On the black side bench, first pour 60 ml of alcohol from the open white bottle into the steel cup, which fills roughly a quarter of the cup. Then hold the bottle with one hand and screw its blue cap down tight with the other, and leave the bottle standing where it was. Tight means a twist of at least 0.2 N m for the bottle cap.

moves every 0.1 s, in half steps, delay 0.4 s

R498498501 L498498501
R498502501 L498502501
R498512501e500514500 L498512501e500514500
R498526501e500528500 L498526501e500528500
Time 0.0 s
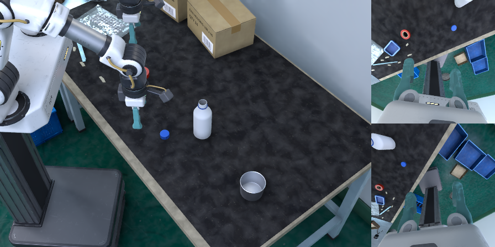C551 R465745457500600500494500400072e397654461 L457744539500600500493500400072e391650551

R498538501e500542500 L497538499e500542500
R498548501e502546499 L497548499e502546499
R497558499e506550500 L498558501e506550500
R497554499e504550500 L498554501e504550500
R498548501e500548500 L498548501e502548499
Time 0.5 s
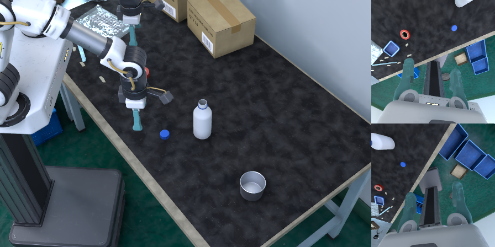C551 R465749457500600500494500400072e397658461 L457748539500600500493500400072e391655551

R498544501e500546500 L498544501e500546500
R496546502e500546500 L496546502e502546499
R498546501e502546499 L498546501e502546499
R498542501e500546500 L497542499e500546500
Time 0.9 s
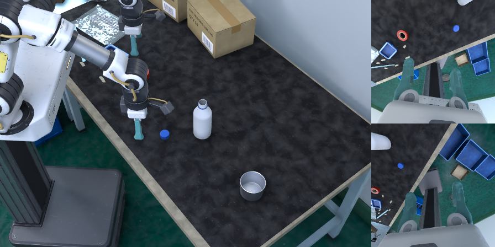C551 R466759457500600500494500400072e398668461 L457758539500600500493500400072e392664551

R497542499e500546500 L497542499e500546500
R497544499e500546500 L498544501e500546500
R498546501e502546499 L498546501e502546499
R498544501e500546500 L498544501e500546500
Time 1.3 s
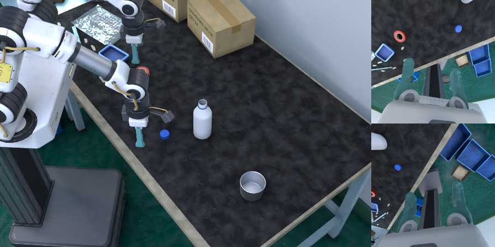C551 R465768457500600500494500400072e398676461 L457767539500600500493500400072e392673551

R498542501e500546500 L498544501e500546500
R498540501e498546501 L498542501e498546501
R498534501e496546500 L498534501e494546500
R498522501e494534500 L498520501e492534501
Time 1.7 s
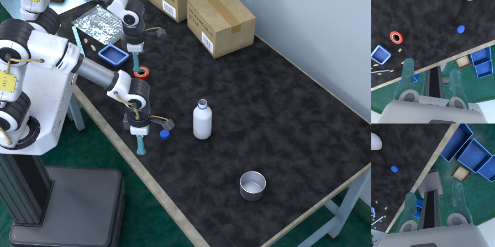C551 R465777457500600500494500400072e398685461 L457776539500600500493500400072e392682550

L497508499
hold
hold
hold
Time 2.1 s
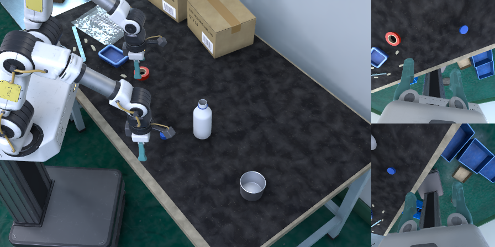C551 R465784457500600500494500400072e397693461 L457783539500600500493500400072e391690551

hold
R506504508502494495500 L506514489500506500500
R515508515505486491500 L515530474500514500484
R526516526509478485500 L527550456500524500500
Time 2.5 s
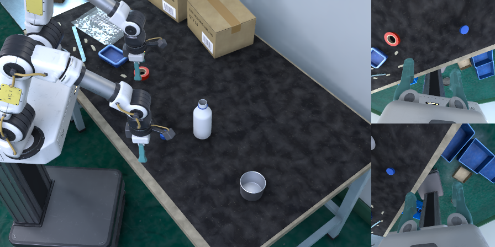C551 R465785457500600500494500400072e397694461 L457784539500600500493500400072e391690551

R532518530511472480500 L535562444499530498500
R534522534514468477500 L540572435499536498500
R534520535514468477500 L541574433499538498500
R533520536514468477500 L541574433499538498500
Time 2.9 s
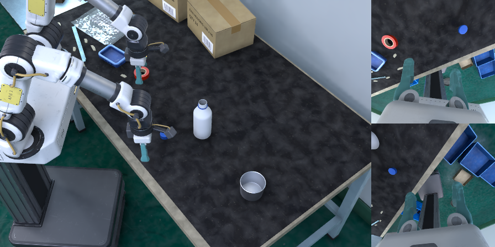C551 R468787459505600503501503400072e398694461 L460789534500600500485500401068e397692549

R535520537513466475500 L543576432499538498500
R535520537513466475500 L542578435499538498500
R535522537514466477500 L537580439499536498500
R533520536514468477500 L528574453499532498500
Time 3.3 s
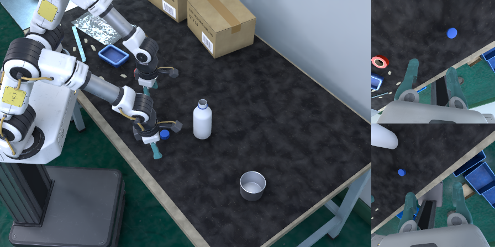C551 R475791466517598514523510403072e401696459 L468803522499600500463500407056e413699543

R533520538516468476500 L519564468499526498500
R533518538515466474500 L509540485499516498500
R533520538515466474500
R534518535514466477500
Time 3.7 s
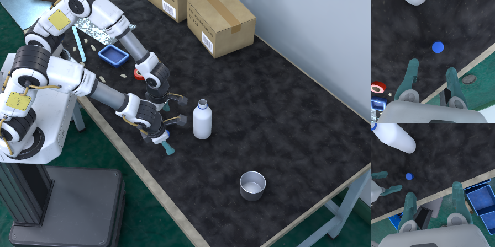C551 R482795473527592527545513412072e406699455 L475818511499600500442500418056e425711536

R533518536514468477500
R533518538514468477500
R533520538514468477500
R533520538514466477500
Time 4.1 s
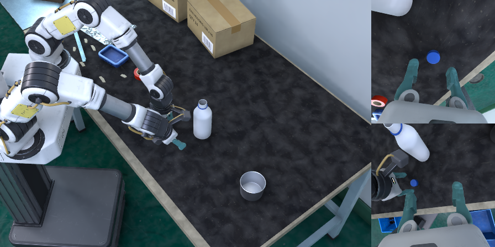C551 R489799480533584542565512425072e412705446 L476823509500600500437500423056e428715535

R531520537514466477500
R527516532512472477500
R522514527510478483500
R513508516506486489500
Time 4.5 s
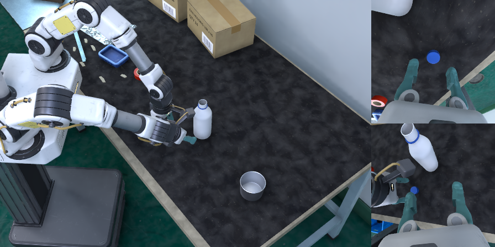C551 R496803487534575556581507442072e419716437 L476823509500600500437500423056e428715535

hold
hold
hold
hold
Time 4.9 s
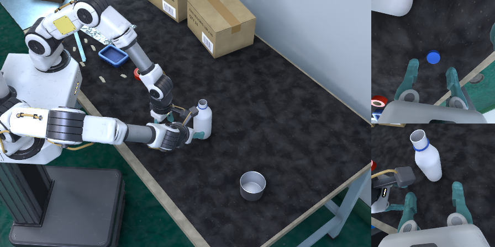C551 R500806492532567566590500456072e424726432 L476823509500600500437500423056e428714535

R499498503
L498498501
hold
L496496502
hold
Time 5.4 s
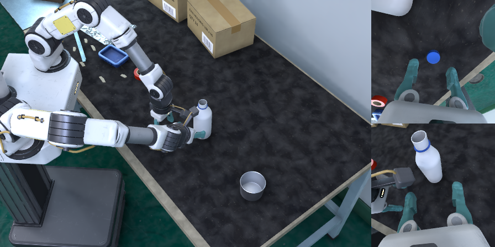C551 R501806492533567567590500456072e424727432 L476823509500600500437500423056e428715535

hold
hold
R503504512506500498500 L500514500
R508510525513500495500 L500530500
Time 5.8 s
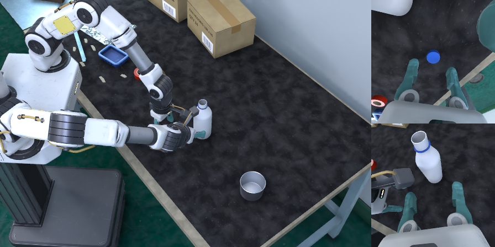C551 R501806492533567567590500456072e424727432 L476823509500600500437500423056e428714535

R516520539522500491500 L500548500
R520526548527500487500 L500552500
R524528553529500486500 L498546501
R525528555531500485500 L496534502
R523524555531500485500 L499516503
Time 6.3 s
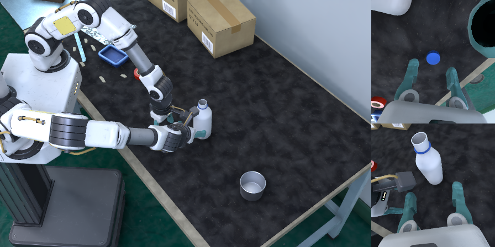C551 R502808495534563570590500456072e426733429 L476827509500600500437500423056e430717534

R522518552527502487500 L499504503
R518512542518502490500
R514508533508500494500
R507504521503500497500
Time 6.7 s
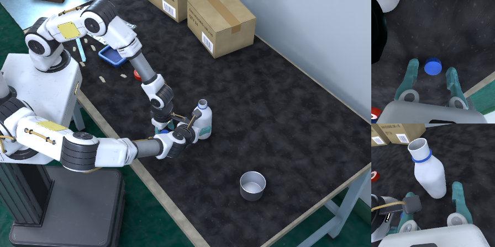C551 R507814505538545581590501457072e429753427 L476835508500600500437500423056e433722532

hold
hold
R498496501500500500460 L498500501500500500460
R498498501500500500460 L498500501500500500460
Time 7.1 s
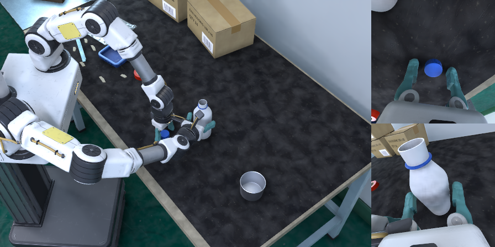C551 R510816512540535585590500457072e431763430 L476836509500600500437500423056e433722532

R498498501500500500460 L498498501500500500460
hold
R498498501500500500460 L498498501500500500460
R498498501500500500490
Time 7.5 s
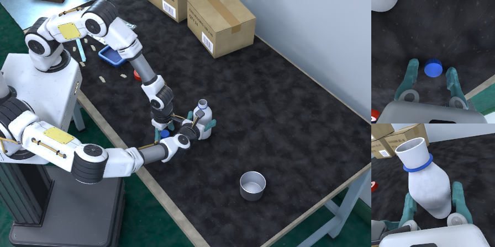C551 R511816513541534585590500457072e431763430 L476836509500600500437500423056e433722532

R498498501500500500490
R498498501500500500490
R498498501500500500490
hold
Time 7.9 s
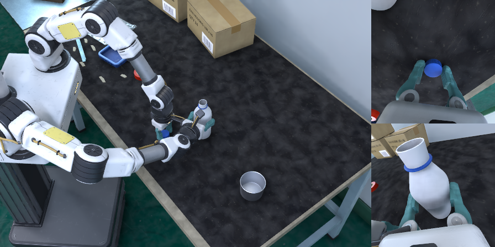C551 R511816513541534585590500457059e431763430 L476836509500600500437500423032e433722532

hold
hold
hold
hold
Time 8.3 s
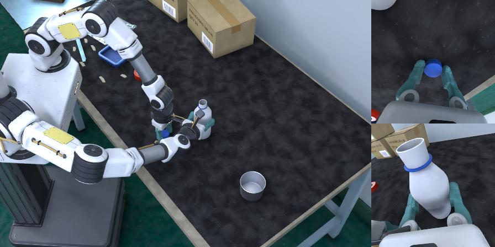C551 R511816513541534585590500457059e431763430 L476836509500600500437500423032e433722532

hold
R496496502
hold
hold
R498496501
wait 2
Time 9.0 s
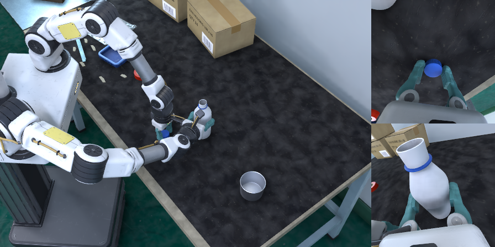C551 R510816513541534585590500457058e431763430 L476836509500600500437500423032e433722532

R503480488497502497500 L496482502500494500500
R510462472492506497500 L496464500500488500500
R522446445482512494500 L492452501500476500500
R532444421473516492500 L489452500500466500500
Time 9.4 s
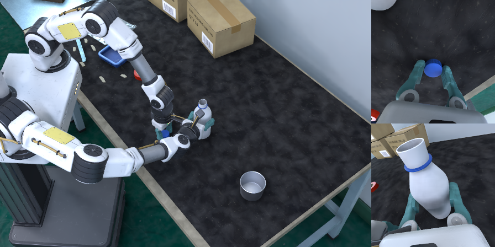C551 R510816513541534585590500457058e431763430 L476836509500600500437500423032e433722532

R543446402466518491500 L487454501500460500500
R546452392464520491500 L485454500500460500500
R550456388463522490500 L486454502500458500500
R550462386463522490500 L483454501500458500500
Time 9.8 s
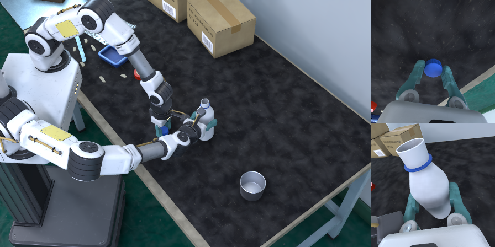C551 R514808504547541578587493451058e429752427 L475828509500600500448500414032e429717533

R550468386463522490500 L481456501500458500500
R551472383463522490500 L481456501500458500500
R550476381463522490500 L481456501500458500500
R551482379463522490500 L481456501500458500500
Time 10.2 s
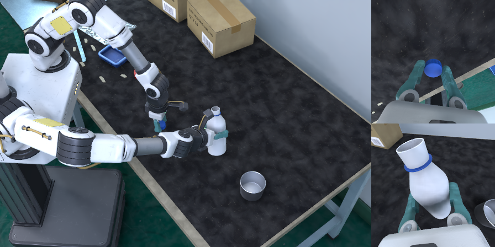C551 R524800482559554559579475444058e426737428 L473820509500600500473500404032e424711532

R551490379461524490500 L479456502500458500500
R550500381461524490500 L479456502500458500500
R549512384460522488500 L479456502500458500500
R548530387462522488500 L479456502500458500500
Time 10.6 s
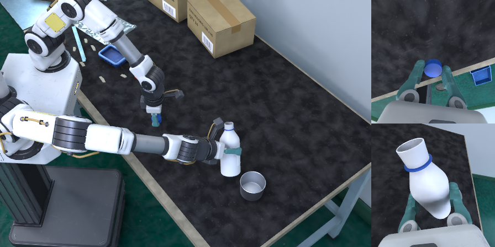C551 R533796459570562537569457442058e426730432 L469812509501600500501500400032e417705532

R541554400463522490500 L479456502501458502500
R529572420466522491500 L479456502501458502500
R517572452470518491500 L479456502500460500500
R508560477478512494500 L479458502500462500500
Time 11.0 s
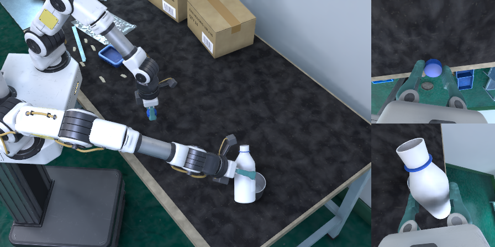C551 R543799437577563511557439445058e431735437 L466803509501600500529500404032e410700534

R500536496488506497500 L484462503500466500500
L486470502500474500500
L492482501500486500500
hold
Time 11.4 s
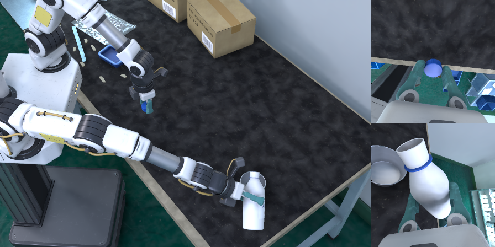C551 R548812425580559490548426452058e436746443 L462795509501600500553500415032e404696536

hold
hold
R496508502483500501500
R496518502468500501500
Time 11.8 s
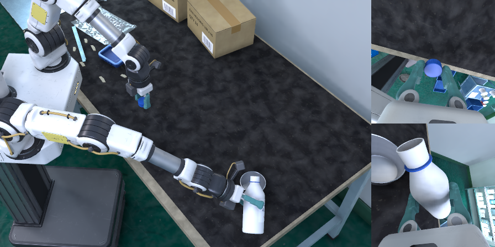C551 R548814425581558488547425453058e437748444 L461791509500600500563500422032e401695537

R497520503460500502500
R499512503461500501500
R499504503466500501500
R497498503472500501500
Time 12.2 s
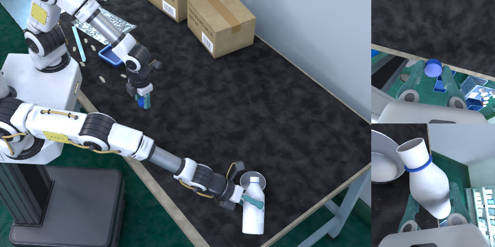C551 R548816425580557483547422460058e438749448 L461791509500600501563500422032e401695537

R497498503478502500500
R497496503483502501500
R499496503486500502500
R499492503487500501500
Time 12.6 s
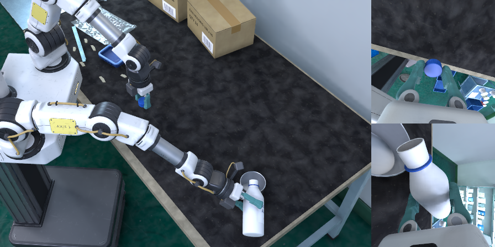C551 R548819425580553471549415478058e440753460 L461791509500600500563500422032e401695537

R496492502491500499500
R496492502493500499500
R496494502496500500500
R496494502496500500500
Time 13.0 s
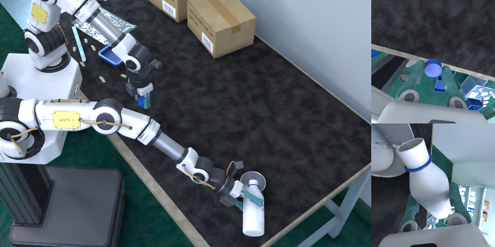C551 R548819425579551466549414486058e441756466 L461791509500600500563500422032e401695537

R498494501496500500500
R498494501496500500500
hold
hold
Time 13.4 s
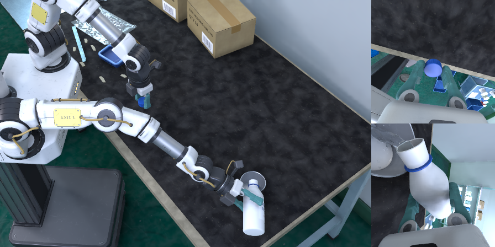C551 R548818426579550464549414489058e440757468 L461791509500600500563500422032e401695537

hold
hold
hold
hold
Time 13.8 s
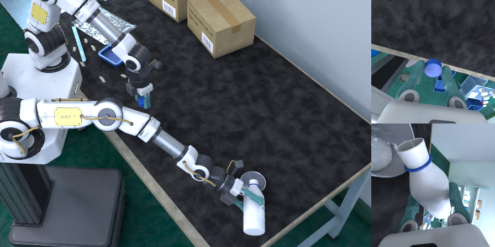C551 R548818425579549463549414490058e440758469 L461791509500600500563500422032e401695537

hold
hold
hold
hold
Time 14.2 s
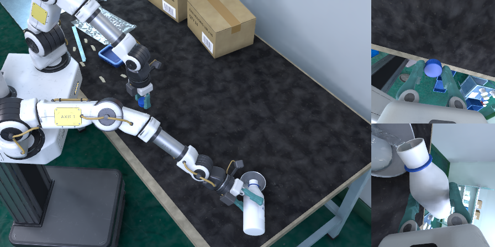C551 R548818425579549463549414490058e440758469 L461791509500600500563500422032e401695537

hold
hold
hold
hold
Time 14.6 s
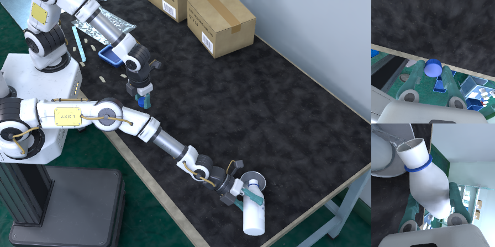C551 R548818425579549463549414490058e440758469 L461791509500600500563500422032e401695537

hold
hold
hold
hold
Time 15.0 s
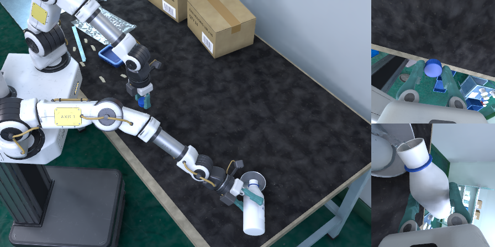C551 R548818425579549463549414490058e440758469 L461791509500600500563500422032e401695537

hold
hold
R496496502498500501500
R496494502
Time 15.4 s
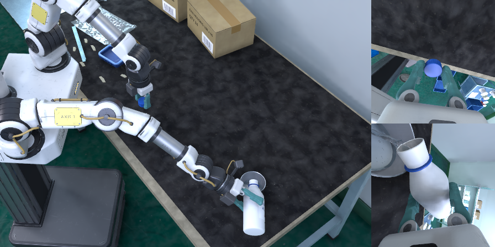C551 R548818425579549463549414490058e440758469 L461791509500600500563500422032e401695537

R496494502496500500500
hold
hold
hold
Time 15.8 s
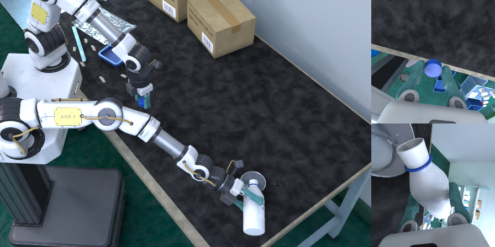C551 R548818426579549463550414491058e440758469 L461791509500600500563500422032e401695537

hold
hold
hold
hold
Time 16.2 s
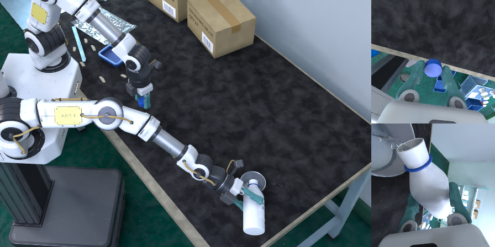C551 R548817426579548462549413492058e440758470 L461791509500600500563500422032e401695537

hold
hold
hold
hold
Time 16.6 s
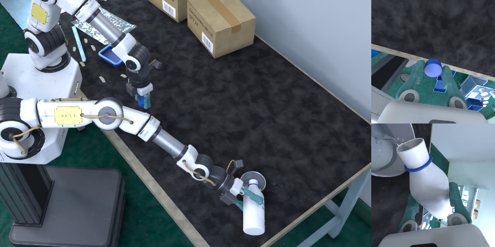C551 R548817426579548462549413492058e440758470 L461791509500600500563500422032e401695537

hold
hold
hold
hold
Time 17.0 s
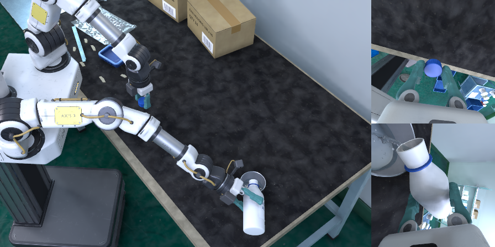C551 R548817426579548462549413492058e440758470 L461791509500600500563500422032e401695537

hold
hold
hold
hold
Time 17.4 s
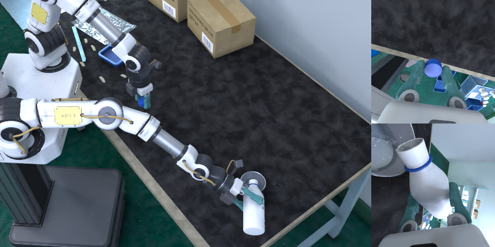C551 R548817426579548462549413492058e440758470 L461791509500600500563500422032e401695537

R496502500513500499500
R496508500525500498500
R497504497536500498500
R497494499536500498500
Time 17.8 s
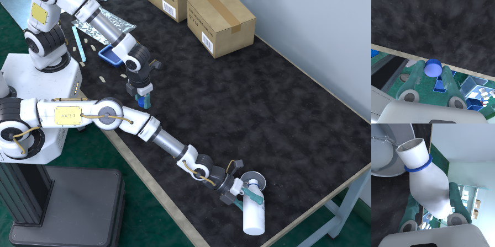C551 R548817426579548462549413492058e440758470 L461791509500600500563500422032e401695537

R500482500536500498500
R498478501536500498500
R498476501537498495500
R493472505537498495500 L499498503500498500500
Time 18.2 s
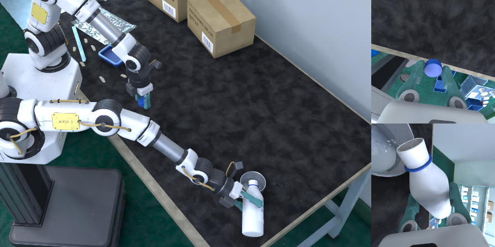C551 R548819425579554472548416475058e440753460 L461791509500600500563500422032e401695537

R474464531534490499500 L503492501497492499500
R454452565531482502500 L509484501497482499500
R437448594531476502500 L513476501495472498500
R431450603531474502500 L517472499494466496500
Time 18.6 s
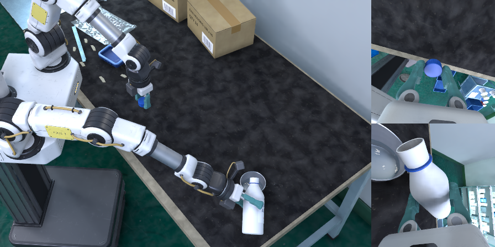C551 R547816425580557485547423456058e438748447 L461791509500600500563500423032e401695537

R430456606531474502500 L520470500491462495500
R430460606531474502500 L521470498491460495500
R428462606531474502500 L522468500491458495500
R425464605533472501500 L522468500491458495500
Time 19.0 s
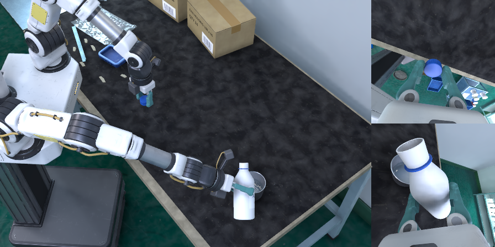C551 R537808440580559507553434447058e429735434 L463788508502600498575497434032e401695537

R425464605533472501500 L520468500491460495500
R425466605533474501500 L521468498491460495500
R425468605531474502500 L521468498492460497500
R425472605531474502500 L520468500492458497500
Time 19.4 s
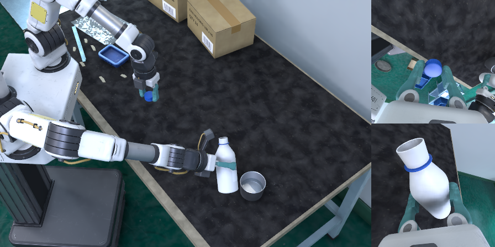C551 R524801459576557531563446444058e420731423 L468782508506600493590492457032e400694539

R423474606531474502500 L520468500494458496500
R423478606531474502500 L522468500493460494500
R424488602531476502500 L522468500491460495500
R427498596531476502500 L522468500491460495500
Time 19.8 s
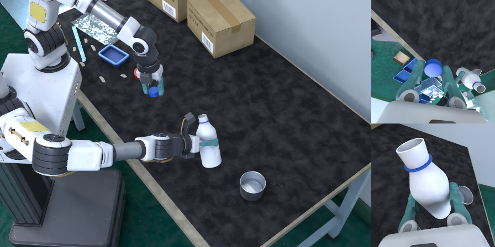C551 R510795478569549554573458446058e414735415 L472776507510599490598488483032e399694539

R443512576524480501500 L522468500492458497500
R461522551518484501500 L523470499492458497500
R479520526 L523472499492460497500
R489508511504496500500 L523476499493462494500
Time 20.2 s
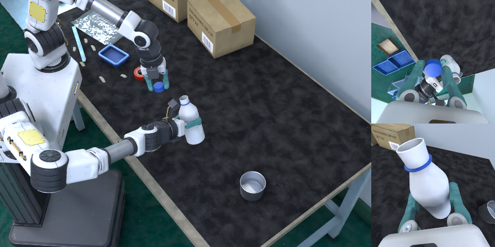C551 R497793497558537572581470450058e412746410 L476770507516598489598485510032e398693539

L520484500494466496500
L515492500496474495500
L509498501497486499500
hold
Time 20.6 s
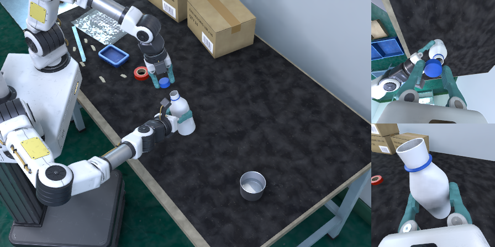C551 R492797504553531579585474454058e413756409 L481765506521597489592484537032e399694539

hold
hold
hold
hold
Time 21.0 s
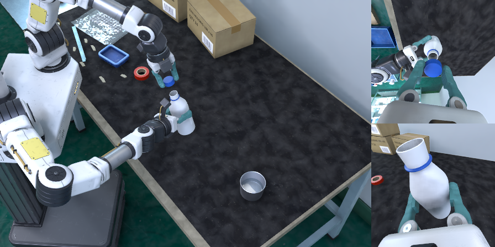C551 R492797504553531579585474454058e413756409 L484765506523597490586484548032e400694538

R515512509502500506500 L494498511503508497500
R531526517505498513500 L490496522505516496500
R556540529509496520500 L486496534508526492500
R569548536510496524500 L485496541510532492500
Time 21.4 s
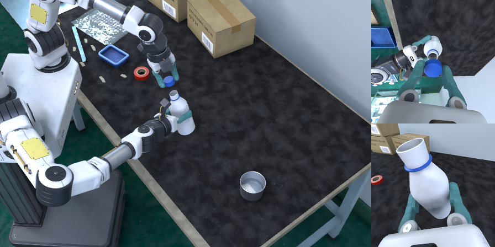C551 R492797504553531579585474454058e413756409 L484765506523597490586484548032e400694538

R572558537509496527500 L484500544511536491500
R561562531509496527500 L486502545513538490500
R539556520505498517500 L486504545513538490500
R517546510504500509500 L486504545513538490500
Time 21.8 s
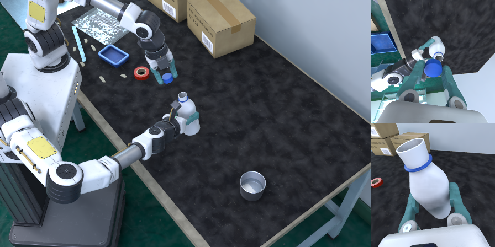C551 R501804508547532582588486455058e421762416 L482764512526596490592478533032e396693541

R503526503 L486506545512538488500
R500510500500500500514 L488510544512540488500
L490514543513540490500
L492514542513538490500
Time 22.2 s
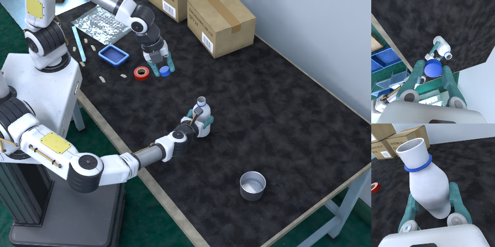C551 R510815513541534585590500456058e428770427 L480765520530595491595470508032e392691546

R498498501 L494516542513538490500
L494518542511538489500
L496520541511538491500
R497498497 L495522539513538490500
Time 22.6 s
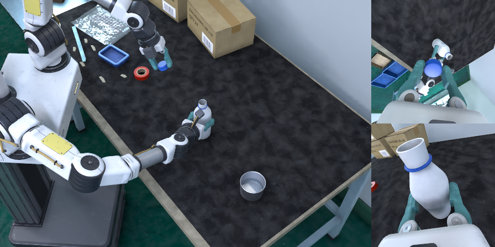C551 R511816513541534585590500457064e428771427 L478768528534593490591464480032e389690550

R488496477 L497524538513540490500
R477492451500502500500 L496524536512540488500
R472486423500510504500 L496526536512540488500
R476482406499520507500 L497526534512538488500
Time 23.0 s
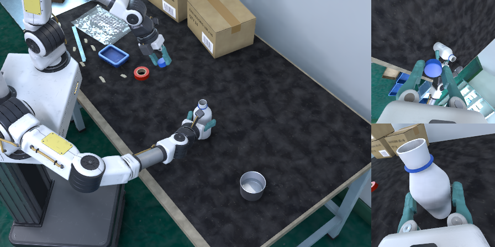C551 R510816513541534585590500456072e428771427 L478772536538592488581461455032e388690551

R485482398499530509500 L499530533513538490500
R497484399498536512500 L501532532513540490500
R509486409499540513500 L502534530512540488500
R519490421499540513500 L501534528512540488500
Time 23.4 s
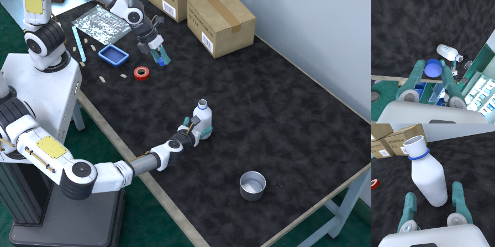C551 R506814500545535582587502451072e421767418 L477777543541590485563460433032e388690552

R526494433498540512500 L502536525512540488500
R531496439498540512500 L502538521513540490500
R536498446497540512500 L503540516513538490500
R540500451497540512500 L503538512513538490500
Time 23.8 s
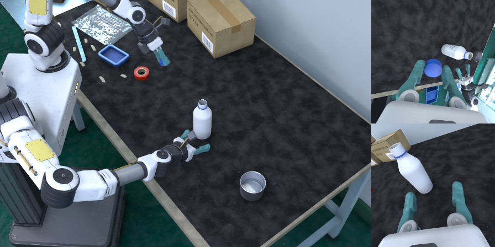C551 R507812482561540568572508431072e414760410 L478784548543588482541463417032e393691551

R542500454497540512500 L505534507510532492500
R542500456499540513500 L503526503508526492500
R542500456498540512500 L502516499
R543502458498540512460
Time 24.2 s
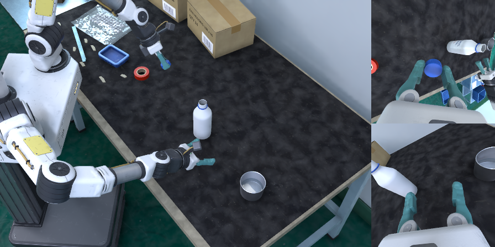C551 R514812471573546550551512415072e415752411 L479792551544587478516468407032e400693551

R542502456497540512500
R542502456497540512500
R542502456497542512500e542464574
R541502459497540514500e540470581
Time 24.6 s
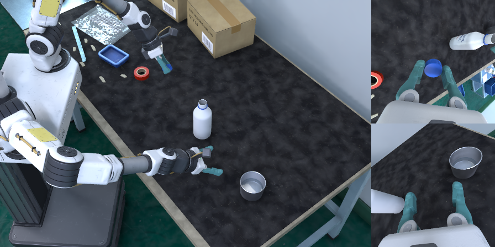C551 R522813463579553530526514405072e421744418 L480796551544587476505471404032e404694552

R540502457497540514500e541474593
R539502458497540514500
R540498457498540510500e537496608
R540492461497538508500e530518583
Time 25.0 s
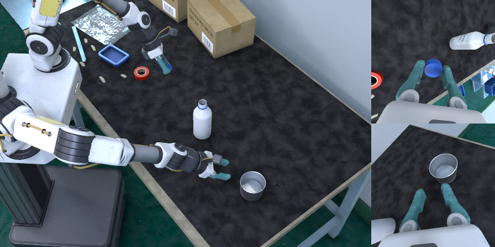C551 R531814454579560508499514401032e428737431 L480795552544587476505471404032e404694552

R534496468497534508500e521538539
R525500477498528510500e513546510
R513504484e511538500
R503502492500506504500
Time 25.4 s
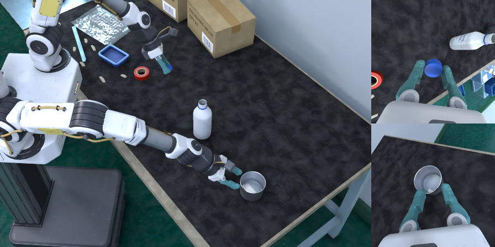C551 R539814445574566487472512405032e435736449 L480796552544587476505471404032e403694552

hold
hold
hold
R501514497
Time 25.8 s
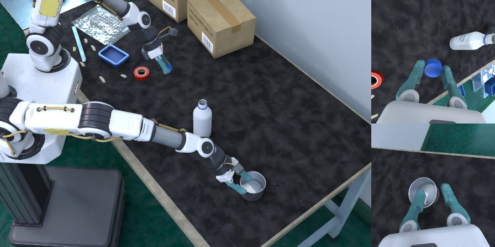C551 R543815442569569478460510409032e437742450 L480796552544587476505471404032e403694552

R507530495
R513546495
R516550496
R514546496501500497500
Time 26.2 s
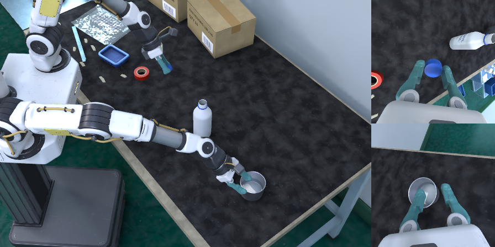C551 R543815442569569477460510409032e438743450 L480795552544587476505471404032e403694552

R507534497
R502516499
hold
hold
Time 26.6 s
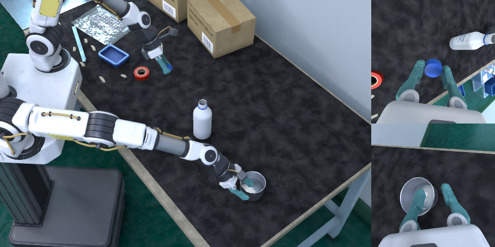C551 R546825441568569478460510409032e439755451 L480795552544587476505471404032e403694552

R497498499500500500468
hold
hold
hold
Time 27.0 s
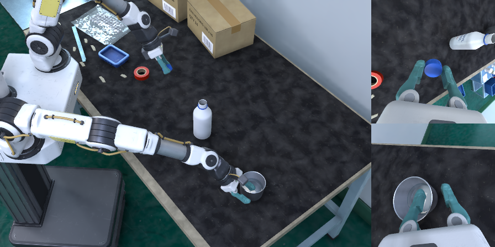C551 R547827441569569478460511409032e439758451 L480795552544587476505471404032e403694552

hold
hold
hold
hold
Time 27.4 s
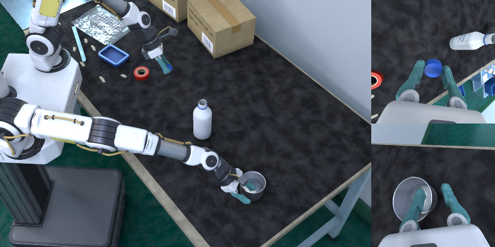C551 R547827441569569478460511409020e439758451 L480795552544587476505471404032e403694552

hold
hold
hold
hold
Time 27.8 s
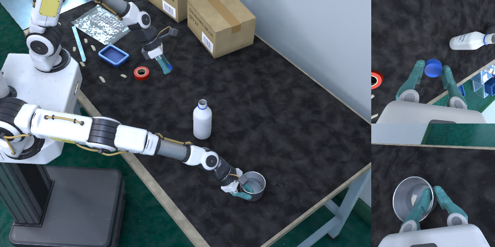C551 R547827441569569478460510409002e439758451 L480795552544587476505471404032e403694552

hold
R494498500
hold
hold
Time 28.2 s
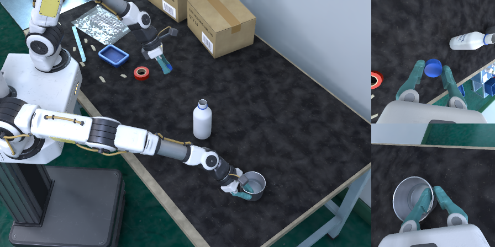C551 R547827441569569478460510409002e439758451 L480795552544587476505471404032e403694552

hold
R496486502
R493474505
R489462509
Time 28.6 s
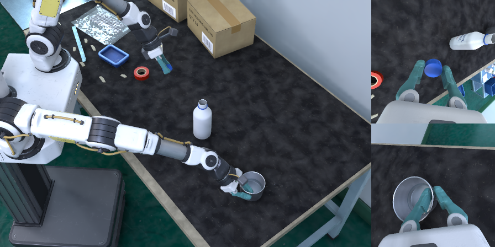C551 R546827441569569478460511409002e439758451 L480795552544587476505471404032e403694552

R484460513
R484464513
R485472511
R490484507
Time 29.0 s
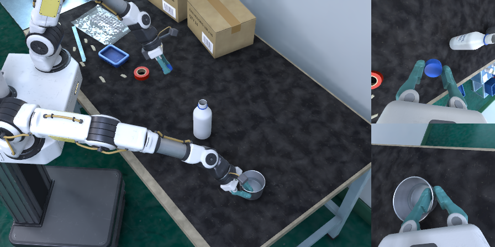C551 R546824441569569478460510409002e439753450 L480796552544587476505471404032e403694552

R494492502
hold
hold
hold
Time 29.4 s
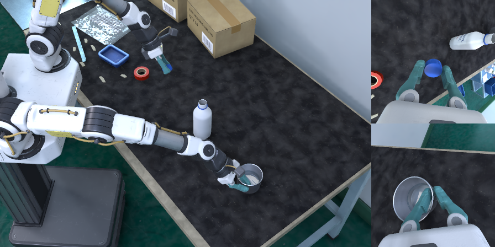C551 R544819443569569478460510409002e438746451 L480795552544587476505471404032e403694552

R490482508496500500500
R481468517492496501500
R471450530486494504500
R462440540483492505500
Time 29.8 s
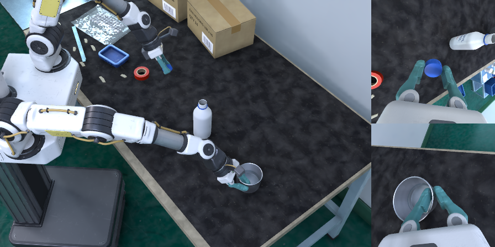C551 R544818443569569478460510409002e438746451 L480795552544587476505471404032e403694552

R455432552479490507500e477422538
R447428559475488508500e470420541
R444426567473486507500
R439426571473486507500
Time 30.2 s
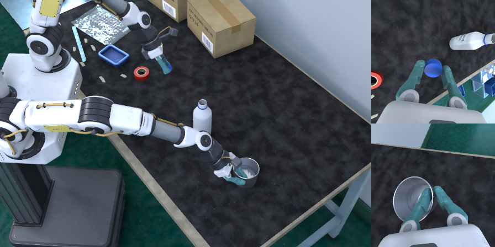C551 R539811448569568475463502407002e436735454 L480796552544587476505471404032e403694552

R440432573473486507500
R439436576473488509500
R439440582472488510500
R439444582471488508500
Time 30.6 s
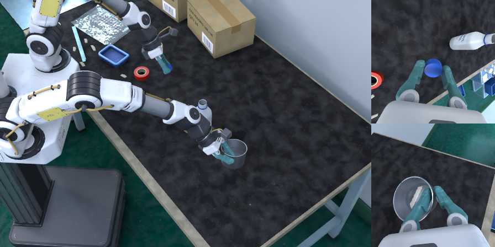C551 R529797460568567469472485405002e429720462 L480796552544587476505471404032e403694552

R444452582473486507500
R449462576476488506500
R460476565481490506500
R471490556484494504500
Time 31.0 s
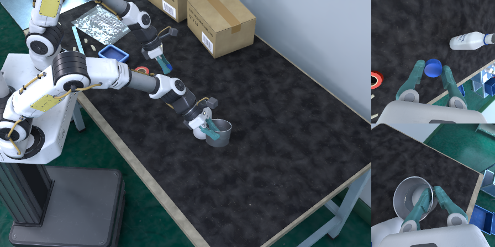C551 R518786475567564463481466408002e422711468 L480796552544587476505471404032e403694552

R481500543489496505500
R490506533493496503500
R494504518
hold
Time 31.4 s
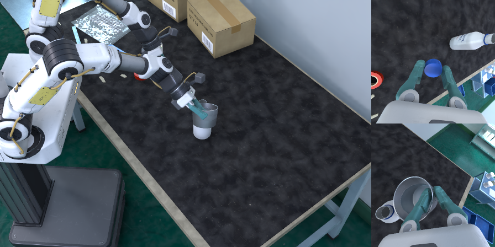C551 R511781487568561459489454412002e418708473 L480795552544587476505471404032e404694552

hold
hold
hold
hold
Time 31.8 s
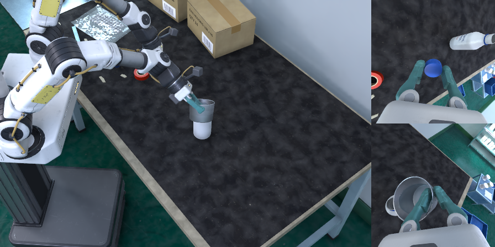C551 R510782492567561458491450414002e419709475 L480796552544587476505471404032e403694552

R499498498
hold
hold
hold
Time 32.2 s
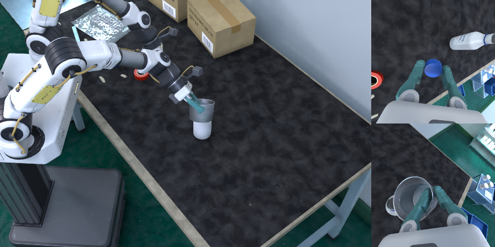C551 R509782492567561458491451414002e419709475 L480796552544587476505471404032e403694552

hold
hold
hold
hold
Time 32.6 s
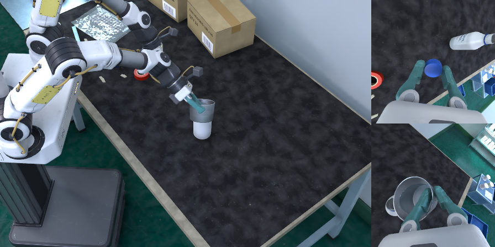C551 R510782491567561458491451414002e419709475 L480796552544587476505471404032e403694552

hold
R498498501497498497500
R497498503492498497500
R496500506488498498500
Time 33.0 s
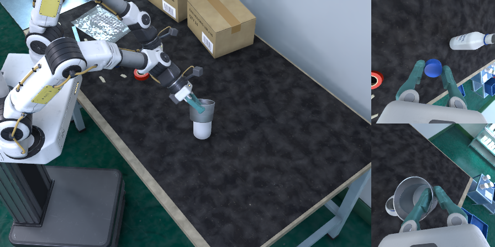C551 R510782491567561458491451414002e419709475 L480796552544587476505471404032e403694552

R496500506488500498500
R498500505489500500500
L497498499
R498498501496500500500
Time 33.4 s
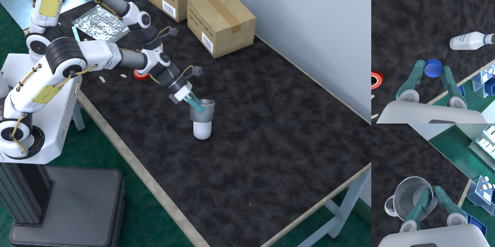C551 R510782492569558456491447416002e420710476 L480796552544587476505471404032e403694552

hold
hold
hold
hold
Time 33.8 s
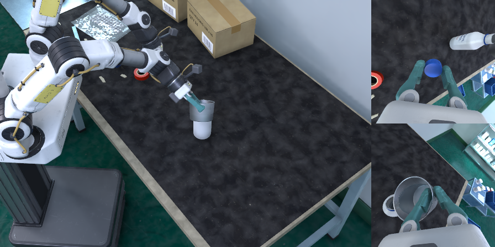C551 R510783493568556453491443419002e420711478 L480796552544587476505471404032e403694552

hold
hold
hold
hold
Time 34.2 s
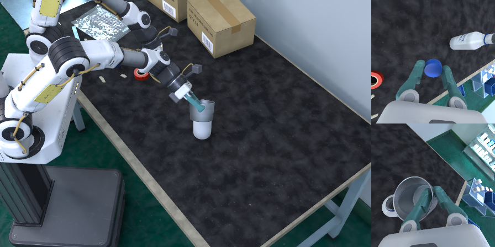C551 R510783493569556453491442419002e420711478 L480796552544587476505471404032e403694552

hold
hold
hold
hold
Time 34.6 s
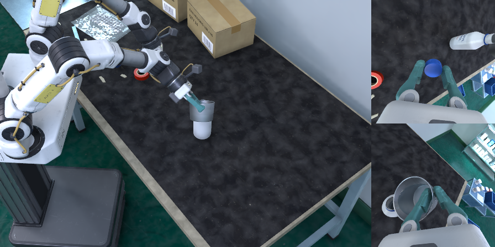C551 R510783493569556453491442419002e420711478 L480796552544587476505471404032e403694552

hold
hold
hold
hold
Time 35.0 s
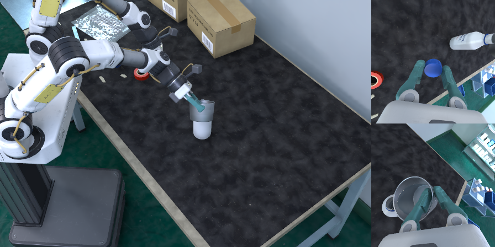C551 R510783493569556453491442419002e420711478 L480796552544587476505471404032e403694552

hold
hold
hold
hold
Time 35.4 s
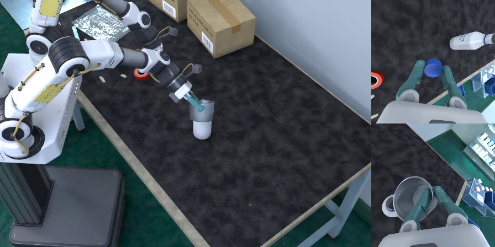C551 R510783493569556453491442419002e420711478 L480796552544587476505471404032e403694552

hold
hold
hold
hold
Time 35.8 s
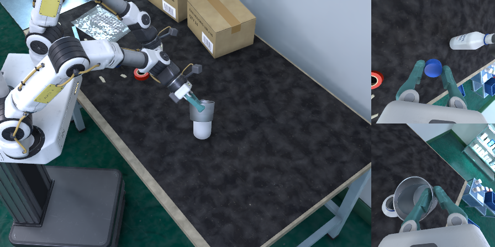C551 R510783493569556453491442419002e420711478 L480796552544587476505471404032e403694552

R497496499499502503500
R497496499497502503500
R498496501494502502500
R499494503492500501500
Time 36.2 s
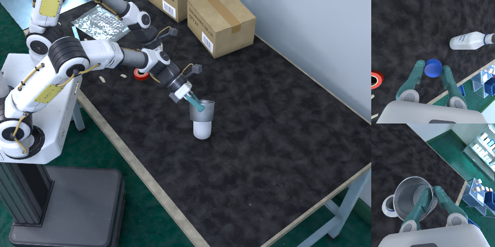C551 R510783493569556453491442419002e420711478 L480796552544587476505471404032e403694552

R499492503489500500500
R497492503489500500500
R497494503489500500500
R497494503489500500500
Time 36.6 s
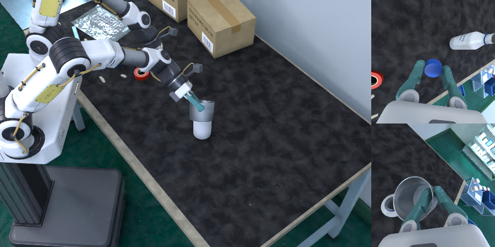C551 R510782493567555450492439421002e421712479 L480796552544587476505471404032e403694552

R499494503
R498494501494500500500
hold
hold
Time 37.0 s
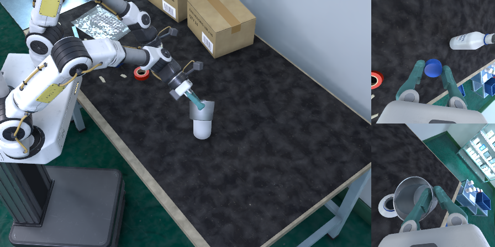C551 R510781494567552447492434426002e422713481 L480796552544587476505471404032e403694552

R497498499
hold
hold
hold
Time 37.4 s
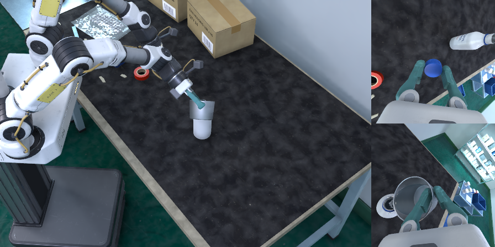C551 R510781494567551445492432428002e422714481 L480796552544587476505471404032e403694552

hold
hold
hold
hold
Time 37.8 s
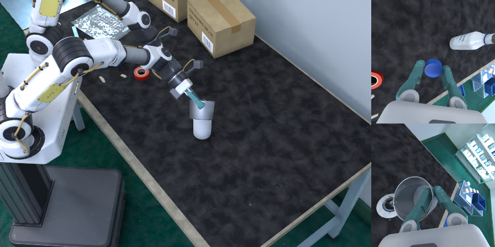C551 R510781494567551445492432428002e422714481 L480796552544587476505471404032e403694552

hold
hold
R497500497506500500500
R498502494511500500500
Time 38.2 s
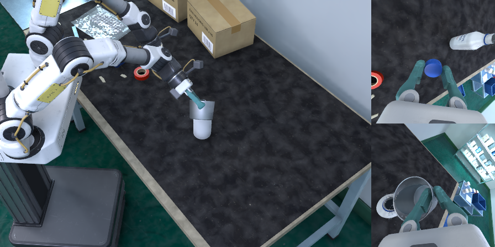C551 R510781494567551445492432428002e422714481 L480796552544587476505471404032e403694552

R497502493514500498500
R498502494514500498500
R498502494514500498500
R498502494511500500500
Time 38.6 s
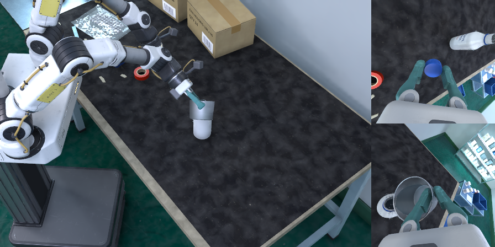C551 R510782494567552447492434425002e422713480 L480796552544587476505471404032e403694552

hold
R497498499502500499500
hold
R497498499
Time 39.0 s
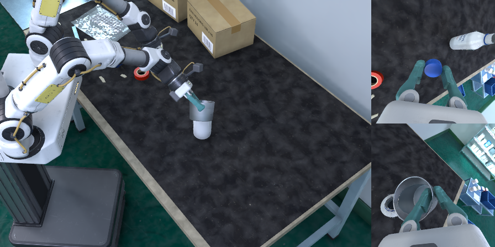C551 R510782493567556451491441420002e421712478 L480796552544587476505471404032e403694552

hold
hold
hold
hold
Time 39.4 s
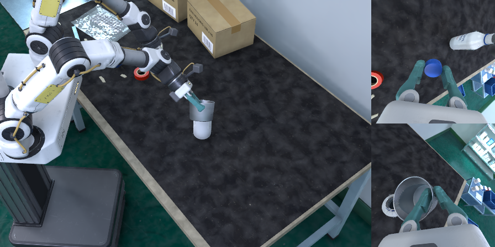C551 R510782493567556452491441419002e421712478 L480796552544587476505471404032e403694552

hold
hold
hold
hold
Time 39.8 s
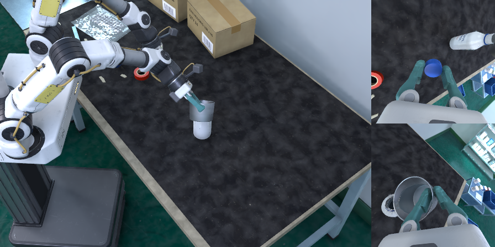C551 R510783493567556452491441419002e421712478 L480796552544587476505471404032e403694552

hold
hold
R498496501497500499500
R499496503493500499500
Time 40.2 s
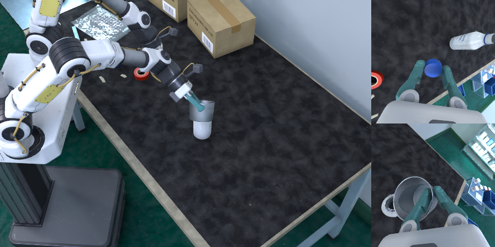C551 R510783493567556452491441419002e421712478 L480796552544587476505471404032e403694552

R498494505489500500500
R498492505487500501500
R498490505485500500500
R498492505483500501500
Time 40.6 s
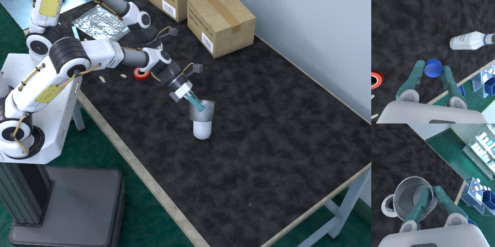C551 R510782493567555451491440421002e421712479 L480796552544587476505471404032e403694552

R498492505485500500500
R498492505487500501500
R499494503489500500500
R498494501492500501500
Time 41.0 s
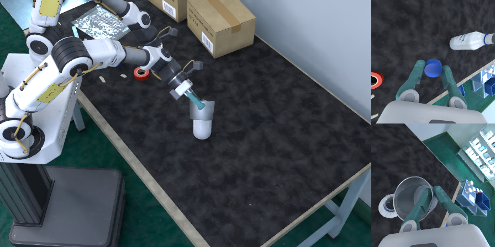C551 R510781494567551446492432427002e422714481 L480796552544587476505471404032e403694552

R498496501
R497498499500500500500
R498502494510500498500
R496504491518500497500
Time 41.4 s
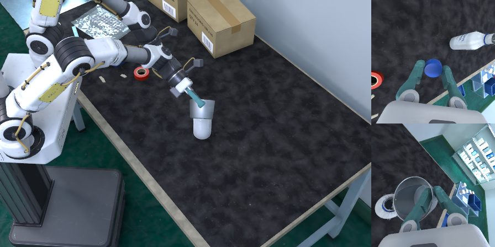C551 R510781495567547442492427432002e423715483 L480796552544587476505471404032e403694552

R495506489523500497500
R495506489523500499500
R497504493522500500500
R498504494517500499500
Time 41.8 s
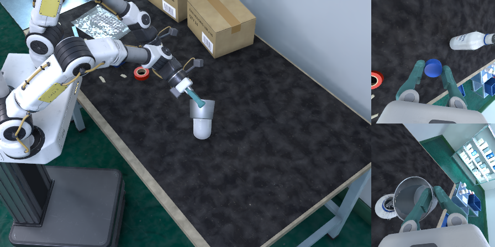C551 R510781495567549444492430429002e422714482 L480796552544587476505471404032e403694552

hold
hold
hold
hold
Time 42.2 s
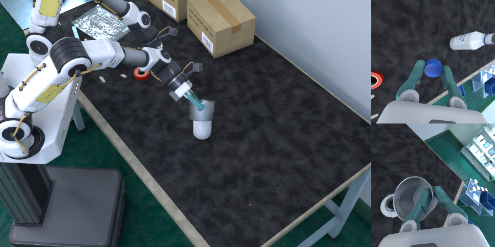C551 R510783493567556451491441420002e421712478 L480796552544587476505471404032e403694552

hold
hold
hold
hold
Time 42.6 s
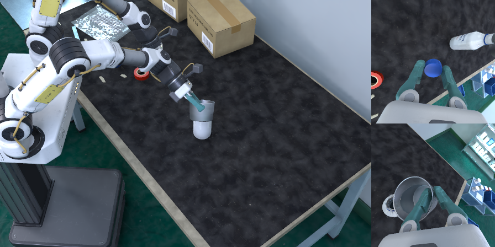C551 R510783493567556452491442419002e421712478 L480796552544587476505471404032e403694552

hold
hold
hold
hold
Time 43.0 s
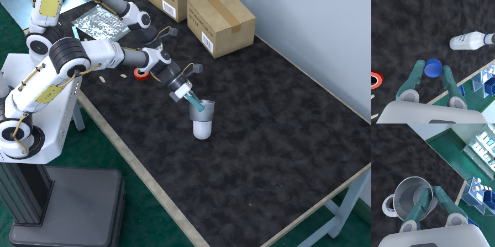C551 R510783493567556452491442419002e421712478 L480796552544587476505471404032e403694552

hold
hold
hold
hold
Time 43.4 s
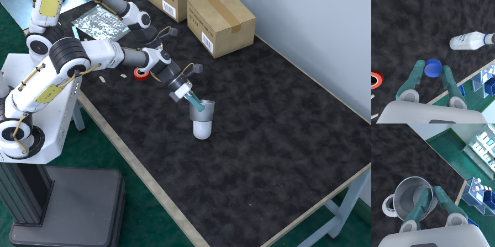C551 R510783493567556452491442419002e421712478 L480796552544587476505471404032e403694552

hold
hold
hold
R501496478506502498500
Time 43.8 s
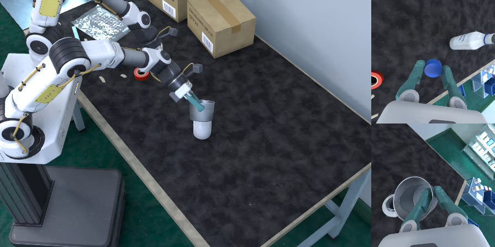C551 R510783493567556452491442419002e421712478 L480796552544587476505471404032e403694552

R506494458510504498500
R520498433517506495500
R532508421522508495500
R548522408527510493500
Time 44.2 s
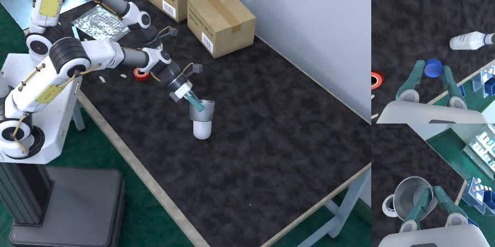C551 R510783493567556452491442419002e421711478 L480796552544587476505471404032e403694552

R557534404529512492500
R563542406531512491500
R566550409531512491500
R566556414531512491500
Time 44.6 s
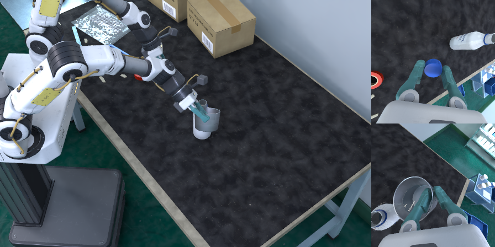C551 R516784479567560456485454413002e422711471 L480795552544587476505471404032e403694552

R566562416531514491500
R562568422531514491500
R560576427531512491500
R555584435530512489500
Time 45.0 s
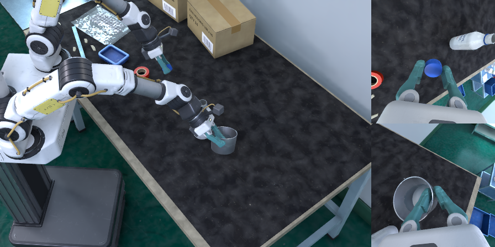C551 R528794461567565463475473407002e429719463 L480795552544587476505471404032e403694552

R550586444528512490500
R537584458525510492500
R524578470521508493500
R511562485513504495500
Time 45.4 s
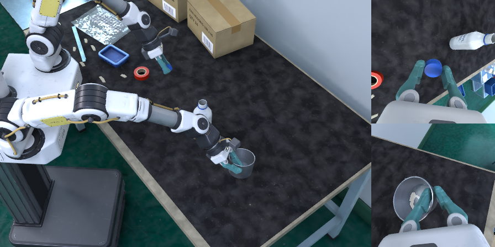C551 R541809447567568470465494406002e437736454 L480795552544587476505471404032e403694552

R503544492
R500522500
R496508502500500500526
hold
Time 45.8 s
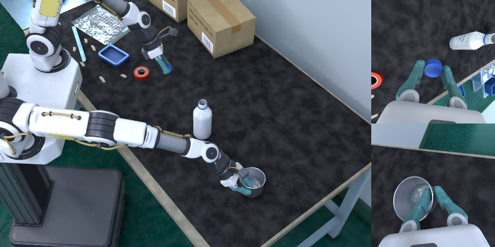C551 R546824440568569476460508409002e439755451 L480795552544587476505471404032e403694552

R496500502
hold
hold
hold
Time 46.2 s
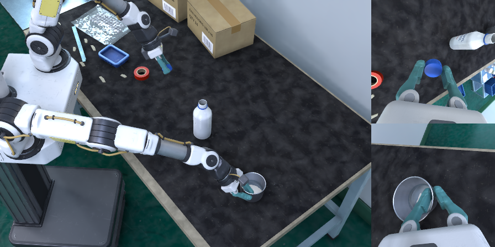C551 R547827440568569476460509409005e439759451 L480795552544587476505471404032e403694552

hold
hold
R496498502
R496494502
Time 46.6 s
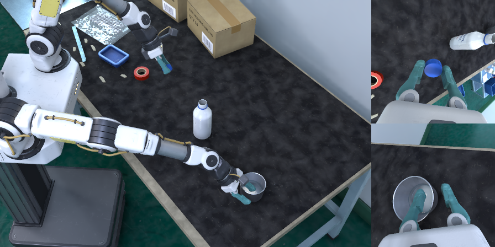C551 R547827440568569476460508409032e439759451 L480795552544587476505471404032e403694552

R492476501
R486454502500498500500
R477434507499490498500
R471426514499480498500e481402482
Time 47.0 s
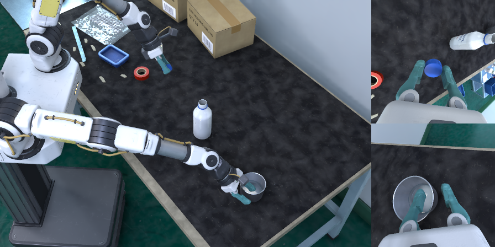C551 R547827440568569476460508409032e439759451 L480795552544587476505471404032e403694552

R465438526499470498500e478410483 L496492495498494501500
R461458536500464500500e477426486 L493486490495486504500
R458478546497460499500e480444493 L490480482492476506500
R457488548497458499540e481454497 L491478478490468508500
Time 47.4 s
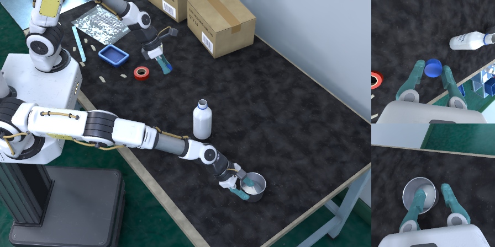C551 R544817442570568480465508407032e438744449 L480795552544587476505471404032e403694552

R455496552498458501500e479472470 L490476476489464509500
R453496553500458500500e476482449 L488474477489462509500
R453494553499458498500e475488445 L488474477487462510500
R453492553498456496500 L488474477487462510500
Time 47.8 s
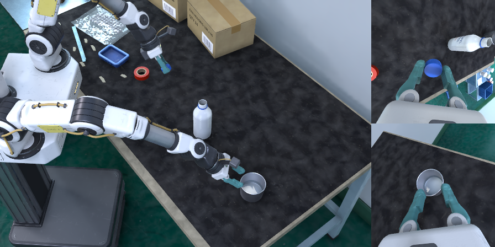C551 R537811449574567497489507401032e434732448 L478792549544587478519467407032e400693551

R453492554499456498500 L488474477488462512500
R455492554499458498500 L488474477489460511500
R455494554499458498500 L490474476488460512500
R455494552499458498500 L490474476487460510500
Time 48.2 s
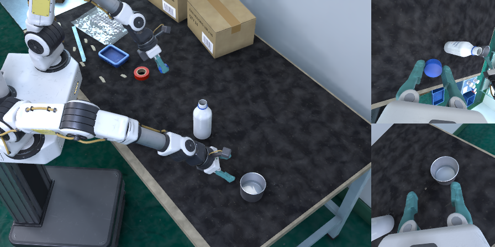C551 R529810458572567516516506401072e429729438 L476788544543588482543462418032e394691550

R455494552499456498500 L487474475487462510500
R455494554497458499500 L486474478487462510500
R455494554497458499500 L488474477487460510500
R455492552499458498500 L488474477488460512500
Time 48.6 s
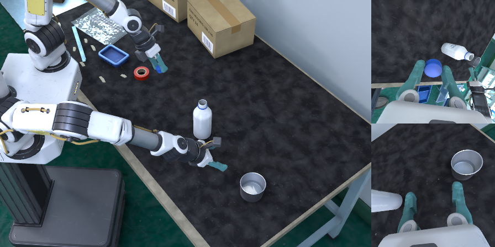C551 R521809468566566534542505409072e426725437 L475783540541590486565460435032e390690551

R454492550499458498500 L487474475488460512500
R456494549499458498500 L487474475489462509500
R456492549497458499500 L487474475489462509500
R455492547497458499500 L488476477489464509500
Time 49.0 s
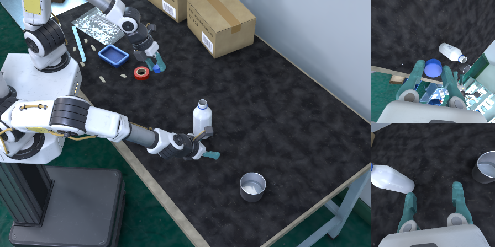C551 R513808478555566550565503424072e425722439 L473778535538592488581461457032e387690552

R461494540499464498500 L490480481489470509500
R469496535499470498500 L491484484492476506500
R481496521 L494490492495486504500
L497494497
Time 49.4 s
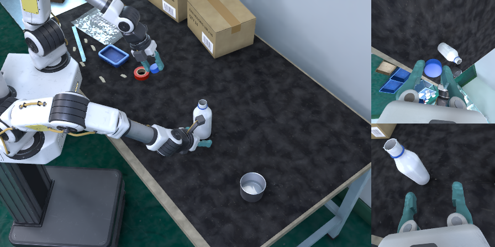C551 R505806487541567562583501444072e425721441 L471774530534593491592464482032e385689553

R496498502500498500500
hold
hold
R503504512506500498500
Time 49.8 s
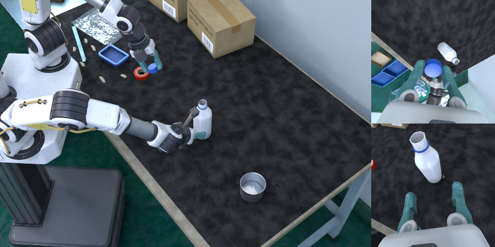C551 R500806491533567567590500456072e425720442 L470772528532594491594467493032e384689553

R508510525513500495500
R516520539519500490500
R521526545525500487500
R524528553531502485500
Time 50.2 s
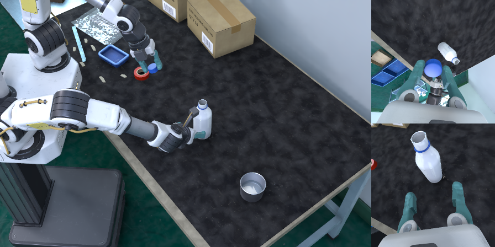C551 R501806492532566568590500457072e426721442 L470772528532594491594467493032e384689553

R525528555532502484500
R523524555531502485500
R522520552527500487500
R518512542518500490500
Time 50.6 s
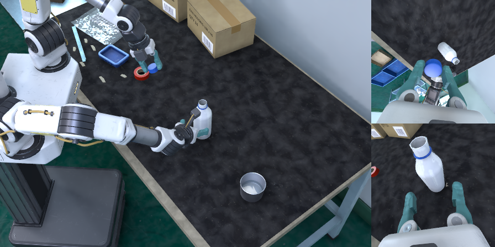C551 R505811500536553577590501457072e430733437 L470772528532594491594467493032e384689553

R514508533
R509502520503502497500
hold
hold
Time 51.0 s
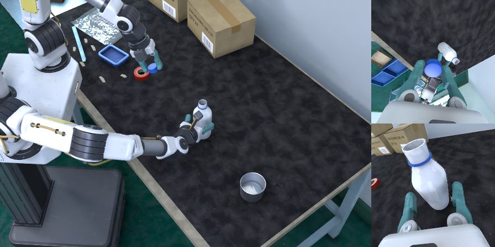C551 R509816510540536584590501457072e434749435 L470772528532594491594467493032e384689553

R498498501500500500460
R498498501500500500460
R498498501500500500460
hold
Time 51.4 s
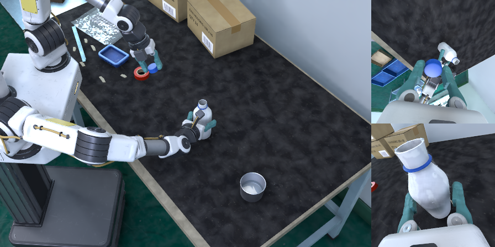C551 R511816512541534585590500456072e434752436 L470772528532594491594467493032e384689553

hold
R498498501500500500460
R498498501500500500490
R498498501500500500490
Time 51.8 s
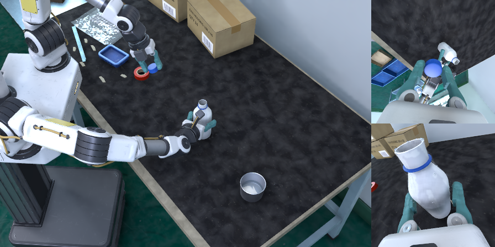C551 R511816512541534585590500456064e435752436 L470772528532594491594467493032e384689553

R498498501500500500490
R498498501500500500490
hold
hold
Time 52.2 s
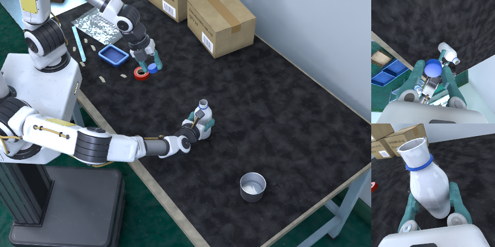C551 R511816512541534585590500456058e434752436 L470772528532594491594467493032e384689553

hold
hold
hold
hold
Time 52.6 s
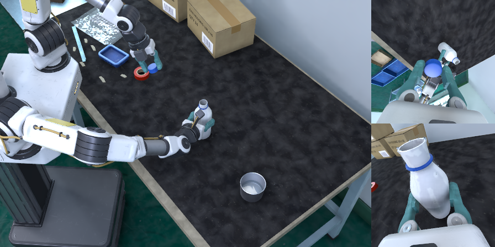C551 R511816512541534585590500456058e434752436 L470772528532594491594467493032e384689553

hold
hold
R488482498498500494500 L505494487498492501500
R477466492496502491500 L513488475495482504500
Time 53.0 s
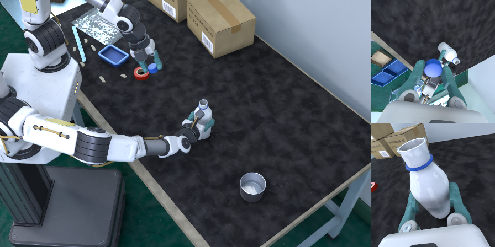C551 R511816512541534585590500456058e434752436 L470772528532594491594467493032e384689553

R459448480493502483500 L522480458492472506500
R443440472493504479500 L527474450489466509500
R431436470492504475500 L532472443487462510500
R429436471492502475500e428512411 L533472440487460510500
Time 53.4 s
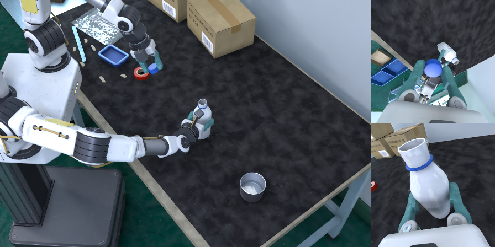C551 R509814512543534584590497456058e433750434 L471771526532594491595468498032e386690551

R442444475491502480500e432522427 L534474442487460510500
R457456481494502485500e449520450 L533478445486460508500
R475472491498500490500e472516475 L529492455488466507500
L522502469492476506500e525514466
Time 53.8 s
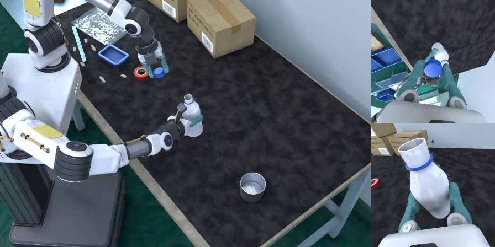C551 R498803506550533580587482454058e421749417 L477766516527596491594475523032e392691545

L512506486494486502500
R498498501500500500500
hold
L496496502
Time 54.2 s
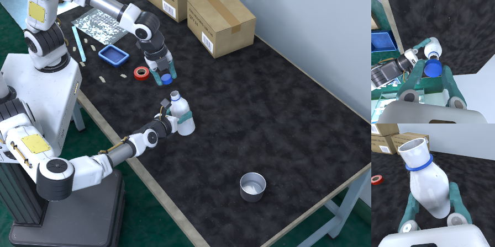C551 R492797504553531579585474454058e414752410 L483764507524597490587483546032e399694538

R499498503
L502510499
L507532497501500502500
L514548496
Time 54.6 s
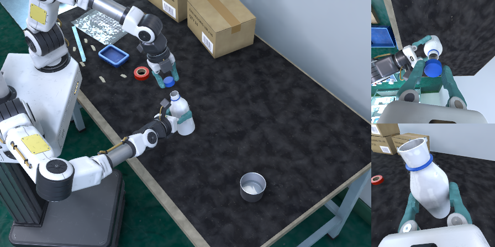C551 R492797503553531579585474454058e414751410 L484765506524597490586484548032e399694537

L514552496
L512546497
L506538498
L504526498
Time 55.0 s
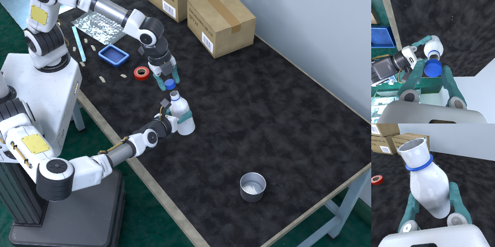C551 R492797504553531579585474454058e414751410 L485770505523597490586484548032e402696535

hold
hold
hold
hold
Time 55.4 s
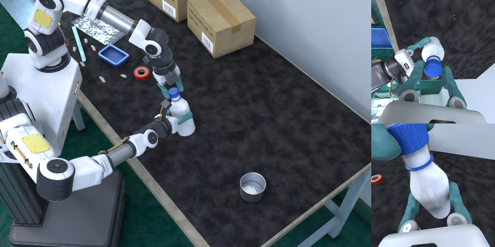C551 R492798503553532579585475454058e414751411 L487777505524597490586484548032e405698532

hold
hold
L496502500
L492494501
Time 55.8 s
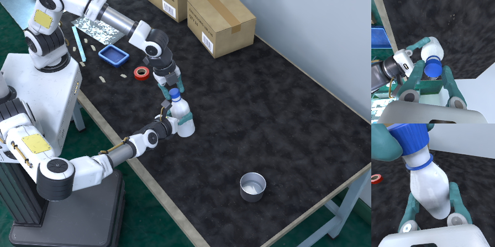C551 R492798503553533578585475453058e414751411 L488777505524597491586483548032e405698532

L492490501
L493490503
L494492502
hold
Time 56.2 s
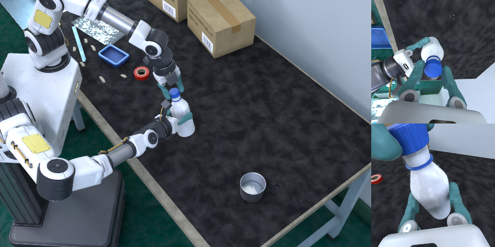C551 R492798503553532579585475454058e414751410 L487776505524597490586484548032e405698532

hold
hold
hold
L499498503
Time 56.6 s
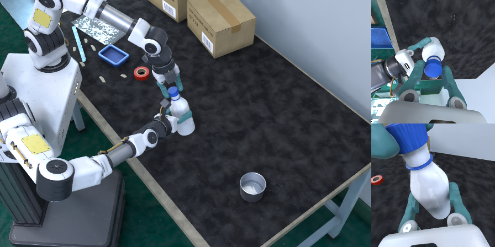C551 R492797504552531579585474454058e414751410 L487775505523597490586484548032e404697533

L502500504
L502502504
L501504502
L499502503
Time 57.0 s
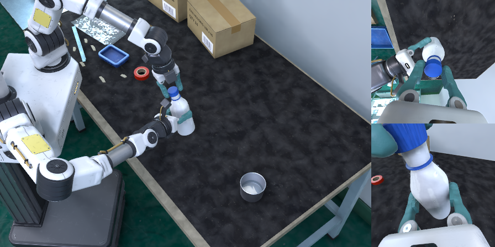C551 R492797504553531579585474454058e414751410 L487775505523597490586484548032e404697533

L497500503
L499498503
L500498500
hold
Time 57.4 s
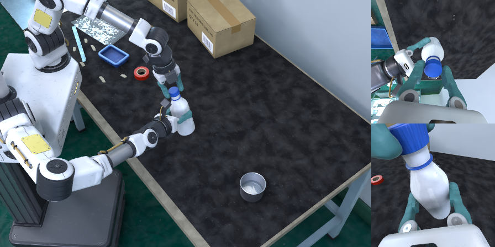C551 R492797504553531579585474454058e414751410 L487776505523597490586484548032e405698533

L496500500
L496504502
L498506501
L501508502
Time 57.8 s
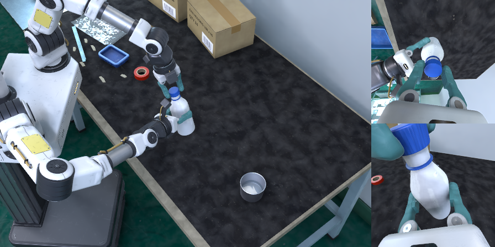C551 R492797504553531579585474454058e414751410 L487776505523597490586484548032e405698533

L501508502
L501506502
hold
hold
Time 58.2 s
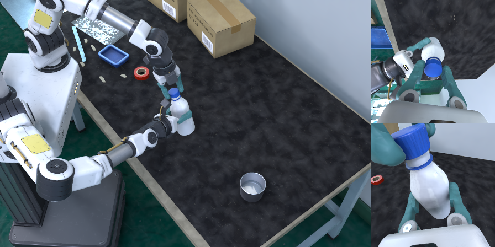C551 R492797504553531579585474454058e414751410 L487777505523597490586484548032e405698532

L499500503511544495500
L499502503521588489500
L499502503527614487500
L499502503529618486500
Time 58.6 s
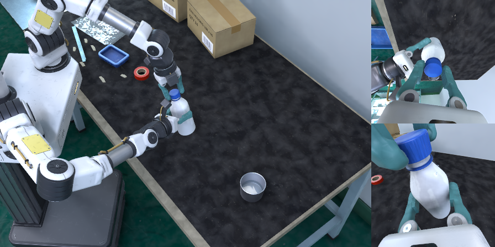C551 R492797504553531579585474454058e414752410 L488778505523597490587485548032e406698532

L499502503529620488500
L499502503529620488500
L499502503529620486500
L499502503529620486500
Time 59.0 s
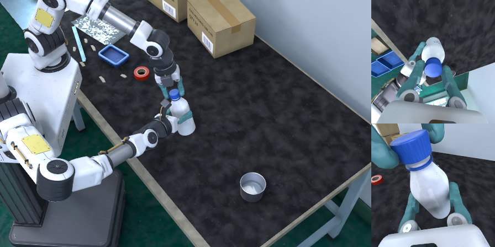C551 R492797504553531579585474454058e414752410 L488778505523597489596476485032e407698535

L499502503529620486500
L499500503531622487500
L501502502529620488500
L501502502529620488500
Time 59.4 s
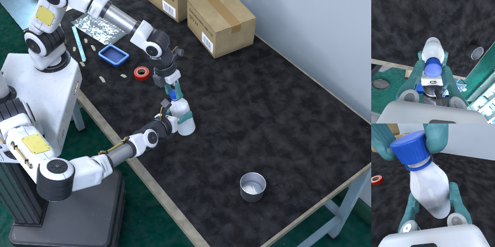C551 R492797504553531579585474454058e414752410 L488778505523597489554478419032e408698537

L499502503529620486500
L499500503529620486500
L499500503531618485500
L501502502531620485500
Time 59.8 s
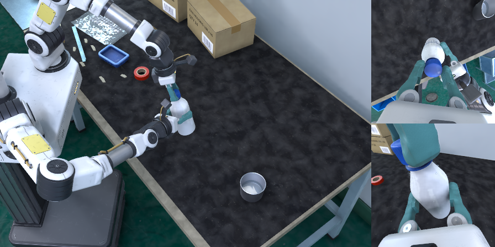C551 R492797504553531579585475454058e414752410 L488778505523597489478494403032e409698540

L501502502531622485500
L501502502531620485500
L499502503531620485500
L499502503531620485500
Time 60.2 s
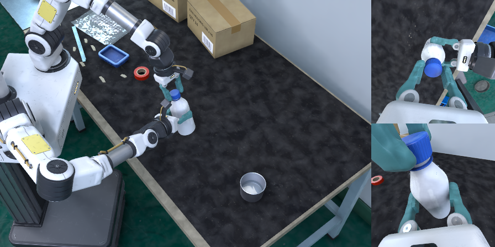C551 R492797504553531579585475454058e414752410 L488778505523597489416514447032e410698543

L499502503529620486500
L501502502529620486500
L501502502529620486500
L498500501527614487500
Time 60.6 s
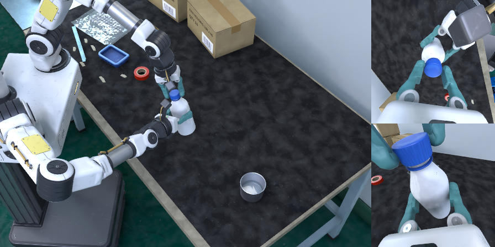C551 R492797504553531579585474454058e414752410 L488778505523597489406525525032e411698545

L498500501518578490500
hold
L498502501504514498500
hold
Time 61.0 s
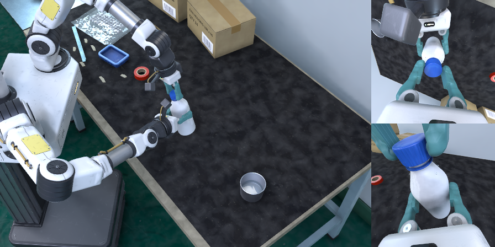C551 R492797504553531579584474453058e414753410 L488778505523597489453521586032e413699548

hold
L497502503502504499518
hold
hold
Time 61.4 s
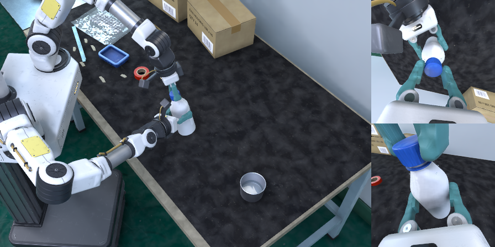C551 R492797503554531578584474452058e413754410 L488778505523597489466519592032e413699549

hold
hold
hold
L493486503
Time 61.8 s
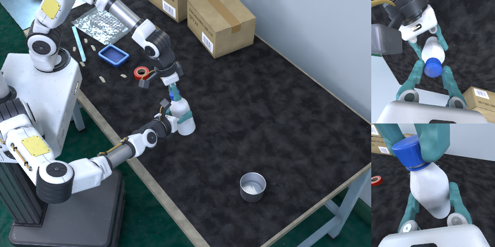C551 R492797504553531579585474454058e414752410 L488779505523597489466518592050e413699549

L483464507
R506504504501500502500 L469444513500500500522
R520516511503498507500 L450432521
R542532522506498515500 L445436523
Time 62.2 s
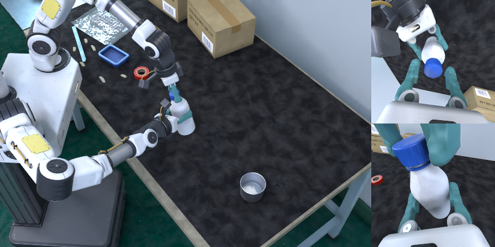C551 R492797504552531579585474454058e414751410 L488778505523597489467518593050e413699549

R563546532509496522500 L451446523
R573554534511496526500 L468466516
R570560533509496527500 L482482510
R551560524507498521500
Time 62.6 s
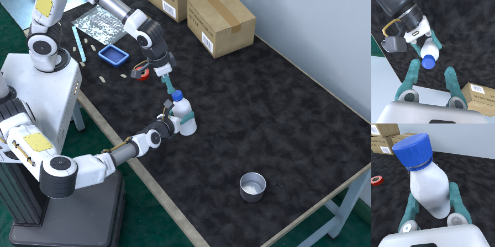C551 R496800505550531581587479454058e419750415 L480767508523597489467518593066e402693550

R528550514504500514500
R509534505502500506500
R500516500
R497504499
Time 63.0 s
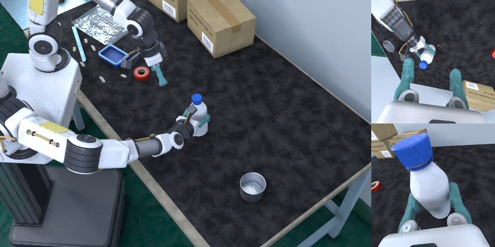C551 R509811511542534584590497457058e432751432 L476763510523597489467518593072e396691550

hold
hold
R498498501
R498498501500500500514
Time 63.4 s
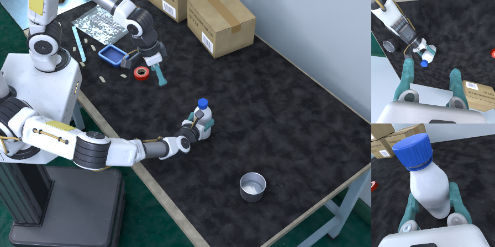C551 R510816512541534585590499457058e434754434 L476763510523597489467518593072e396691550

hold
hold
hold
hold
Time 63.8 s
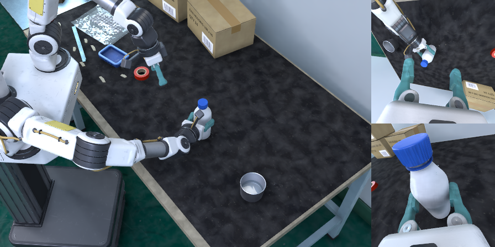C551 R510816512541534585590499457058e434754434 L476763510523597489467518593072e396691550

hold
R493496488
R482490468
R472482444
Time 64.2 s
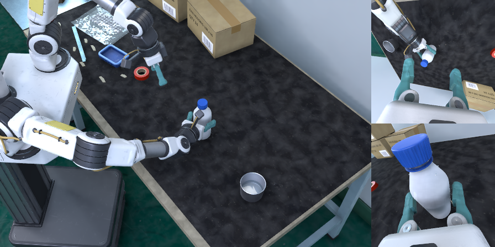C551 R510816512541534585590499457072e434754434 L476763510523597489467518593072e396691550

R463470429
R463466427
R467470438
R477480460
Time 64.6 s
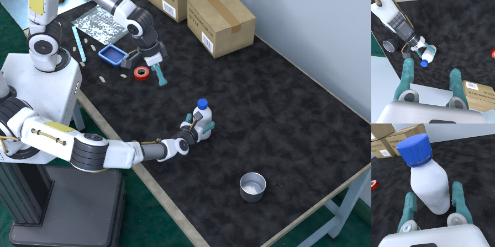C551 R508815507541534585590499456072e431752430 L476763510523597489467518593072e396691550

hold
hold
R498498501
hold
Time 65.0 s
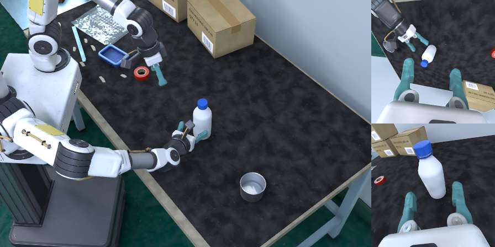C551 R502810495541534585590499456072e424745421 L476763510523597489467518593072e396691550

hold
hold
hold
hold
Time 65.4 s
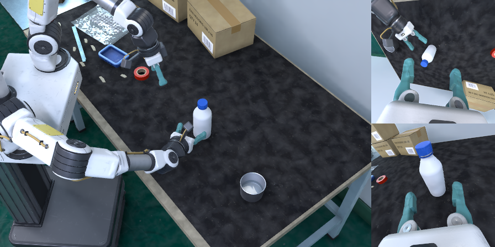C551 R502809494541534585590499457072e424745421 L476763510523597489467518593072e396691550

hold
hold
hold
hold
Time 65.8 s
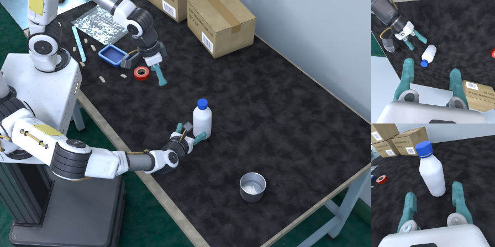C551 R502809494541534585590499457072e424745421 L476763510523597489467518593072e396691550

hold
hold
hold
hold
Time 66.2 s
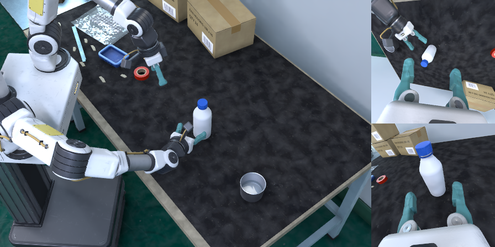C551 R502809494541534585590499457072e424745421 L476763510523597489467518593072e396691550

hold
hold
hold
hold
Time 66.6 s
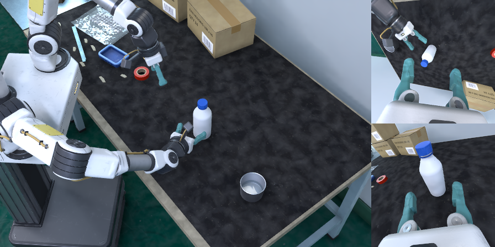C551 R502809494541534585590499457072e424745421 L476763510523597489467518593072e396691550

done
